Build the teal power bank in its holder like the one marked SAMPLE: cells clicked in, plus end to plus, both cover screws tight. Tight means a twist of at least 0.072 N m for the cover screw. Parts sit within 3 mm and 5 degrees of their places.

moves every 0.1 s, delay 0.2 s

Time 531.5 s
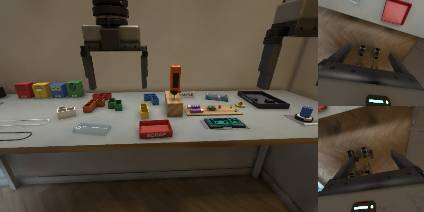C523 R560517313500600500600500508110e597484255 L475524335500600500600500508110e439485275 E495523

hold
B500500497
B500500490
B500500479
L501500500 B500500468
R501500499 B500500458
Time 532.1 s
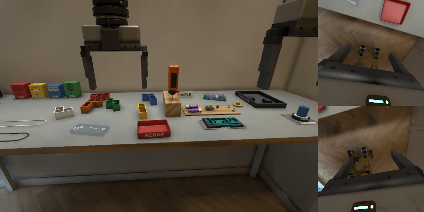C523 R560517313500600500600500508110e597484256 L475524335500600500600500508110e438485274 E495523

L501500500 B500500449
B500500441
R501500500 L501500500 B500500434
B500500428
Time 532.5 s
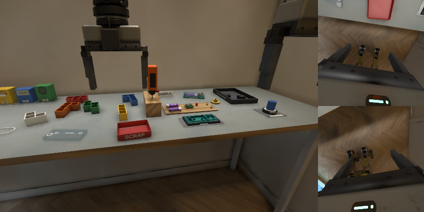C523 R560517313500600500600500508110e597484257 L475524335500600500600500508110e438485273 E495523

B500500424
B500500421
B500500419
B500500419
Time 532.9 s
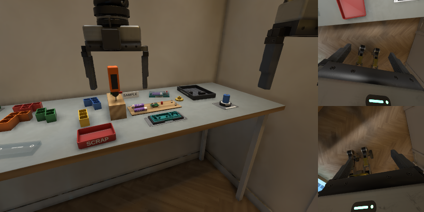C523 R561517313500600500600500508110e597484258 L475524335500600500600500508110e437485273 E495523

B500500420
B500500423
B500500427
B500500433
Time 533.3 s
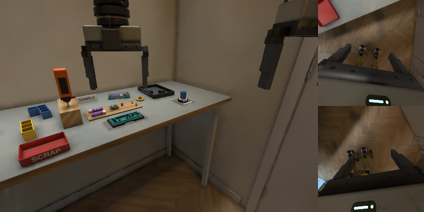C523 R561517313500600500600500508110e597484258 L475524335500600500600500508110e437485273 E495523

B500500440
B500500447
B500500456
B500500466
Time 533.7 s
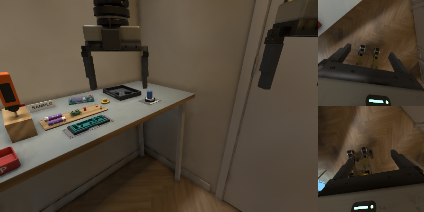C523 R561517313500600500600500508110e597484257 L475524335500600500600500508110e438485274 E495523

R499500500 L499500500 B500500476
B500500487
R499500501 L498500500 B502500496
R499500501 B508500500
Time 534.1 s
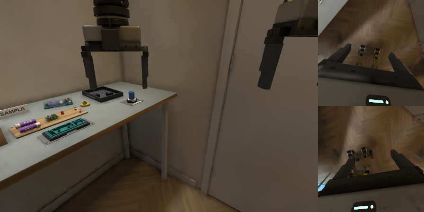C523 R560517313500600500600500508110e597484255 L475524335500600500600500508110e439485274 E495523

B517500500
B528500499
B538500499
B546500498
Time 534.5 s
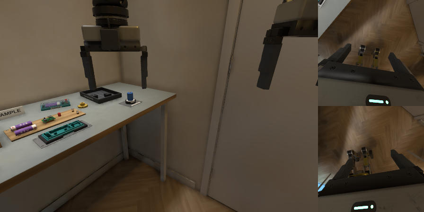C523 R560517313500600500600500508110e598484254 L475524335500600500600500508110e439485273 E495522

B553500498
B559500498
B563500498
B567500498
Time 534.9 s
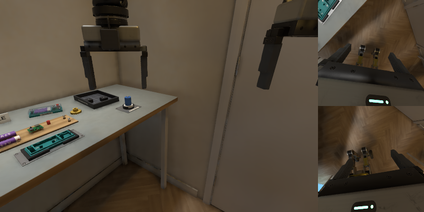C523 R560517313500600500600500508110e598484252 L475524335500600500600500508110e439485272 E495522

B569500498
B570500498
B568500498
B566500498
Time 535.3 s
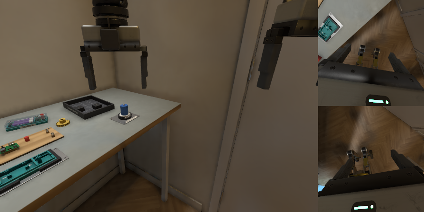C523 R560517313500600500600500508110e598484251 L475524335500600500600500508110e439485271 E495523

B562500499
B557500499
B550499499
B543499498
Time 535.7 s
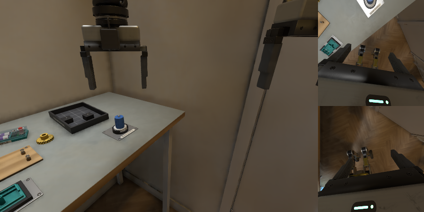C523 R560518313500600500600500508110e598484252 L475524335500600500600500508110e439485271 E495523

B534500499
B525501499
L500499499 B515500500
hold
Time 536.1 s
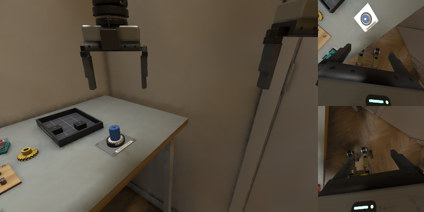C523 R560518313500600500600500508110e598484254 L475524335500600500600500508110e439485273 E495523

B500500508
B499500520
L498500500 B500500535
R499501501 B501500547
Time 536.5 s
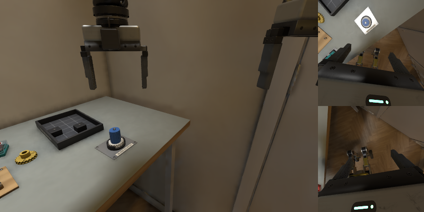C523 R560517313500600500600500508110e598484255 L475524335500600500600500508110e439485275 E495523

B501500558
L499500500 B500500566
R499499500 L499500500 B500500572
R499499500 B500500575
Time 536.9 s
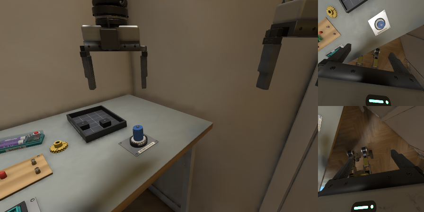C523 R560518313500600500600500508110e598484253 L475524335500600500600500508110e440485276 E495523

B500500576
B500500574
B500500568
B500500560
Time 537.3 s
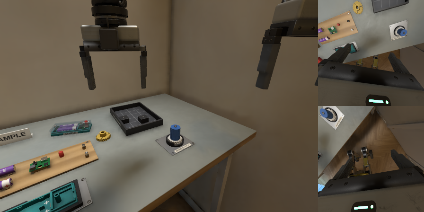C523 R560517313500600500600500508110e598483253 L474524335500600500600500508110e440485276 E495523

B500500551
B500500539
R501500500 L501500500 B500500526
B500500512
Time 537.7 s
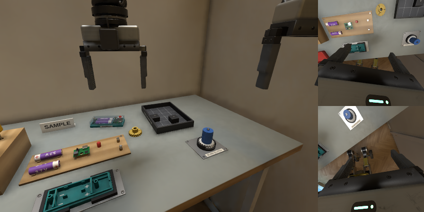C523 R560517313500600500600500508110e598483254 L474524335500600500600500508110e439485275 E495523

R502500499 L502500500
hold
hold
hold
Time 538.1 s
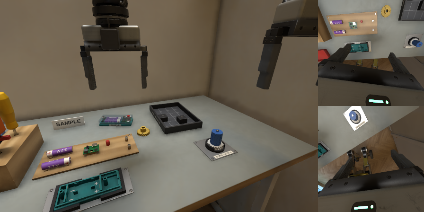C523 R560517313500600500600500508110e597484255 L475524335500600500600500508110e439485275 E495523

E501501
E512514
E534542
E559572
E575592
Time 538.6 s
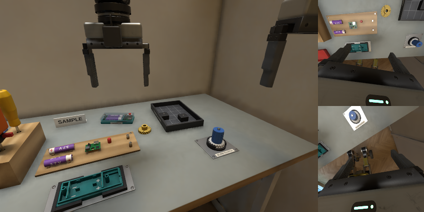C525 R562517312500600500600500506110e598483253 L477523336500600500600500505110e440485276 E496524

E573589
E553565
hold
hold
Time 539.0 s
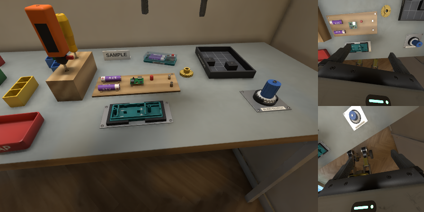C545 R585508292500600500597500477110e602474226 L510515340500600500597500476110e457476294 E513544

hold
hold
hold
hold
L491508499500498500468
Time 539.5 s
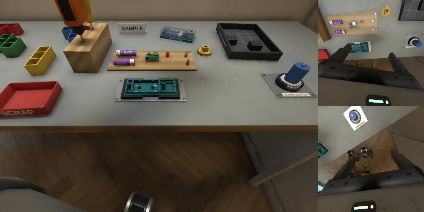C550 R589506287500600500595500470110e602473220 L518513340500600500595500470110e462474298 E517549

L480518499500496500500
L468528498500494500500e458499506
L463535498500493500500e451504508
L460539497500492500500e449510509
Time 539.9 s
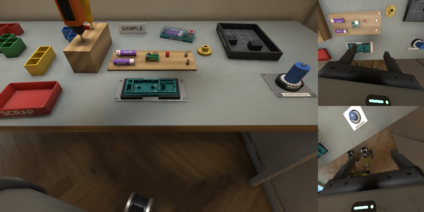C550 R589506287500600500595500470110e602473220 L512518340500600500596500474078e456473298 E517549

L458539497500491500500e451513507
L457538497500492500500e452519507
L457536497499492500500e452524506
L456533497499492500500e454525502
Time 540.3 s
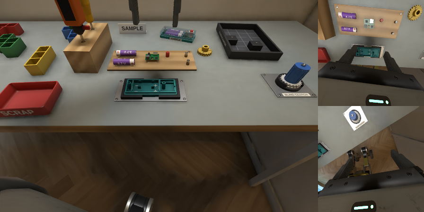C550 R589506287500600500595500470110e602473220 L495534339500600501599500486078e435477302 E517549

L456528497500492500500e456525498
L464519497500494500500e465522497
L475510499500496501500e477515496
L487505499
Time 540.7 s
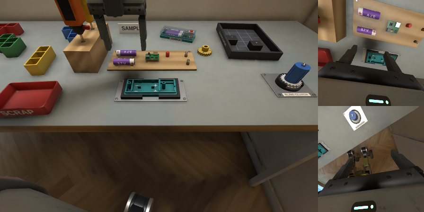C550 R589506287500600500595500470110e602473220 L476547338501600500600499497078e415487303 E517549

hold
hold
hold
L500505506
L501511512
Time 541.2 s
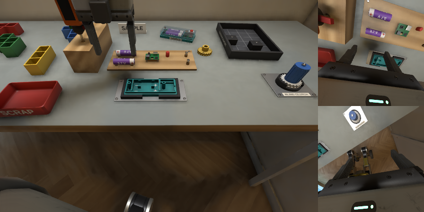C550 R589506287500600500595500470110e602473220 L472549338500600500600500500078e409491302 E517549

L502518518500501499500
L502520520
L501516516500501500500
L501510510
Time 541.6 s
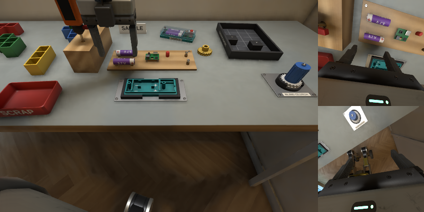C550 R589506287500600500595500470110e602473220 L472553342500600500600500499078e411493304 E517549

L501509505
L500510502
L500507500
hold
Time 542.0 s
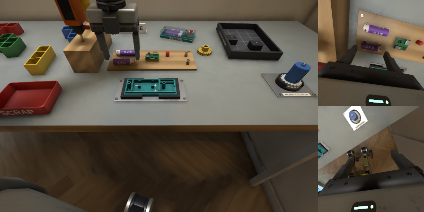C550 R589506287500600500595500470110e602473220 L473559347500600500600500498078e413495307 E517549

hold
L500500500500500500460
L500500500500500500460
L500500500500500500460
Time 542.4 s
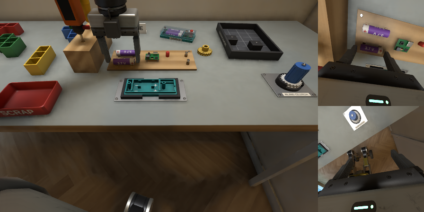C550 R589506287500600500595500470110e602473220 L473561347500600500600500498078e413496307 E517549

L500499500500500500490
L500499500500500500490
L500500500500500500490
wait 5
L500496500
L500492499
L503489496e501492497
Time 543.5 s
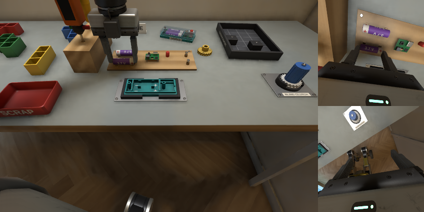C550 R589506287500600500595500470110e602473220 L473561347500600500600500498063e413496307 E517549

L506487490
L513485478
L520484467
L525489458
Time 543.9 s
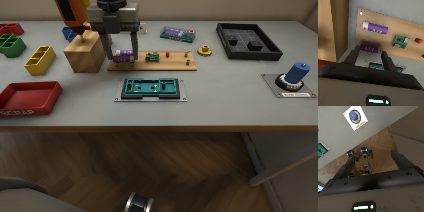C550 R589506287500600500595500470110e602473220 L474557345500600500600500498063e413494306 E517549

L527496455e510485495
L525504457499499500500
L522508462
L516510474
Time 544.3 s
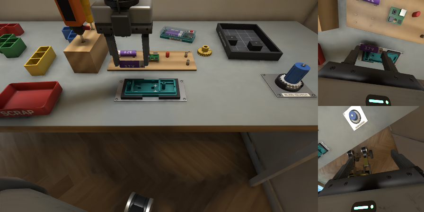C550 R589506287500600500595500470110e602473220 L483552328500600500600500498063e416488304 E517549

L509509485
L503505494
hold
hold
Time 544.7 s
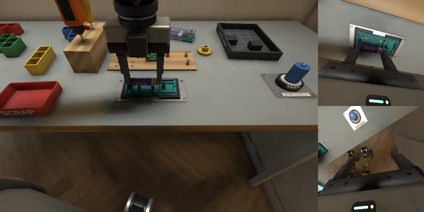C550 R589506287500600500595500470110e602473220 L490556316500600500600500499063e421486305 E517549

L500503501
L501506501
L501507500
L500507500
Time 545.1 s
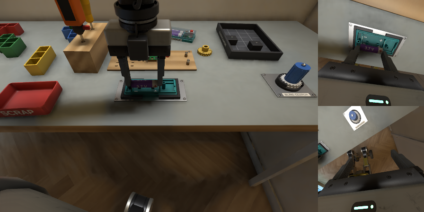C550 R589506287500600500595500470110e602473220 L490557316500600500600500499063e421486305 E517549

L500508500
L500509500
L500511500
L500511500
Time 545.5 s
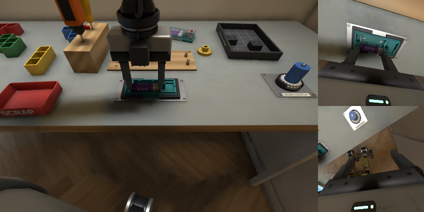C550 R589506287500600500595500470110e602473220 L490560316500600500600500499063e421487306 E517549

L499509500
hold
hold
L500504500e500498499
L500500500500501500510
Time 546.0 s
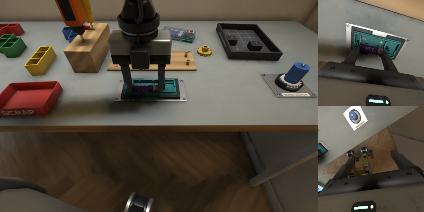C550 R589506288500600500595500470110e602473220 L490561316500600500600500499063e421488307 E517549

L500499500500501500508
hold
hold
L500499500
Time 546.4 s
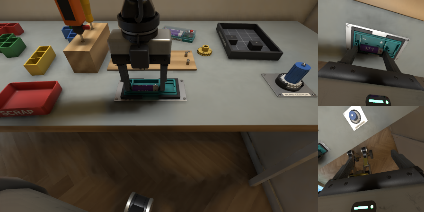C550 R589506287500600500595500470110e602473220 L490561316500600500600500498073e422487306 E517549

L500495500
L499491502500500500507
L495490511
L490491522
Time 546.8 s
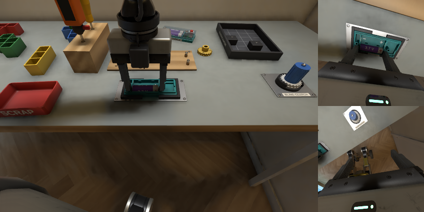C550 R589506287500600500595500470110e602473220 L490560316500600500600500498071e421487306 E517549

L485493536
L481495547e492509502
L478497552e495509504
L477499553e498510506
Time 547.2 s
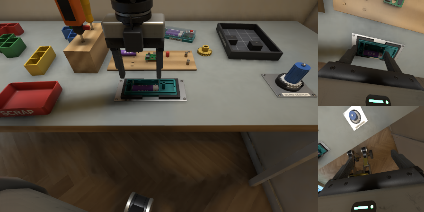C550 R589506287500600500595500470110e602473220 L487556325500600500600500498078e418489306 E517549

L478501552e502511508
L480503549e505511508
L484503538e506508507
L489504525
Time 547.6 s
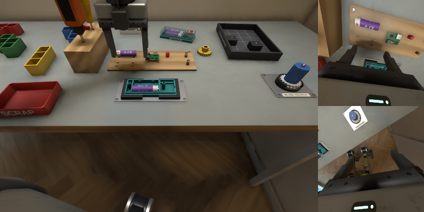C550 R589506287500600500595500470110e602473220 L478555348500600499600500498078e418493308 E517549

L495502512501500500500
L499501504
hold
hold
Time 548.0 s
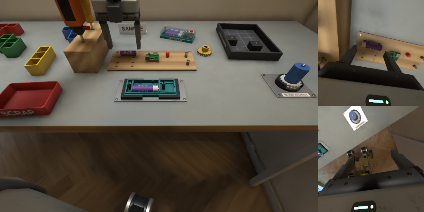C550 R589507287500600500595500470110e602473220 L473557359500600499600500498078e420496311 E517549

hold
L500502499
L500504499
L500508499
L500509499
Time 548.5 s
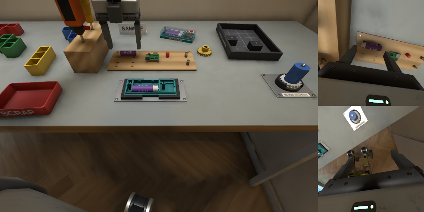C550 R589507287500600500595500470110e602473220 L473557359500600500600500498078e420496311 E517549

L500508500
L500506500
hold
L500501500
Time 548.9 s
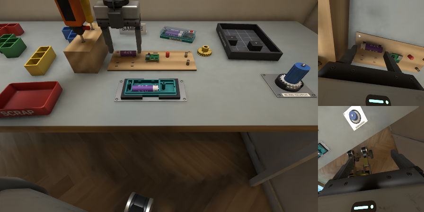C550 R589507287500600500595500470110e602473220 L473560359500600500600500498078e419497311 E517549

hold
L500500500500500500460
L500500500500500500460
L500500500500500500460
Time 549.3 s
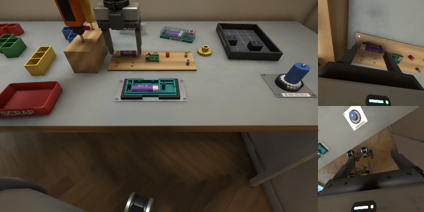C550 R589507287500600500595500470110e602473220 L473561359500600500600500498076e419498311 E517549

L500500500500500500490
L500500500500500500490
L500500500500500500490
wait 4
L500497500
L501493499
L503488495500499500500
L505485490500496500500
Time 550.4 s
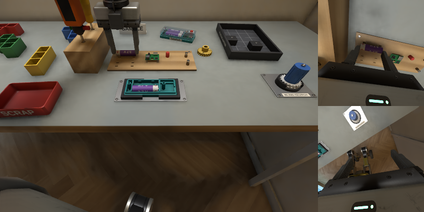C550 R589507287500600500595500470110e602473220 L473560359500600500600500498063e419498311 E517549

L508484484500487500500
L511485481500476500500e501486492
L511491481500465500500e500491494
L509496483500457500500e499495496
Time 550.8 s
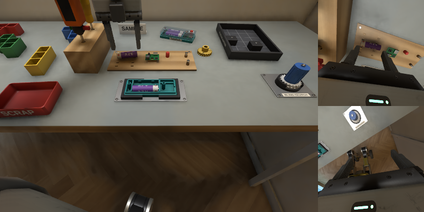C550 R589507287500600500595500470110e602473220 L475554354500600500599500512064e419495309 E517549

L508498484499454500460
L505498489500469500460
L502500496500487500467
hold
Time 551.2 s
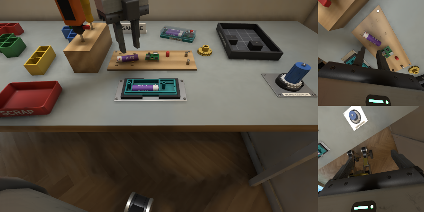C550 R589506287500600500595500470110e602473220 L479552347500600500575500566018e419491307 E517549

hold
L500500500500501500540
L498502502500507500540
L495504505500514500540
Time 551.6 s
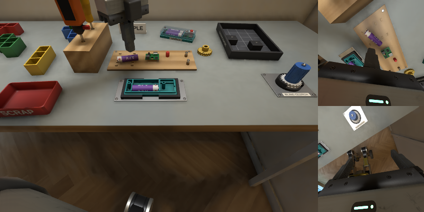C550 R589506287500600500595500470110e602473220 L479552346500600500572500570000e419490307 E517549

L491507509500525500538
L489510511500532500500
L491509510500529500500
L495507506500520500500
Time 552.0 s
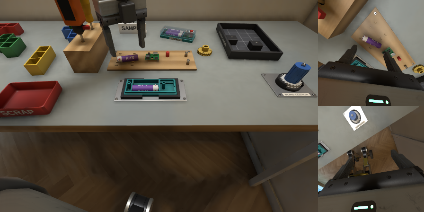C550 R589506287500600500595500470110e602473220 L477554349500600500588500548078e418492308 E517549

L498504503500510500500
hold
L500500500
L500500499500500500500
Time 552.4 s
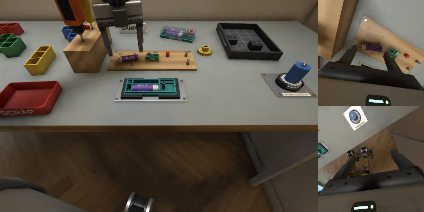C550 R589506287500600500595500470110e602473220 L475557352500600500597500524078e416496309 E517549

hold
L501501499
L502503498500499500500
L502504498e502497499
L501505498500499500500
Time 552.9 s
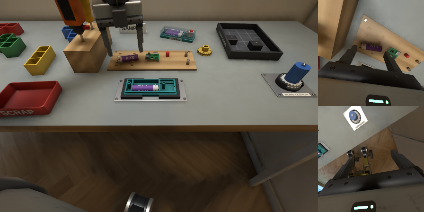C550 R589506287500600500595500470110e602473220 L475557351500600500597500524078e416496309 E517549

L501507499
L500509500
L500507500
hold
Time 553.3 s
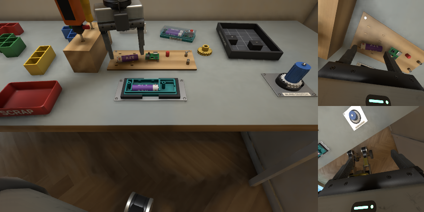C550 R589506287500600500595500470110e601473220 L475559350500600500597500525078e417496309 E517549

hold
L500500500500500500460
L500500500500500500460
L500500500500500500460
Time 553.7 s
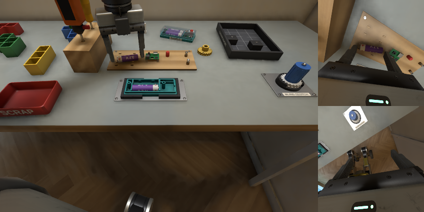C550 R589506287500600500595500470110e601472220 L475561350500600500597500526078e417496309 E517549

L500500500500500500490
L500500500500500500490
L500500500500500500490
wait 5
L500496500
L500492499
L502488496500498500500
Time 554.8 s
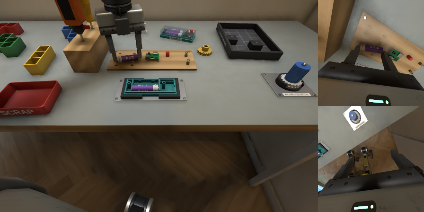C550 R589506287500600500595500470110e601472220 L475560350500600500597500526063e416497309 E517549

L505486492500494500500
L508484488500484500500
L509486485500472500500
L509490485500461500500e505485494
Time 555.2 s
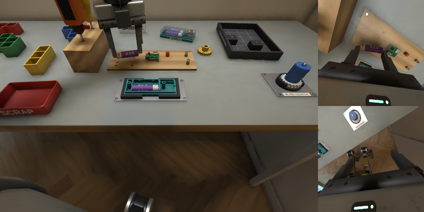C550 R589506287500600500595500470110e601472220 L477555348500600500595500532063e417495308 E517549

L508495486499455500500e506485494
L508498486499453500500e503493497
L508499486500453500500e501497498
L509499486500453500500e503493496
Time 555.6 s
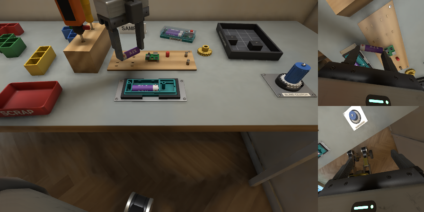C550 R589506287500600500595500470110e602473220 L480552342500600500561500579063e418489306 E517549

L509499486500453500500e503493497
L508500486500453500500e502496498
L508501486500452500500
L509501486500452500500e504495498
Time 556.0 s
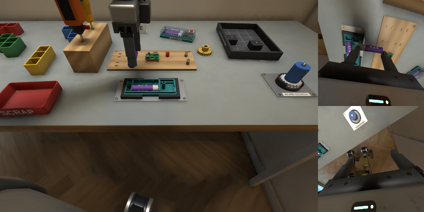C550 R589506287500600500595500470110e601473220 L484552336500600500497500600063e419487305 E517549

L508501486500453500500e504495499
L508503487500453500500e505493497
L508504487500452500500e505496499
L507506488500453500500e505497500
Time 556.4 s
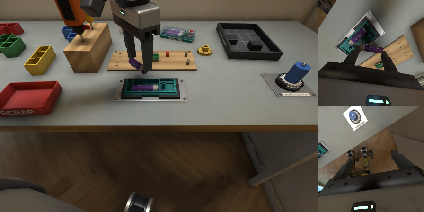C550 R589506287500600500595500470110e602473220 L487552330500600500434500575063e421485304 E517549

L506508490500455500500e506495499
L504507493500464500500e503500501
L502506496500476500500e500504503
L500503498500487500500
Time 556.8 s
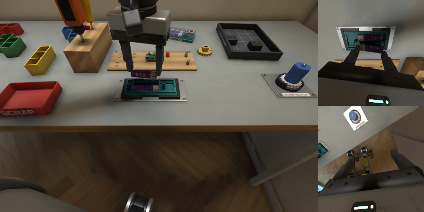C550 R589506287500600500595500470110e602473220 L490555325500600500402500518063e423483303 E517549

hold
L500500500
hold
hold
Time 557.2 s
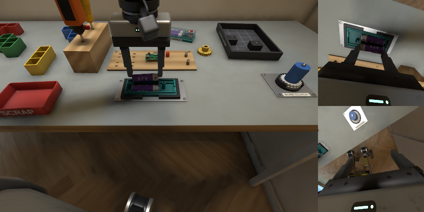C550 R589506287500600500595500470110e602473220 L490556324500600500400500501063e424483304 E517549

hold
L500503501
L500506501
L500507501
L500508500
L500508499
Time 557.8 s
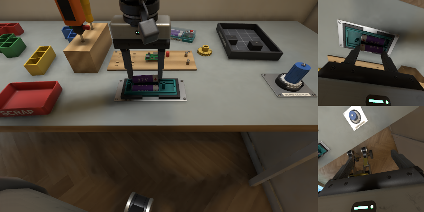C550 R589506287500600500595500470110e602473220 L490558324500600500400500502063e424484304 E517549

L500508500
L500510500
L500512500
L500509500
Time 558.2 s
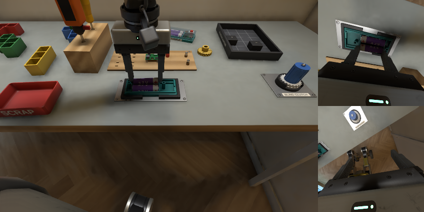C550 R589506287500600500595500470110e602473220 L491560325500600500400500502063e424485305 E517549

hold
hold
L500504500
L500500500499500500510
L500499500499500500508
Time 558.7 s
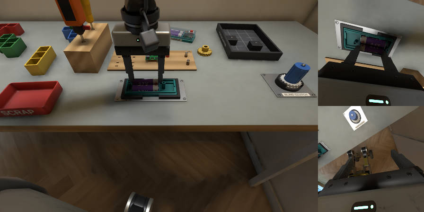C550 R589506287500600500595500470110e602473220 L491561325500600500400500502063e424485306 E517549

L500499500
hold
L500498500
L500495500
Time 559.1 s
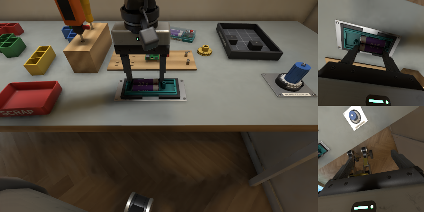C550 R589506287500600500595500470110e602473220 L490561324500600499400500502071e424485306 E517549

L500492501501501500485
L501492505500506500500
L500494510500514501500
L503494519500527500500
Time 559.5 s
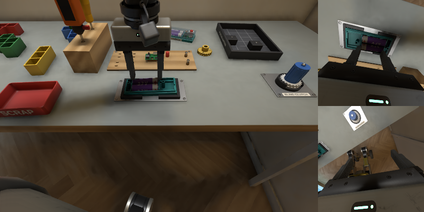C550 R589506287500600500595500470110e601473220 L491558325500600500400500503057e424485305 E517549

L505493527500537500500
L506495533500543500500e511512512
L507498535500546500500
L508500536501547500500
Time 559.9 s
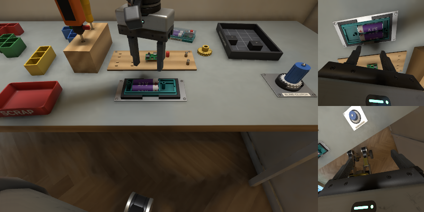C550 R589506287500600500595500470110e602473220 L492555334500600500410500544056e425488308 E517549

L507501537501547500500
L507502535500546500500
L506503532500542500500
L505504523500532500500
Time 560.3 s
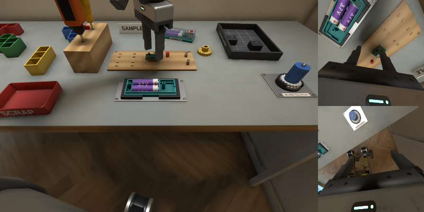C550 R589506287500600500595500470110e602473220 L496555349500600500458500591056e432495314 E517549

L503503515501522500500
L502502507501511499500
hold
L500500500500500500500
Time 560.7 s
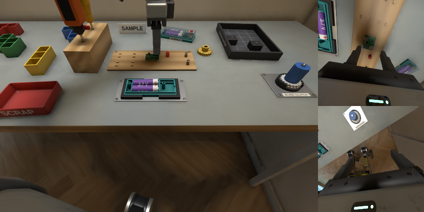C550 R589506287500600500595500470110e602473220 L498557358500600500500500600056e438500317 E517549

hold
hold
L500502500500500500469
L501504499
L501508498
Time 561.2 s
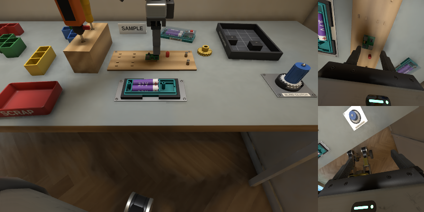C550 R589506287500600500595500470110e602473220 L498557358500600500500500600056e438501317 E517549

L501510498e500500500
L500509499500501500500
L501505499
L500503500
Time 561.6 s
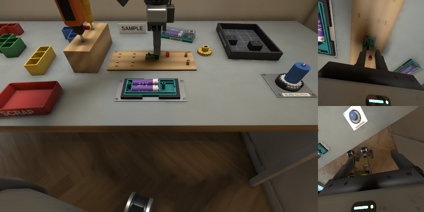C550 R589506287500600500595500470110e602473220 L498560358500600500500500600025e438501317 E517549

hold
hold
L500500500500500500475
hold
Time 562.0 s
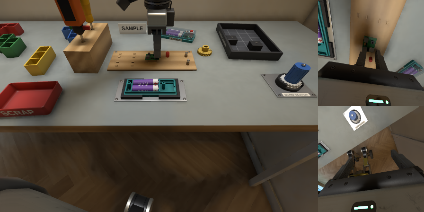C550 R589506287500600500595500470110e602473220 L498561357500600500501500600025e438501317 E517549

hold
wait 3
L500497500
L500493499500501500500
L501490495500507500500
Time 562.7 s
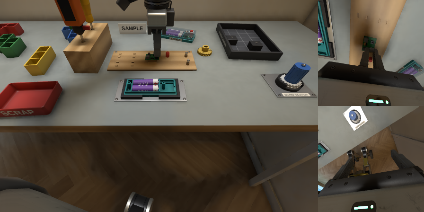C550 R589506287500600500595500470110e602473220 L498561357500600500501500600013e438501318 E517549

L502490489500515500500
L505489478500527500500
L508488467500538500500
L509491459500544500500
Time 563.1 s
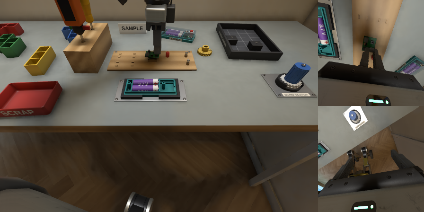C550 R589506287500600500595500470110e602473220 L499558355500600500512500599013e437500317 E517549

L510495456500546500500e493495496
L510499455499547500500e496496497
L510501455499547500500
L509503457499545500500
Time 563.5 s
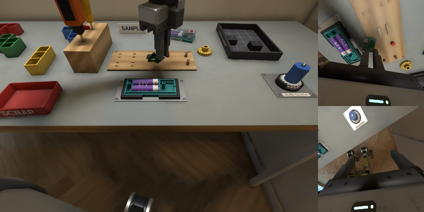C550 R589506287500600500595500470110e602473220 L502554339500600501567499574013e434498315 E517549

L508505461499541500500
L506506471500531500500
L504506482500520500500
L502503492500509500500
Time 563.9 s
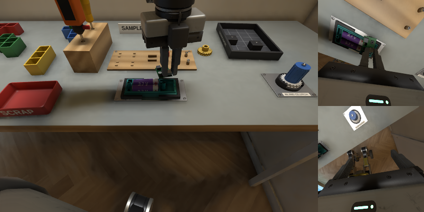C550 R589506287500600500595500470110e602473220 L506555321500600500599500517013e434498316 E517549

L501501498
hold
hold
L500502500
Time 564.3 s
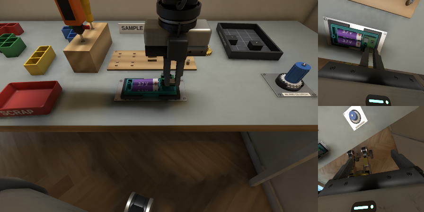C550 R589506287500600500595500470110e602473220 L507556316500600501600500499013e434499316 E517549

L500503499
L499504499
L499505500
hold
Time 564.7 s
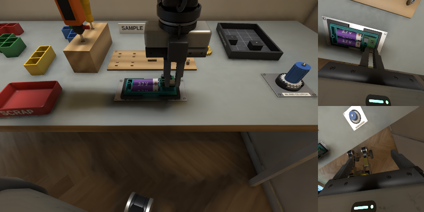C550 R589506287500600500595500470110e602473220 L507557316500600500600500499013e435499316 E517549

hold
L500502500499501500500
hold
hold
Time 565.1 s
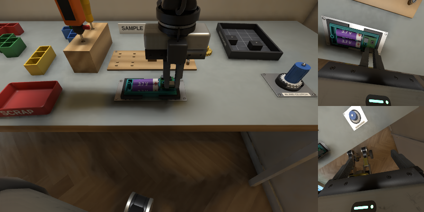C550 R589506287500600500595500470110e602473220 L506558316500600501600500499013e434500316 E517549

L500500501500500500500
L501499501
L501498500
hold
L500500500e500497499
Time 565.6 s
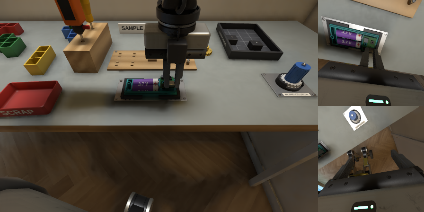C550 R589506287500600500595500470110e602473220 L507558316500600500600500498013e434500316 E517549

L500503500e501497499
L500503500
hold
hold
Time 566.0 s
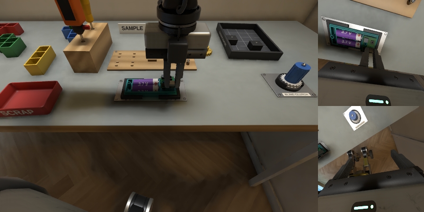C550 R589506287500600500595500470110e602473220 L507558316500600500600500498013e435499316 E517549

hold
L500501500
L500503500
L500505500
L500506500
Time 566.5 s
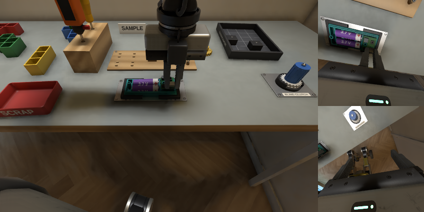C550 R589506287500600500595500470110e602473220 L507559316500600500600500498013e435499316 E517549

L500505500
L500503500
hold
hold
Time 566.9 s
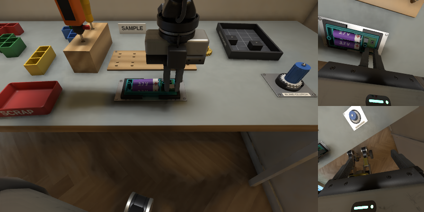C550 R589506287500600500595500470110e602473220 L507561316500600500600500498013e435500317 E517549

L500500500
hold
L500500500500500500510
L500500500500500500504
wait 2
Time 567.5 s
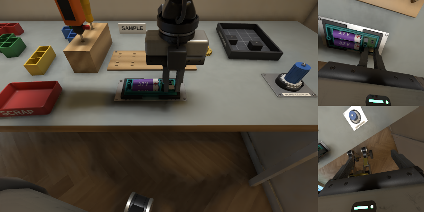C550 R589506287500600500595500470110e602473220 L507561316500600500600500498023e435500317 E517549

L500499500
L500494500
L500489501500500500510
L499489509
L499491520500499500500
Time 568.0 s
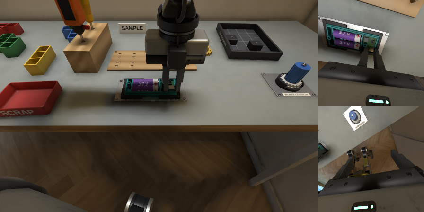C550 R589506287500600500595500470110e602473220 L507560316500600500600500498017e435500316 E517549

L500493535
L500494547500499500500
L499497555500498500500
L498499557e514505504
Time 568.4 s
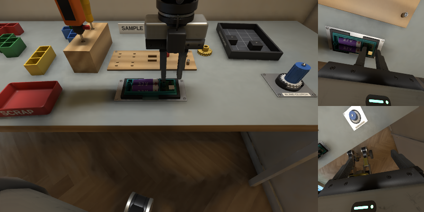C550 R589506287500600500595500470110e602473220 L507556324500600500600500499027e435500317 E517549

L499502554501499500500
L499504549501498500500
L499505537
L500504524
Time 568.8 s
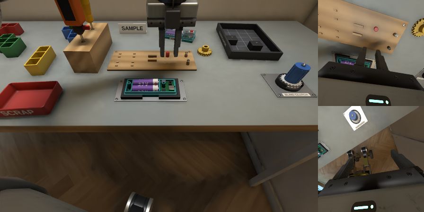C550 R589506287500600500595500470110e602473220 L506555347500600500600500501027e440503318 E517549

L500503511
hold
hold
hold
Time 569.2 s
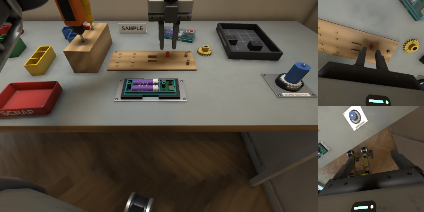C550 R589506287500600500595500470110e602473220 L506557359500600500600500503027e446506319 E517549

L501502500
L501505500
L501509500
L500510500
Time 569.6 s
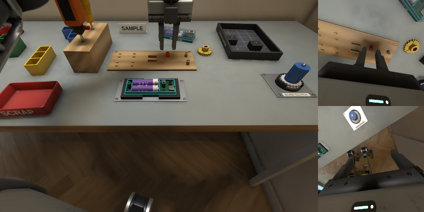C550 R589506287500600500595500470110e602473220 L506558359500600500600500503027e446506319 E517549

L500509500
L500506500
L500503500
hold
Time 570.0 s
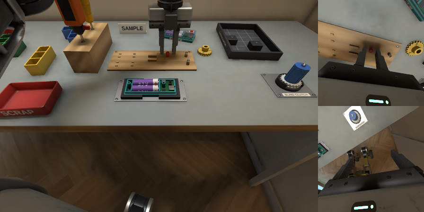C550 R589506287500600500595500470110e602473220 L507562359500600500600500503027e446508320 E517549

L500500500500500500494
hold
L500500500500500500494
hold
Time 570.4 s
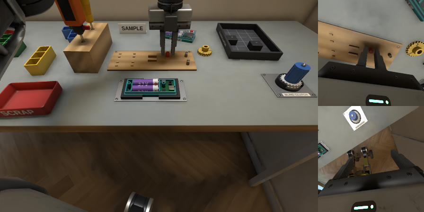C550 R589506287500600500595500470110e602473220 L507562359500600500600500503021e446508320 E517549

L500500500500500500495
hold
L500500500500500500496
hold
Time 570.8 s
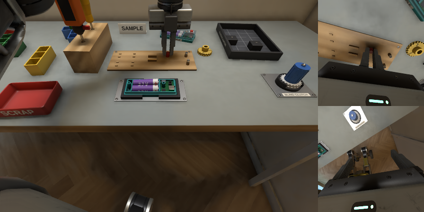C550 R589506287500600500595500470110e602473220 L507562359500600500600500503011e446508320 E517549

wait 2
L500497500
L500494499
L500490495
L500487489
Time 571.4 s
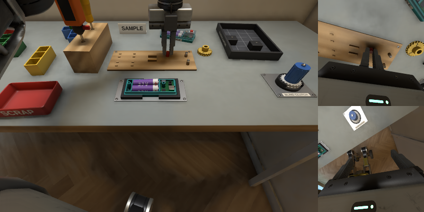C550 R589506287500600500595500470110e602473220 L507561359500600500600500503011e446508320 E517549

L500484475500499500500
L500483462500498500500
L500488451499498500500e482485493
L500495447499498500500
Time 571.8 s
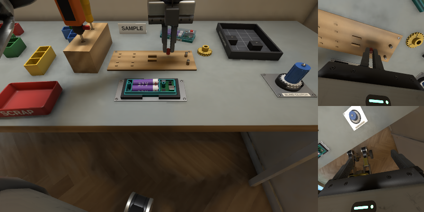C550 R589506287500600500595500470110e602473220 L506556351500600501600500504011e443505319 E517549

L500502448
L500506454499499500500
L500507468499499500500
L501506481
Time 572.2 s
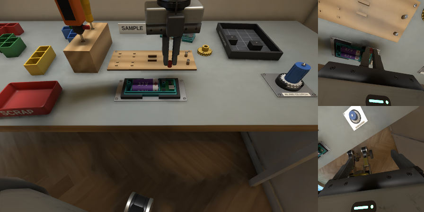C550 R589506287500600500595500470110e602473220 L506554330500600501600500506011e436500317 E517549

L501504492
L500502497
hold
hold
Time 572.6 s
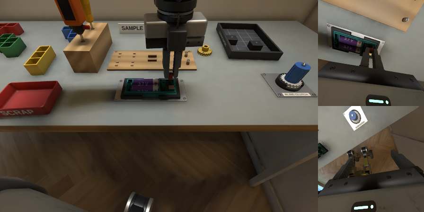C550 R589506287500600500595500470110e602473220 L506556322500600500600500507011e434500316 E517549

L500501501
L500502501
L500505500
L500506500
L500505500
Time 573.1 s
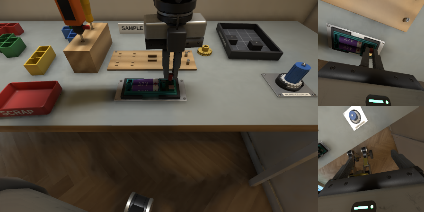C550 R589506287500600500595500470110e602473220 L506556323500600500600500507011e434500316 E517549

hold
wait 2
L500501500
L500502500500500500510
L500502500500500500507
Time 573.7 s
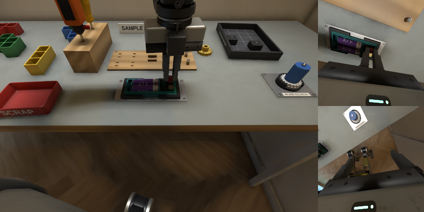C550 R589506287500600500595500470110e602473220 L506558322500600500600500507011e434501317 E517549

L500500500
L500495500
L499491500500499500540
L493488500500497500540e494491495
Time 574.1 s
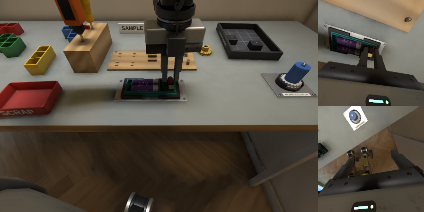C550 R589506287500600500595500470110e602473220 L506559322500600500600500507018e434501317 E517549

L486486499500495500539
L473482498500492500500
L461479498500489500500
L451481498500487500500
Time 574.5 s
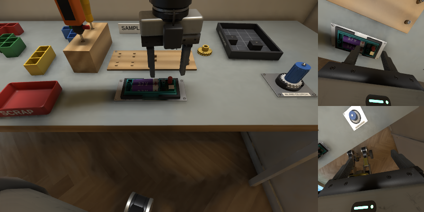C550 R589506287500600500595500470110e602473220 L503554322500600500599500511076e431498315 E517549

L447487497500486501500
L444492497500486501500e452508476
L443495497500487500500e452513473
L443497497500487500500e454517471
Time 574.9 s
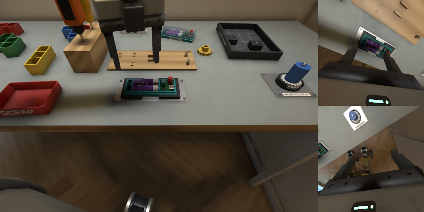C550 R589506287500600500595500470110e602473220 L484546322500600500596500529076e413498308 E517549

L443498497499486501500e458520469
L443499497499486501500
L443500497500487501500
L442500497500487501500
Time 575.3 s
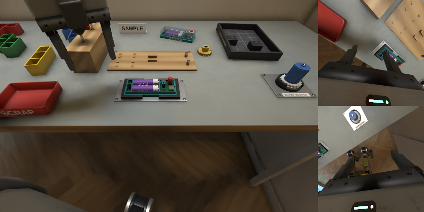C550 R589506287500600500595500470110e602473220 L460545321501600500588499547076e393505296 E517549

L445500497500488501500
L462500498500491501500
L482499500
L492499501500498501500
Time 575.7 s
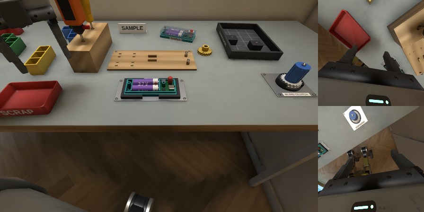C550 R589506287500600500595500470110e602473220 L436545319500600500578500563076e380518282 E517549

L492500500500498500500
L491500500500498500500
L492500500500498500500
L493500500500498500500
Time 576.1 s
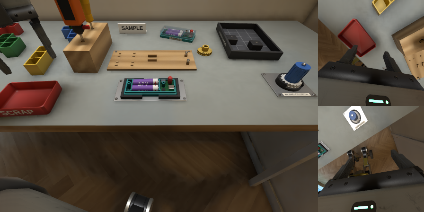C550 R589506287500600500595500470110e601473220 L429545319500600500574500567076e378521279 E517549

L492500500500498501500
L492500500500498501500e499500496
L493500500e499501496
L494501500500499500500e499503495
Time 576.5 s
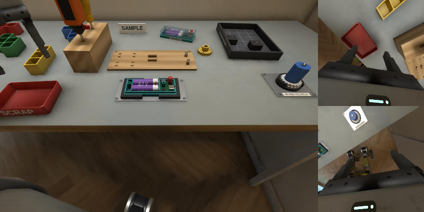C550 R589506287500600500595500470110e602473220 L426544319500600500572500569076e377522277 E517549

L496501500e500502498
Le500500499
Le500500500
Le500500500
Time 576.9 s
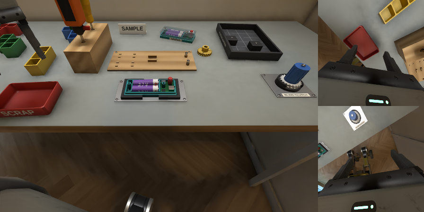C550 R589507287500600500595500470110e602473220 L424545319500600500571500570076e376523276 E517549

Le500500500
Le500500500
Le500500500
Le500500500
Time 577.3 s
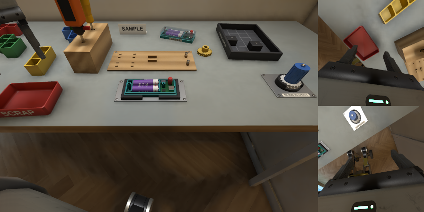C550 R589507287500600500595500470110e602473220 L424545319500600500571500570076e376523276 E517549

Le500500500
hold
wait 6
R500499500 L500499500
R500495500e500495500 L500495500e500495500
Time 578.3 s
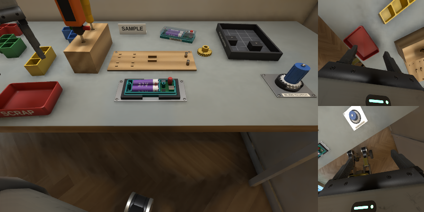C550 R589507287500600500595500470110e602473220 L424545319500600500571500570076e376523276 E517549

R500488500e500487500 L500488500e500488500
R500481500e500481500 L500481500e500481500
R500475500e499478501 L500476500e500476500
R500474500e498477501 L500474500e500474500
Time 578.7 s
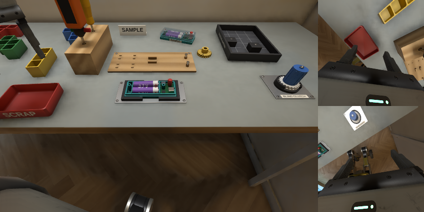C550 R589506287500600500595500470110e602473220 L424545319500600500571500570076e376523276 E517549

R500477500e499478500 L500476500e500476500
R500478500e500479500 L500478500e500478500
R500479500e500479500 L500479500e500479500
R500480500e500479500 L500480500e500479500
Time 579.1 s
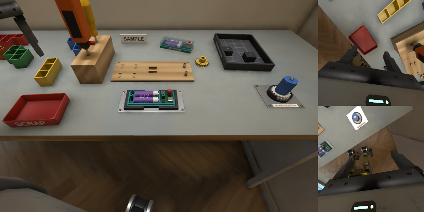C550 R589505287500600500595500470110e601472220 L424543319499600500571500570076e377522276 E517549

R500481500e500479500 L500481500e500480500
R500480500e500479500 L500480500e500480500
R500479500e500479500 L500479500e500480500
R500479500e500479500 L500479500e500479500
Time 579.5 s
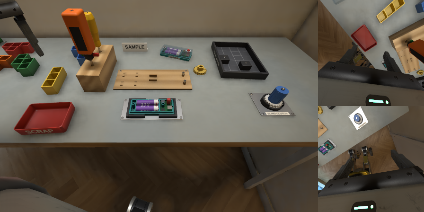C550 R589505287500600500595500470110e601472220 L424544319499600500571500570076e377522276 E517549

R500481500e501480500 L500481500e500481500
R500486500e503482499 L500486500e499486500
Re502490500
R500499500
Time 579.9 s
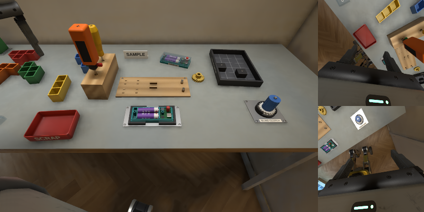C550 R589505287500600500595500470110e601472220 L424544319500600500571500570076e377522276 E517549

hold
hold
R500499500
hold
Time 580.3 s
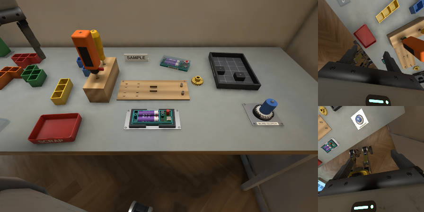C550 R589507287500600500595500470110e602473220 L424545319500600500571500570076e376523276 E517549

L499501500
L498503500
L499505500500499500500
L499506500
L499506500
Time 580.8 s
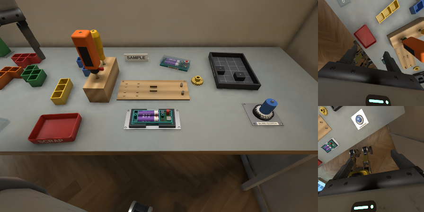C550 R589506288500600500595500470110e602473220 L423546319499600500571500571076e376524276 E517549

L499505500
L499505500500499500500
L497509500
L495512499500498500500
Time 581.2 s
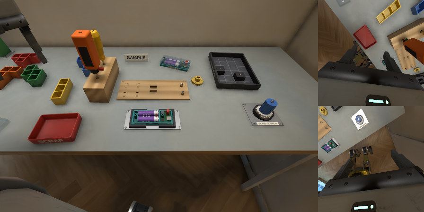C550 R589507288500600500595500470110e602473220 L423548319500600500570500571076e376525275 E517549

Re501500500 L494514499500498500500e498514495
L494514500500498500500e498514495
L495515500
L495516499500498500500
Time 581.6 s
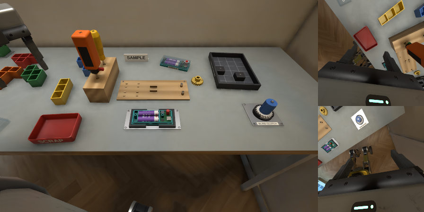C550 R589507287500600500595500470110e602473220 L421553319500600500568500573076e375528273 E517549

L491523500500496500500e497513488
L484535500500495500500e495516478
L473537498500493500500e495516471
L463529497500491500500e496513469
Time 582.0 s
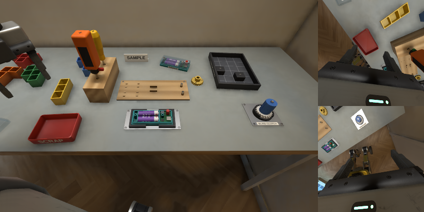C550 R589507287500600500595500470110e602473220 L417563319500600500565500576076e374534269 E517549

L455520497500489500500e497507470
L449514498500488500500e497500471
L447512497500488501500e497494472
L447511497500488501500e498490478
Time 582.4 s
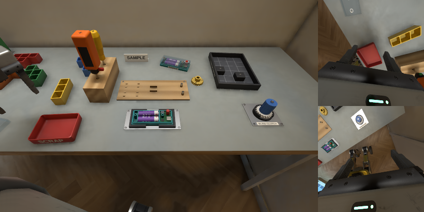C550 R589507288500600500595500470110e602473220 L401574318500600500554500584076e372540257 E517549

L448512497500488501500
L449515497500488501500
L452520497501488500500
L457524498501489500500e501504495
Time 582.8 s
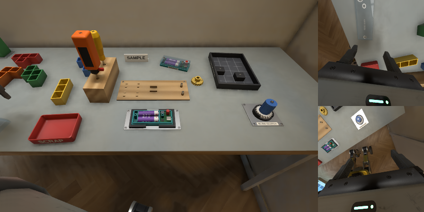C550 R589507287500600500595500470110e602473220 L378580317500600500538501593076e371537247 E517549

L466523498500491501500
L478517499500494501500
L488510500500497500500
hold
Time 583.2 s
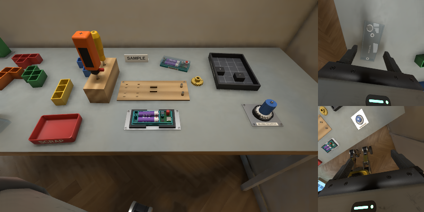C550 R589507287500600500595500470110e602473220 L361589316500600500524500597076e372538245 E517549

hold
hold
hold
hold
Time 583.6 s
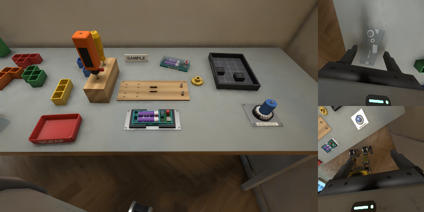C550 R589507287500600500595500470110e602473220 L359591317500600500522500597076e372538245 E517549

L500497500500490500500
L500494500500479500500
L501490500500467500500e500502500
L501488500500458500500e500503501
L500486500500454500500e500502502
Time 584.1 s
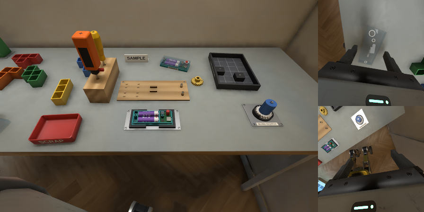C550 R589507287500600500595500470110e602473220 L359590316500600500508500600076e372537245 E517549

L500486500500453500500e500501502
L500487500500452500500e500501502
L500487500500452500500e500501502
L500488500500453500500e500498501
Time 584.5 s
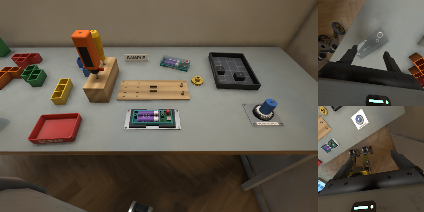C550 R589507288500600500595500470110e602473220 L360584316500600500446500584076e372538246 E517549

L500491500500453500500e499493501
L500499500500453500500e499494500
L500506500500452500500
L500511500500452500500
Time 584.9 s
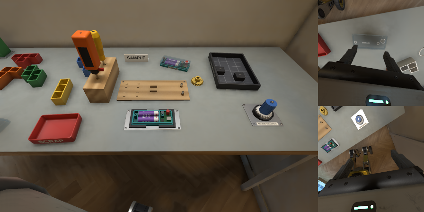C550 R589507288500600500595500470110e602473220 L360579316500600500404500530076e372537246 E517549

L500513500500453500500e501505498
L500514500500453500500e501506499
L500513500500453500500e501505498
L500514499500452500500e500502500
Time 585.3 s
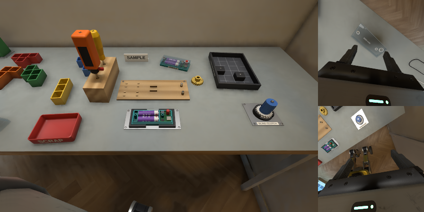C550 R589506287500600500595500470110e602473220 L360583316500600500408500461076e372537246 E517549

L500513500500454500500e500501499
L500511500500462500500e500501500
L500507500500473500500e500502501
L500504500500486500500e500501501
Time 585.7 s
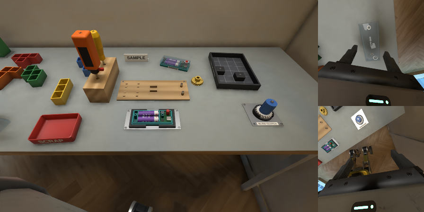C550 R589507287500600500595500470110e602473220 L360588316500600500454500411076e372538245 E517549

L500501500500495500500e500500500
Le500500500
hold
hold
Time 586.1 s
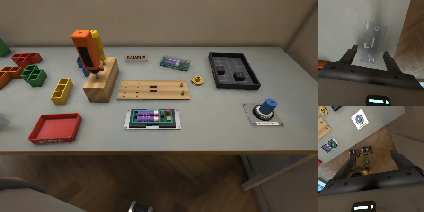C550 R589507288500600500595500470110e602473220 L360590316500600500478500402076e372539245 E517549

L501502500
L503504499
L503504498
L503505499
L501508500
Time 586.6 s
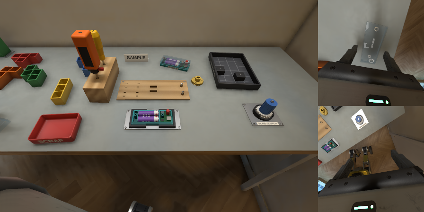C550 R589506287500600500595500470110e602473220 L360591316500600500478500402076e372539245 E517549

L500510500
L500512500
L500512500
L500507500
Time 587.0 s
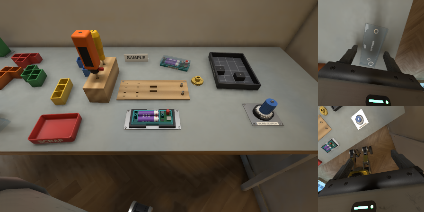C550 R589506287500600500595500470110e602473220 L361594316500600500478500402076e372539245 E517549

hold
hold
L500500500500500500493
hold
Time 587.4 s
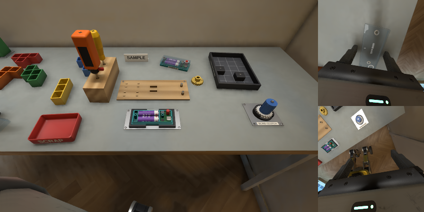C550 R589506287500600500595500470110e602473220 L361597316500600500478500402076e372539245 E517549

L500500500500500500493
L500500500500500500493
L500500500500500500493
L500500500500500500493
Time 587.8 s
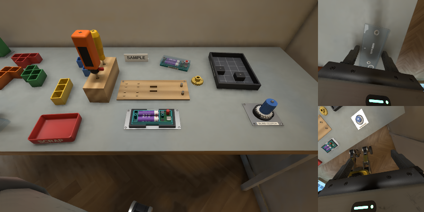C550 R589506287500600500595500470110e602473220 L361597316500600500478500402062e372539245 E517549

L500500500500500500493
L500500500500500500493
hold
L500500500500500500493
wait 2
L500496500
L501491500500501500500e501504498
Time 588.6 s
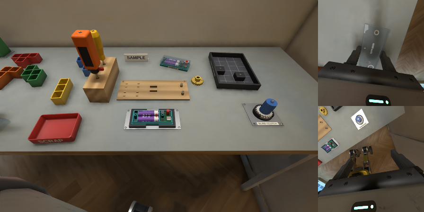C550 R589506287500600500595500470110e602473220 L361597316500600500478500402055e372539245 E517549

L505484498500507500500
L512477496500515500500
L522470493500523500500
L533466492500530500500
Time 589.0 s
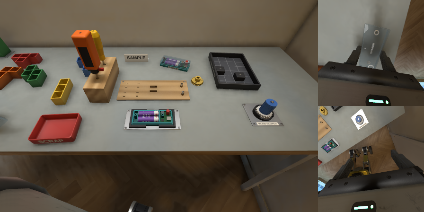C550 R589507287500600500595500470110e602473220 L362593315500600500471500404055e372540244 E517549

L544472492500533500500
L551481493500533500500
L555489494499532499500
L557493495499532499500
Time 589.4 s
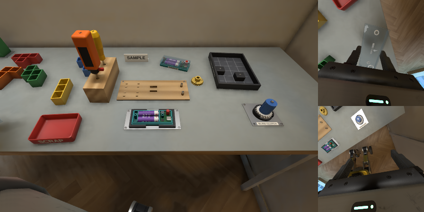C550 R589507287500600500595500470110e602473220 L378580312499600501433500426055e372538241 E517549

L557496496500532499500
L558497497500533500500
L558498498499533500500e498494529
L558498500499533499500e501492539
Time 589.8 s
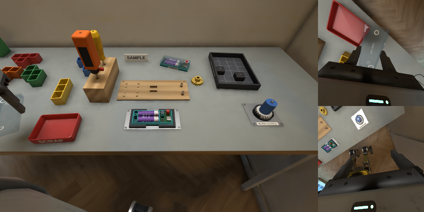C550 R589507288500600500595500470110e602473220 L401577310499600500406500465055e371536244 E517549

L558499502500532499500e504489545
L558500503500532499500
L558500504500532499500
L558501505500533499500
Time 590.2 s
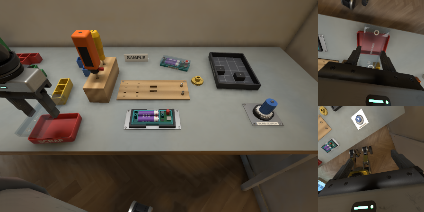C550 R589506287500600500595500470110e602473220 L426576309499600500401499512055e372532260 E517549

L558501506500533499500
L557501508500532499500e535482559
L557502510500532499500
L557503510500532500500
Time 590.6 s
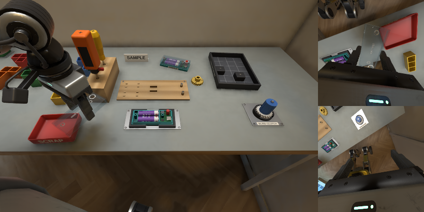C550 R589507287500600500595500470110e602473220 L451577311499600500418500558055e381525285 E517549

L557506511500532500500
L555509512500532499500
L551516513500533499500e548501531
L545524513501532499500e543504524
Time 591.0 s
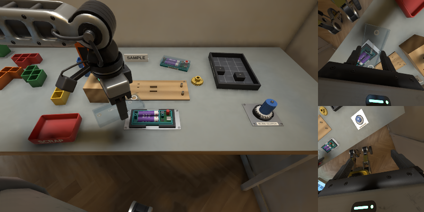C550 R589507287500600500595500470110e602473220 L475579315499600500454500589055e401519307 E517549

L534525511501527499500e533508516
L522522509500520499500
L511513506500511499500
hold
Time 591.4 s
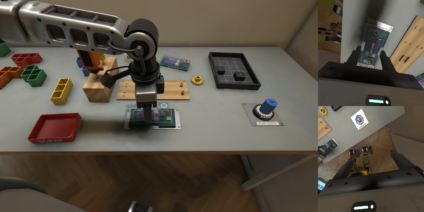C550 R589506287500600500595500470110e602472220 L492587319500600500496500600055e419520318 E517549

hold
hold
L500501500
L501502500
L501504500
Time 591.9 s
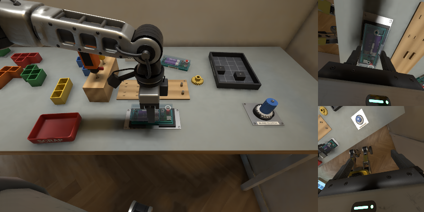C550 R589506287500600500595500470110e602473220 L493590320500600500502500600055e422522319 E517549

L500506500
L499507500
L500506501
L500504501
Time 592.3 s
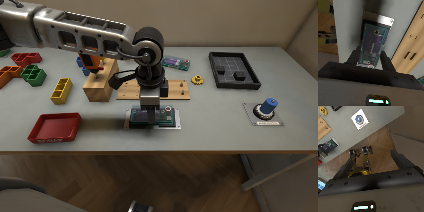C550 R589506287500600500595500470110e602473220 L494591320500600500502500600055e423523319 E517549

hold
hold
hold
L500500500
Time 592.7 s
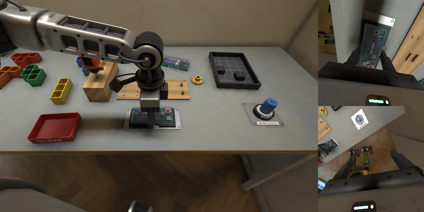C550 R589506287500600500595500470110e602473220 L494593320500600500502500600055e423524319 E517549

L500501500500500501510
hold
L500501500500500500500
hold
L500499500
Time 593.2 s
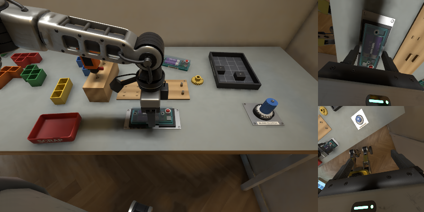C550 R589506287500600500595500470110e602473220 L494593320499600500502500600065e423524319 E517549

L500490500
L501482501500500500493
L505485505
L512493512500500500493
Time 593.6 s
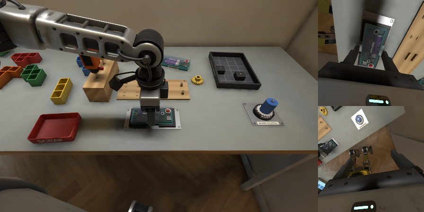C550 R589506287500600500595500470110e602473220 L494591320500600500502500600064e423523319 E517549

L522497522500499500500
L531497531500498500493
L536499536
L538500537500499500493
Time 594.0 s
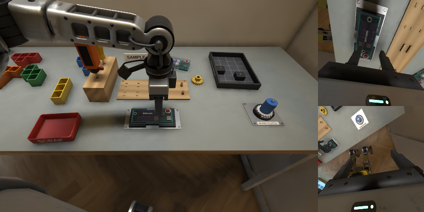C550 R589506287500600500595500470110e602473220 L501587327500600500501500600044e428522320 E517549

L536502535500498500500
L532503532501498500493
L522504523
L513503514501500499493
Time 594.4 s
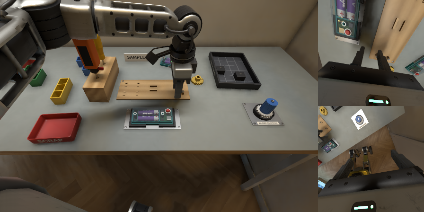C550 R589506287500600500595500470110e602473220 L516588342499600499498501600030e445524323 E517549

L506502506
L502501502
hold
hold
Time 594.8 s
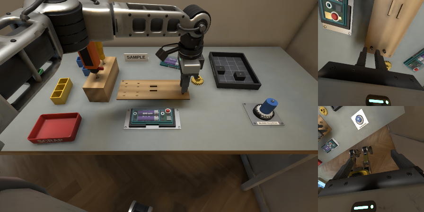C550 R589506287500600500595500470110e602473220 L521589347500600500498500600023e454525322 E517549

L500503501
L500505501
L501509501
L501511500
L501510500
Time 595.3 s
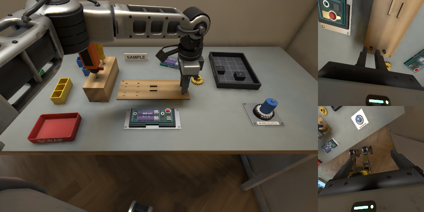C550 R589506287500600500595500470110e602473220 L521590347500600500498500600023e454526322 E517549

L500506500
L500503500
hold
hold
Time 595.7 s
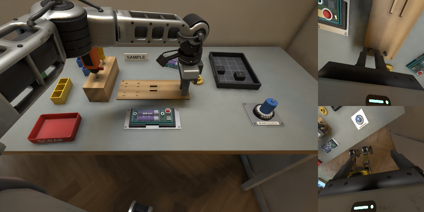C550 R589506287500600500595500470110e602473220 L522594347500600500498500600023e455528322 E517549

L500500500500500500492
hold
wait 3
L500500500500500500494
hold
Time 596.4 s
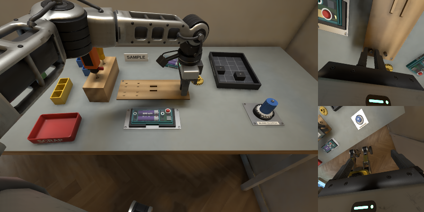C550 R589506287500600500595500470110e602473220 L522594347500600500498500600015e455528322 E517549

L500500500500500500497
hold
L500500500500500500497
L500500500500500500497
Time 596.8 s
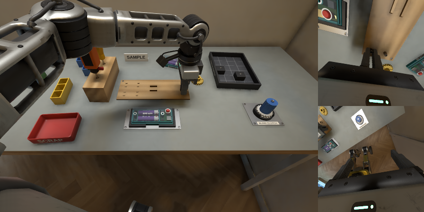C550 R589506287500600500595500470110e602473220 L522594347500600500498500600008e455528322 E517549

L500500500500500500497
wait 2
L500494500
L499489499
L495487497500499500500
L489488493
L478487485e473487501
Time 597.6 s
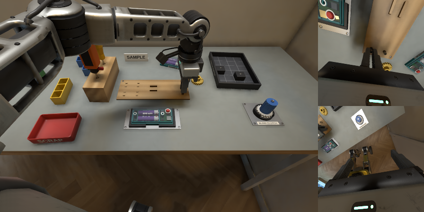C550 R589506287500600500595500470110e602473220 L521591347500600500498500600008e454527322 E517549

L467487478500499500500
L458490473
L454495470499498500500
L453498469
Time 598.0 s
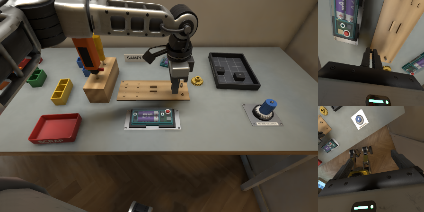C550 R589507288500600500595500470110e602473220 L510586340500600501496499600008e443523323 E517549

L454500469
L457501471500499501500
L462502474
L472503481
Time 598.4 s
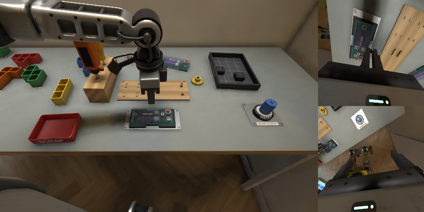C550 R589507288500600500595500470110e602473220 L491586327501600500495500600008e422522319 E517549

L483503489499499500500
L493502495
hold
L500500500
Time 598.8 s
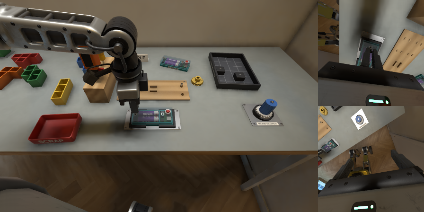C550 R589507288500600500595500470110e602473220 L480587320501600500493500600008e409522313 E517549

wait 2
L500501500
L500502500
L500505500
L500507500
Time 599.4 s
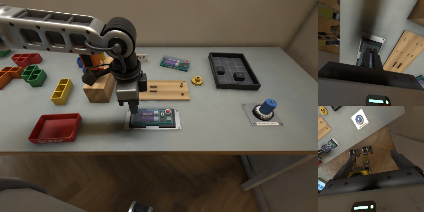C550 R589507287500600500595500470110e602473220 L480587320500600500493500600008e409523313 E517549

L500507500
L500507500
hold
hold
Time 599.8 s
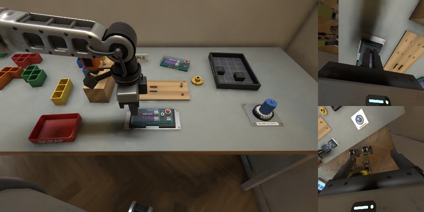C550 R589507287500600500595500470110e602473220 L480589320500600500493500600008e409524313 E517549

L500500500
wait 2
L500501500
L500502500500500500507
L500502500
L500500500
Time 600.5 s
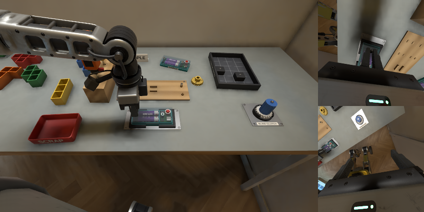C550 R589507287500600500595500470110e602473220 L480590320500600500493500600008e409524313 E517549

L500495500
L501491501500500500508
L507493507e509493504
L516497514500499500500
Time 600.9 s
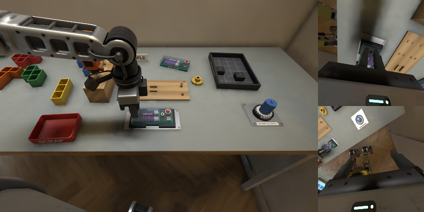C550 R589507287500600500595500470110e602473220 L480590320500600500493500600015e409524313 E517549

L527499525500498500500
L535499534500498500500
L540499538500498500500
L542500539500497500500
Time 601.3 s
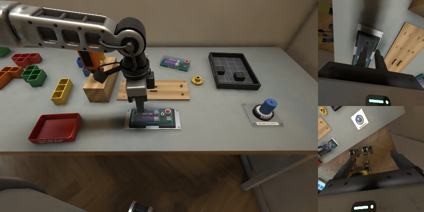C550 R589507288500600500595500470110e602473220 L487588326500600500492500600023e416522316 E517549

L542500540501497500500
L542501539501497500500
L540502537
L536504535501498500500
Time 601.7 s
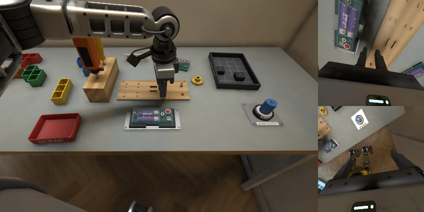C550 R589507287500600500595500470110e602473220 L504588342500600500488500599023e436524322 E517549

L527504527501498499500
L517504517
L508502508
hold
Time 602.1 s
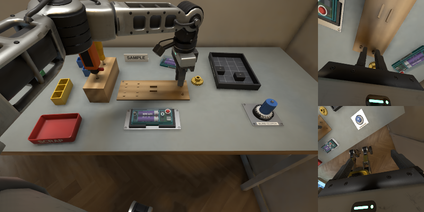C550 R589507287500600500595500470110e602473220 L519589356500600499485501599023e456527322 E517549

hold
hold
L500502501
L501505501
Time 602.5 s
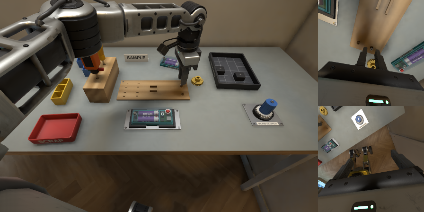C550 R589507287500600500595500470110e602473220 L521590358500600500485500599023e460527321 E517549

L501509501
L500511501
L500509501
L500506500
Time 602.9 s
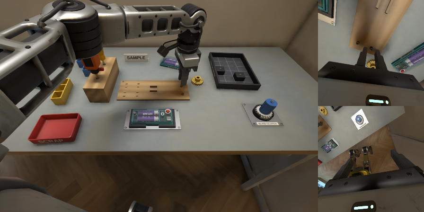C550 R589507288500600500595500470110e602473220 L522592358500600500485500599023e460528321 E517549

L500503500
hold
L500500500500500500492
hold
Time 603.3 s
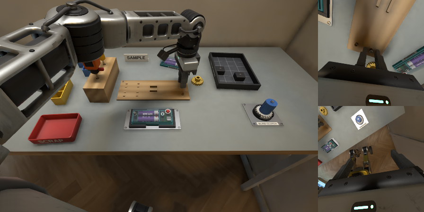C550 R589507288500600500595500470110e602473220 L522594358500600500485500599023e461530321 E517549

L500500500500500500493
hold
L500500500500500500496
hold
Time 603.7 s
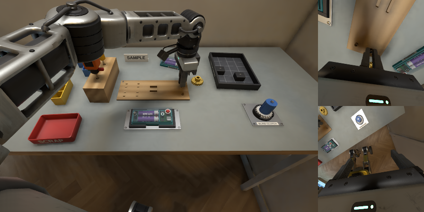C550 R589507287500600500595500470110e602473220 L522594359500600500485500599009e461530321 E517549

hold
hold
L500495500500500500497
L500489499
L497485493500499500500
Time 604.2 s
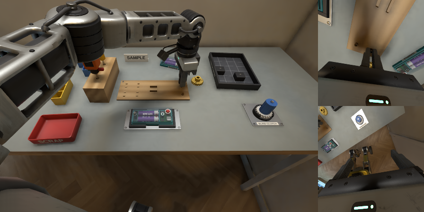C550 R589507287500600500595500470110e602473220 L522594358500600500485500599008e461530321 E517549

L492484484500498500500
L485485471500498500500
L479487459500497500500e461484502
L475492451500497500500
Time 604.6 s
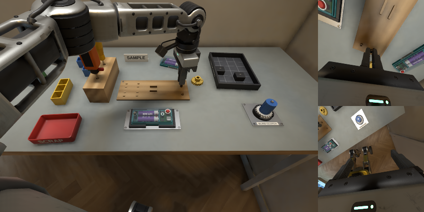C550 R589507287500600500595500470110e602473220 L519588354500600500483500599008e456527322 E517549

L474497449499497500500
L475500450499497501500
L477502453499497501500
L482503463
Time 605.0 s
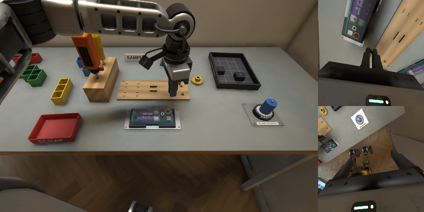C550 R589506287500600500595500470110e602473220 L509585334501600501479499598008e440521322 E517549

L488503476499498500500
L494502489
hold
hold
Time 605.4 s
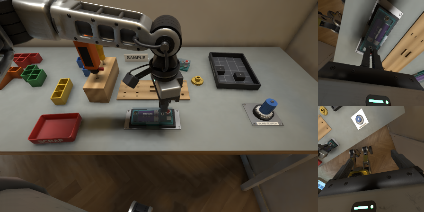C550 R589506287500600500595500470110e602473220 L502586320500600501476500597008e431521321 E517549

hold
L500501500
L500503500
L500505501
L500507501
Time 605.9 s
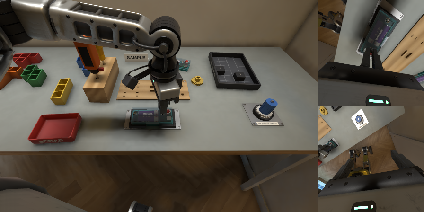C550 R589506287500600500595500470110e602473220 L502586320500600500475500597008e430521321 E517549

L500508500
L500507499
L500504500
hold
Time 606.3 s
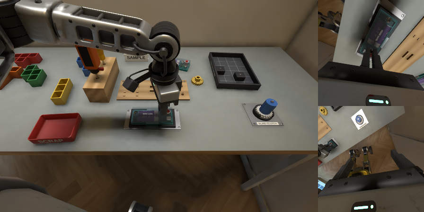C550 R589506287500600500595500470110e602473220 L502589320500600500476500597008e430522321 E517549

L500503500
hold
hold
L500501499
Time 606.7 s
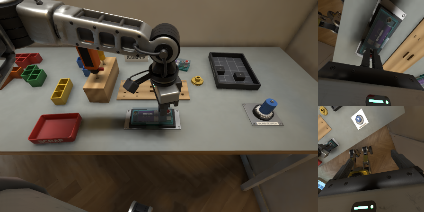C550 R589506288500600500595500470110e602473220 L502589320500600500476500597008e430523321 E517549

hold
L501498500
hold
L500499501
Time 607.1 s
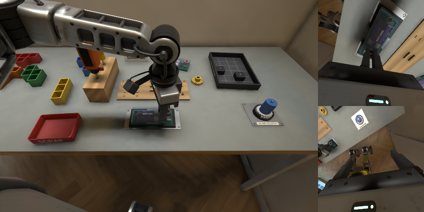C550 R589506287500600500595500470110e602473220 L502590320500600500476500597008e431523321 E517549

hold
L499500501
L499500501
L499500500
hold
L499500499
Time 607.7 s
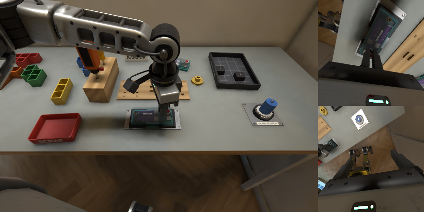C550 R589506287500600500595500470110e602473220 L502589320500600500476500597008e430523321 E517549

hold
hold
L500500500
L500501500
L500502500
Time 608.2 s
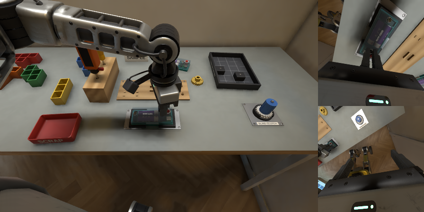C550 R589506287500600500595500470110e602473220 L502589320500600500476500597008e430523321 E517549

hold
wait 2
L500501500
L500502500500500500510
L500502500500500500507
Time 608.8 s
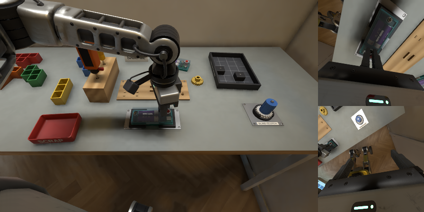C550 R589506287500600500595500470110e602473220 L502590320500600500476500597008e430523321 E517549

hold
hold
hold
hold
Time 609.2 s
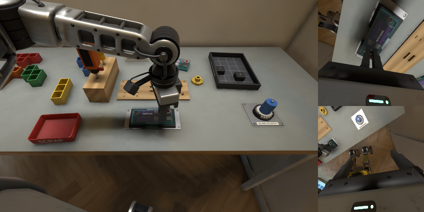C550 R589506287500600500595500470110e602473220 L502591320500600500476500597008e431523321 E517549

L500499500
L500495500
L500490500500501500540
L496483503500501500540
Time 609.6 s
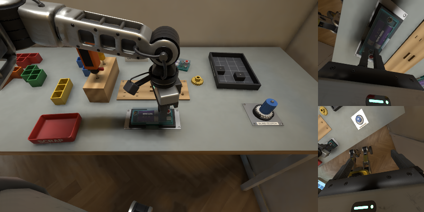C550 R589506287500600500595500470110e602473220 L502591320500600500476500597015e431523321 E517549

L489478506500502500540
L479471512500504500518
L469466518500505500500
L462466522500505500500e465485485
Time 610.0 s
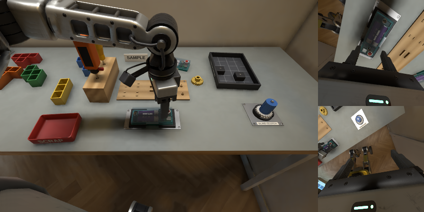C550 R589506288500600500595500470110e602473220 L500584321500600500477500597059e428520320 E517549

L459469524500505500500
L458470525500505501500
L458470524500505501500
L458470524500505500500
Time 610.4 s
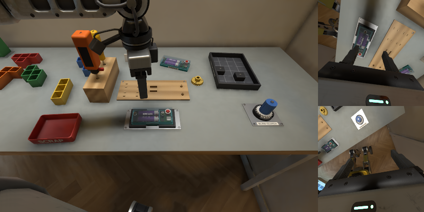C550 R589507287500600500595500470110e602473220 L485570330501600500485500599068e414515314 E517549

L459469524500505500500
L459468524500505501500
L460467523500505501500
L462467522500505500500
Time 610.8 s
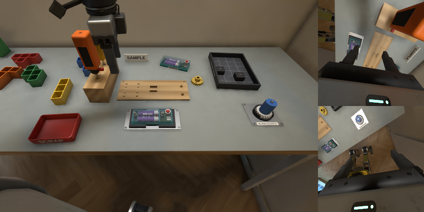C550 R589507287500600500595500470110e602473220 L467557341501600500492500600068e403513308 E517549

L464468521500505500500e496490494
L472474516500504501500
L481482511500503501500
L491491506
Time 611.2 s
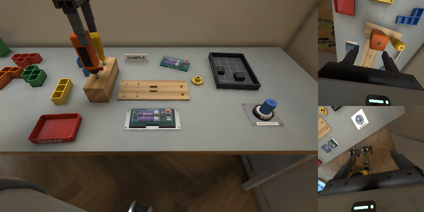C550 R589507287500600500595500470110e602473220 L451543351501600500499500600068e400511304 E517549

hold
hold
hold
hold
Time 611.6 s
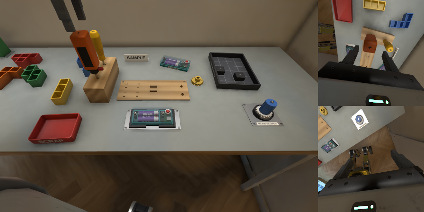C550 R589507287500600500595500470110e602473220 L445538354500600499502501600068e400509304 E517549

L500502499501499500500
L500503498501497500500
L499504498500496500500
L499505498
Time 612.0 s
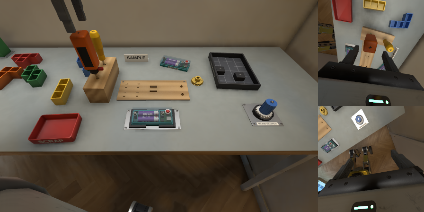C550 R589507287500600500595500470110e602473220 L445538353500600500501500600068e400509304 E517549

L499513498500498500500
L500521499500499500500
L500525500
L500525500
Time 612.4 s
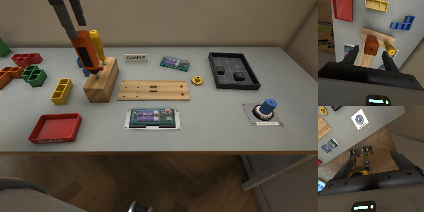C550 R589507288500600500595500470110e602473220 L445542352500600500497500600068e398510303 E517549

L500525500
L500523500
L500515500
hold
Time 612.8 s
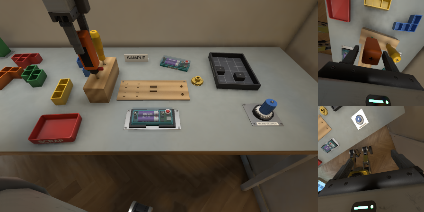C550 R589507287500600500595500470110e602473220 L445553353500600500497500600068e396515303 E517549

hold
L500500500500500500460
L500500500500500500460
L500500500500500500460
L500500500500500500460
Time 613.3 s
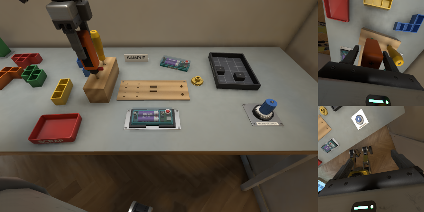C550 R589507287500600500595500470110e602473220 L445556352500600500497500600068e396516302 E517549

hold
hold
L500488500
L500474500
L500456500e508483503
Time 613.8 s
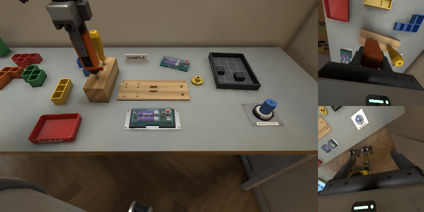C550 R589507287500600500595500470110e602473220 L445556352500600500497500600042e396516302 E517549

L501448499e510474501
L506460495e508477499
L514479488e505486499
L525491478500501500500e504491500
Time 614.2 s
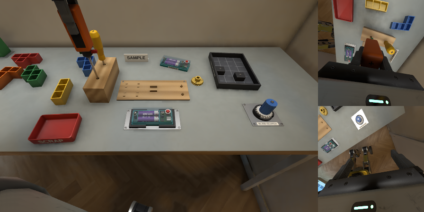C550 R589507287500600500595500470110e602473220 L445538352500600500497500600042e398509303 E517549

L534492470e506488500
L540494464500501500500e508485500
L542498462500502500500e512486503
L542504462e514489506
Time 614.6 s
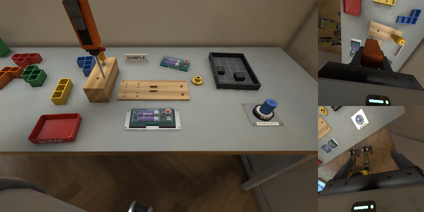C550 R589507287500600500595500470110e602473220 L457533342500600501498499600042e401504303 E517549

L541510464e516492508
L535519469499501500500e515496508
L527525476e512501508
L517524485500501499500e507504506
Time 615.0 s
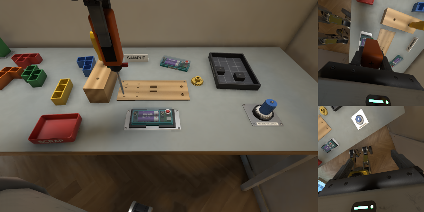C550 R589507287500600500595500470110e602473220 L474537326500600501500499600042e406499305 E517549

L508517493e502504504
L502508498e501503502
Le499501500
hold
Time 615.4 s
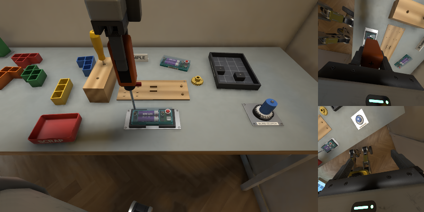C550 R589507288500600500595500470110e602473220 L480546320500600501502499600042e410500307 E517549

L500499500
hold
L500502500500500501500
L500504499500500502500
L500507499
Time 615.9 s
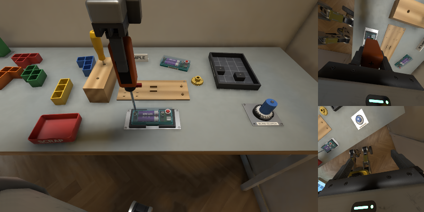C550 R589507287500600500595500470110e602473220 L480546320500600501501499600042e410500307 E517549

L500508499
L499508500
L499507500
L500507500
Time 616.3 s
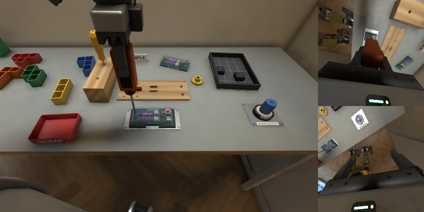C550 R589507287500600500595500470110e602473220 L480549320498600501501499600042e410501308 E517549

hold
hold
hold
hold
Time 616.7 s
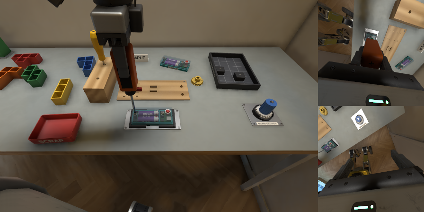C550 R589507288500600500595500470110e602473220 L480549320498600501501499600042e410501308 E517549

hold
hold
hold
hold
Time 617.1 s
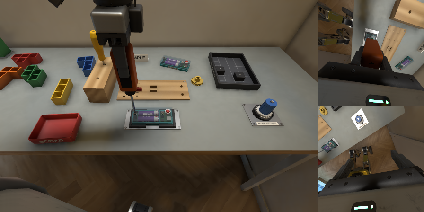C550 R589507288500600500595500470110e602473220 L480549320498600501501499600042e410501308 E517549

hold
hold
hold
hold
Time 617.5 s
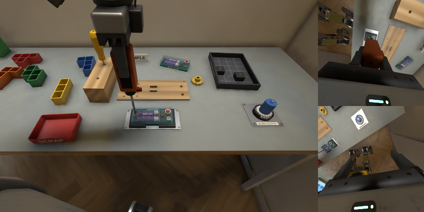C550 R589507288500600500595500470110e602473220 L480549320498600501501499600042e410501308 E517549

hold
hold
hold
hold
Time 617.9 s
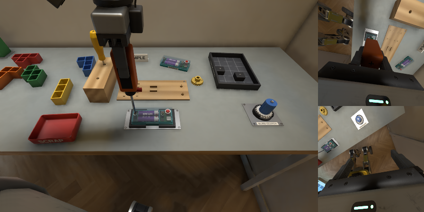C550 R589507288500600500595500470110e602473220 L480549320498600501501499600042e410501308 E517549

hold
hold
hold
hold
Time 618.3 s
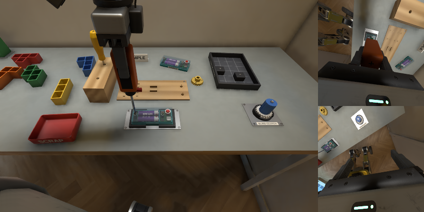C550 R589507288500600500595500470110e602473220 L480550320498600501501499600042e410501308 E517549

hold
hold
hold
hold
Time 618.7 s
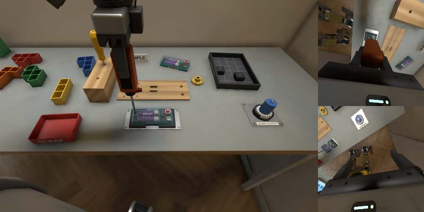C550 R589507288500600500595500470110e602473220 L480550320498600501501499600042e410501308 E517549

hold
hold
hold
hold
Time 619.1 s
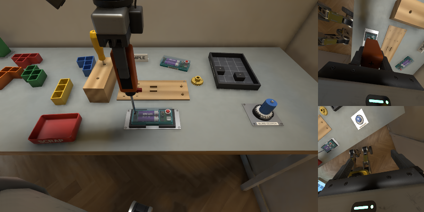C550 R589507288500600500595500470110e602473220 L480550320498600501501499600042e410501308 E517549

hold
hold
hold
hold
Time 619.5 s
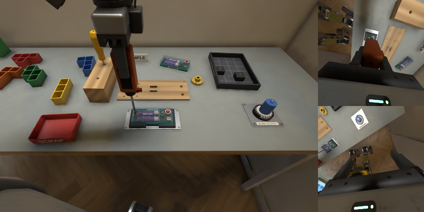C550 R589507288500600500595500470110e602473220 L480550320499600501500499600042e410501308 E517549

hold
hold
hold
L500502500500502500500
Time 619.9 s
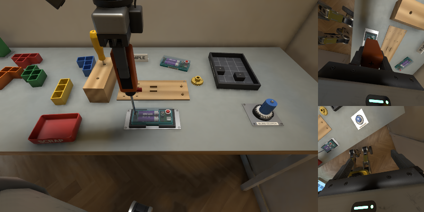C550 R589507288500600500595500470110e602473220 L480550320499600500499500600042e410501308 E517549

L500500500500500500500
L500500500500495500500
L500499500500490500500
L500496500500491500500
L500493500500495500500
L500494500
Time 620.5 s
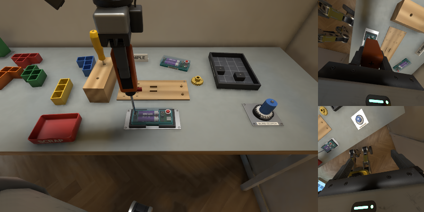C550 R589507287500600500595500470110e602473220 L480550320499600500492500600042e410501308 E517549

L500497500
hold
hold
L511494500500502500500
L523491500500505500500
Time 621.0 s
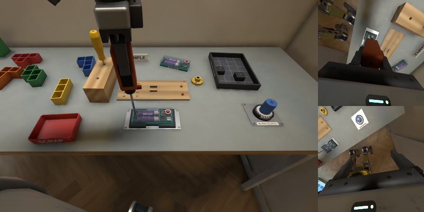C550 R589507287500600500595500470110e602473220 L480548320499600500488500599042e410500308 E517549

L539492500500507500500e536486511
L547496499500508500500
L540499499500507500500
L526501500500505500500
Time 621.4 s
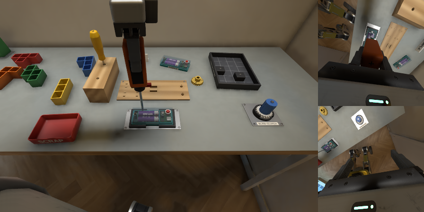C550 R589507288500600500595500470110e602473220 L489545320499600500494500600042e419497311 E517549

L512500500
L504500500
hold
hold
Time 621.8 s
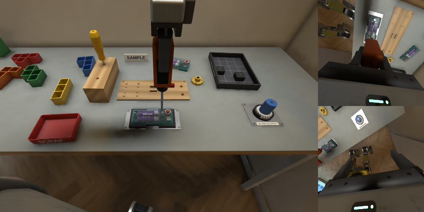C550 R589507287500600500595500470110e602473220 L502546320498600500501500600042e431495314 E517549

L500501500
L500504500
L500507500
L500508500
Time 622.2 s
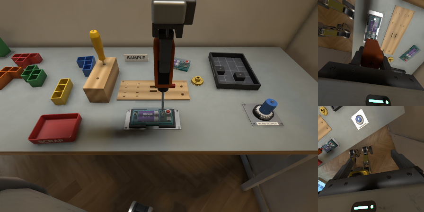C550 R589507287500600500595500470110e602473220 L502546320498600500501500600042e431495314 E517549

L500508500
L499507500
L499508501500501500500
L500508501
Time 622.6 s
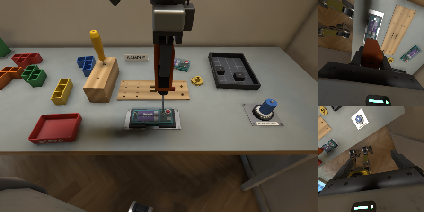C550 R589507288500600500595500470110e602473220 L502549320499600500501500600042e431497315 E517549

L500508501
hold
hold
hold
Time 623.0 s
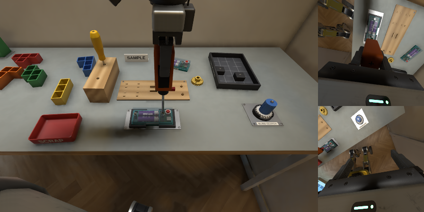C550 R589507288500600500595500470110e602473220 L502549320498600500502500600042e431497315 E517549

hold
hold
hold
hold
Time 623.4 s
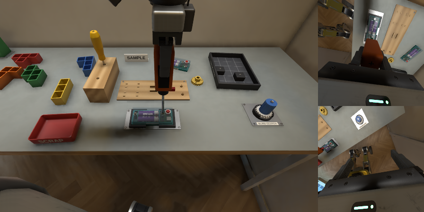C550 R589507288500600500595500470110e602473220 L502549320499600500502500600042e431497315 E517549

hold
hold
hold
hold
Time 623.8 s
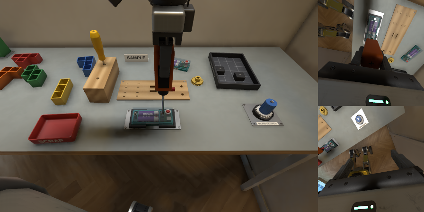C550 R589507288500600500595500470110e602473220 L502549320499600500502500600042e431497315 E517549

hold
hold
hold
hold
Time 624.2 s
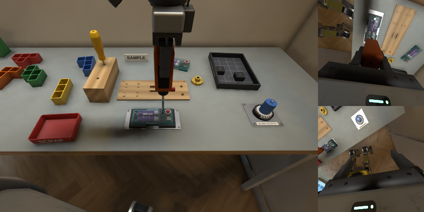C550 R589507288500600500595500470110e602473220 L502549320499600500502500600042e431497315 E517549

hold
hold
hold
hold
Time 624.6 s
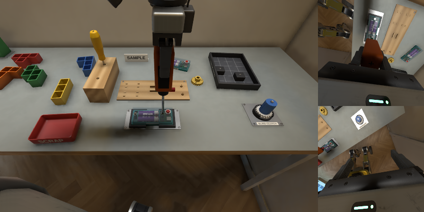C550 R589507288500600500595500470110e602473220 L502549320499600500502500600042e431497315 E517549

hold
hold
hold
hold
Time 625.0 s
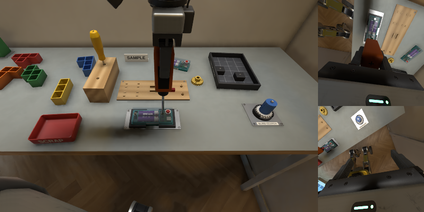C550 R589507288500600500595500470110e602473220 L502550320499600500502500600042e431497315 E517549

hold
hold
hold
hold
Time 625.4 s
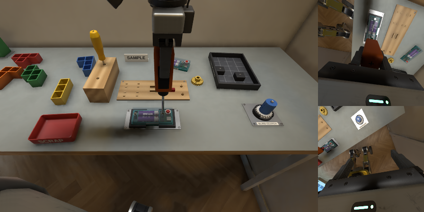C550 R589507288500600500595500470110e602473220 L502550320499600500501500600042e431497315 E517549

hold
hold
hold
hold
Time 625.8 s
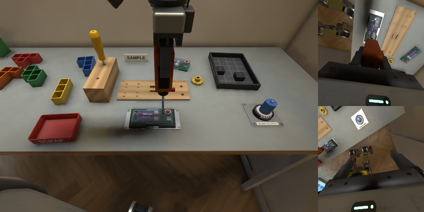C550 R589507288500600500595500470110e602473220 L502550320498600500500500600042e431497315 E517549

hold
L500502500501501500500
L500500500500499500500
L500500500500494500500
L500499500500490500500
L500496500500491500500
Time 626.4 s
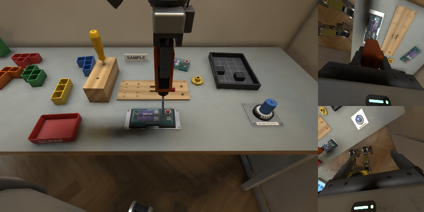C550 R589507287500600500595500470110e602473220 L502550320499600500498500600042e431497314 E517549

L500493500500495500500
L500494500
hold
hold
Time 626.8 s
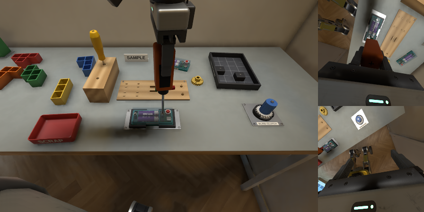C550 R589507287500600500595500470110e602473220 L502548320499600500488500599042e431496314 E517549

L497491501
L493483503
L484474508501501500500
L474471513501502500500e480492490
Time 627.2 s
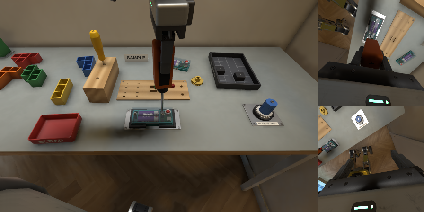C550 R589507287500600500595500470110e602473220 L501546320499600500488500599042e430496314 E517549

L463475519500502500500e472497489
L456482523500502500500e468504489
L451490525500502500500e467510490
L450494526500502500500e468512489
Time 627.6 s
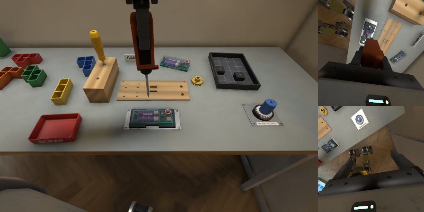C550 R589507287500600500595500470110e602473220 L489536327499600500491500600042e422494310 E517549

L450497526e471512489
L450498526500502501500e475512489
L450500526500502501500e478512490
L450502525500502500500e480512490
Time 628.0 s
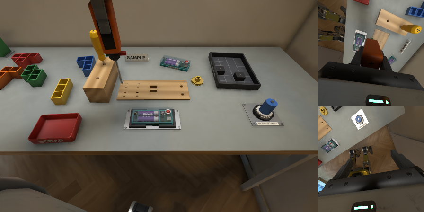C550 R589507287500600500595500470110e602473220 L467533338499600500493500600042e409498306 E517549

L454504524500502500500e483511491
L460506521e488509494
L473506515500501501500
L484505508
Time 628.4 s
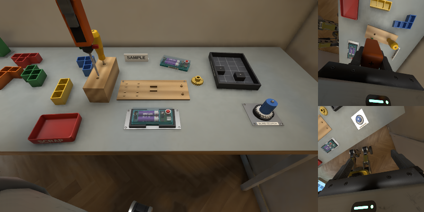C550 R589506287500600500595500470110e602473220 L447535349499600500496500600042e400503302 E517549

L493502503501501500500
L498500501
hold
hold
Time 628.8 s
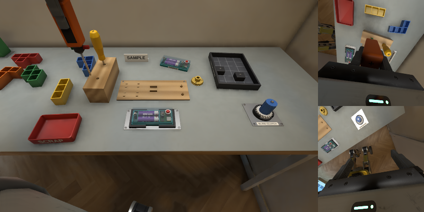C550 R589507287500600500595500470110e602473220 L441537352499600500497500600042e397506300 E517549

hold
L509502500
L517506500
L514510500
L505512500
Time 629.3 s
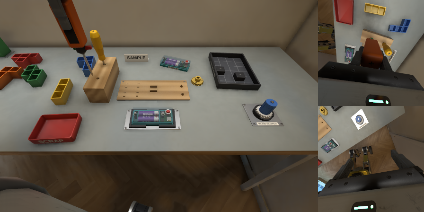C550 R589507287500600500595500470110e602473220 L443538353499600501497499600042e398506301 E517549

L499508500
L499502499
hold
hold
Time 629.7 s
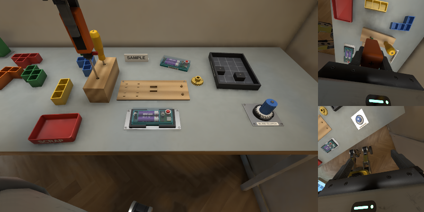C550 R589507287500600500595500470110e602473220 L445542353499600500497500600042e398507302 E517549

hold
hold
L500507500
L500517500
L500528500
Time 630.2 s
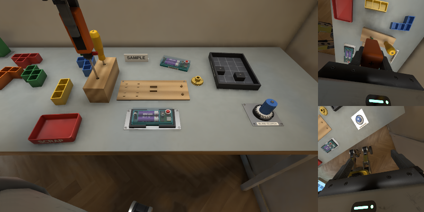C550 R589507287500600500595500470110e602473220 L445542352499600501497499600042e398507302 E517549

L499540501
L498545503
L498522501499500500520
L500504499
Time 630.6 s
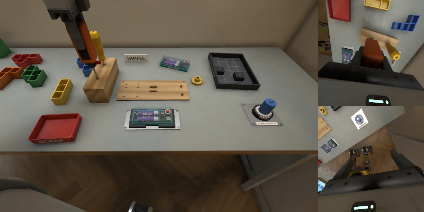C550 R589507287500600500595500470110e602473219 L445553352499600501498499600042e396510301 E517549

hold
hold
hold
hold
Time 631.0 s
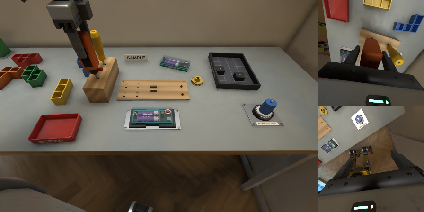C550 R589507288500600500595500470110e602473220 L445555352499600501498499600062e396512301 E517549

hold
hold
L500494500
L500486500
L500474500e505488501
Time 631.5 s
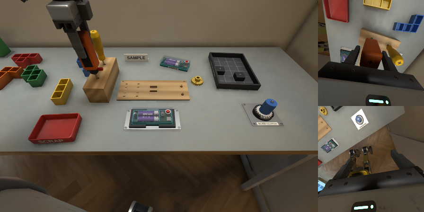C550 R589507287500600500595500470110e602473220 L445555352499600501498499600062e396512302 E517549

L500465500e507484501
L500460500e508484501
L500462500e509485502
L500471500e508487502
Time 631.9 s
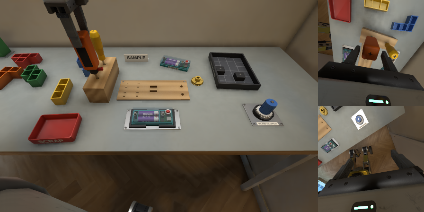C550 R589507287500600500595500470110e602473220 L445545352499600501497499600062e398508302 E517549

L500481500e506489501
L500491500e503493500
hold
hold
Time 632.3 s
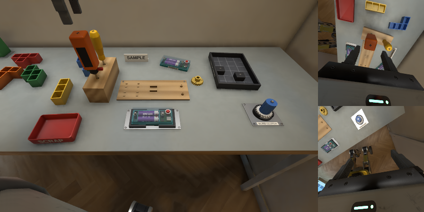C550 R589507288500600500595500470110e602473220 L445533352499600501498499600062e400503302 E517549

hold
L500500500
hold
hold
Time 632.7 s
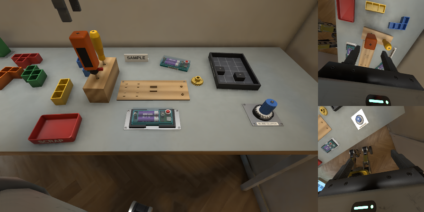C550 R589507287500600500595500470110e602473220 L445532352499600501498499600062e401502302 E517549

hold
hold
hold
hold
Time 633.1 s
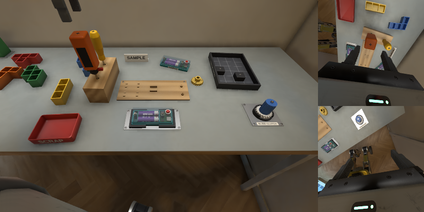C550 R589507287500600500595500470110e602473220 L445532352499600501498499600062e401502302 E517549

done
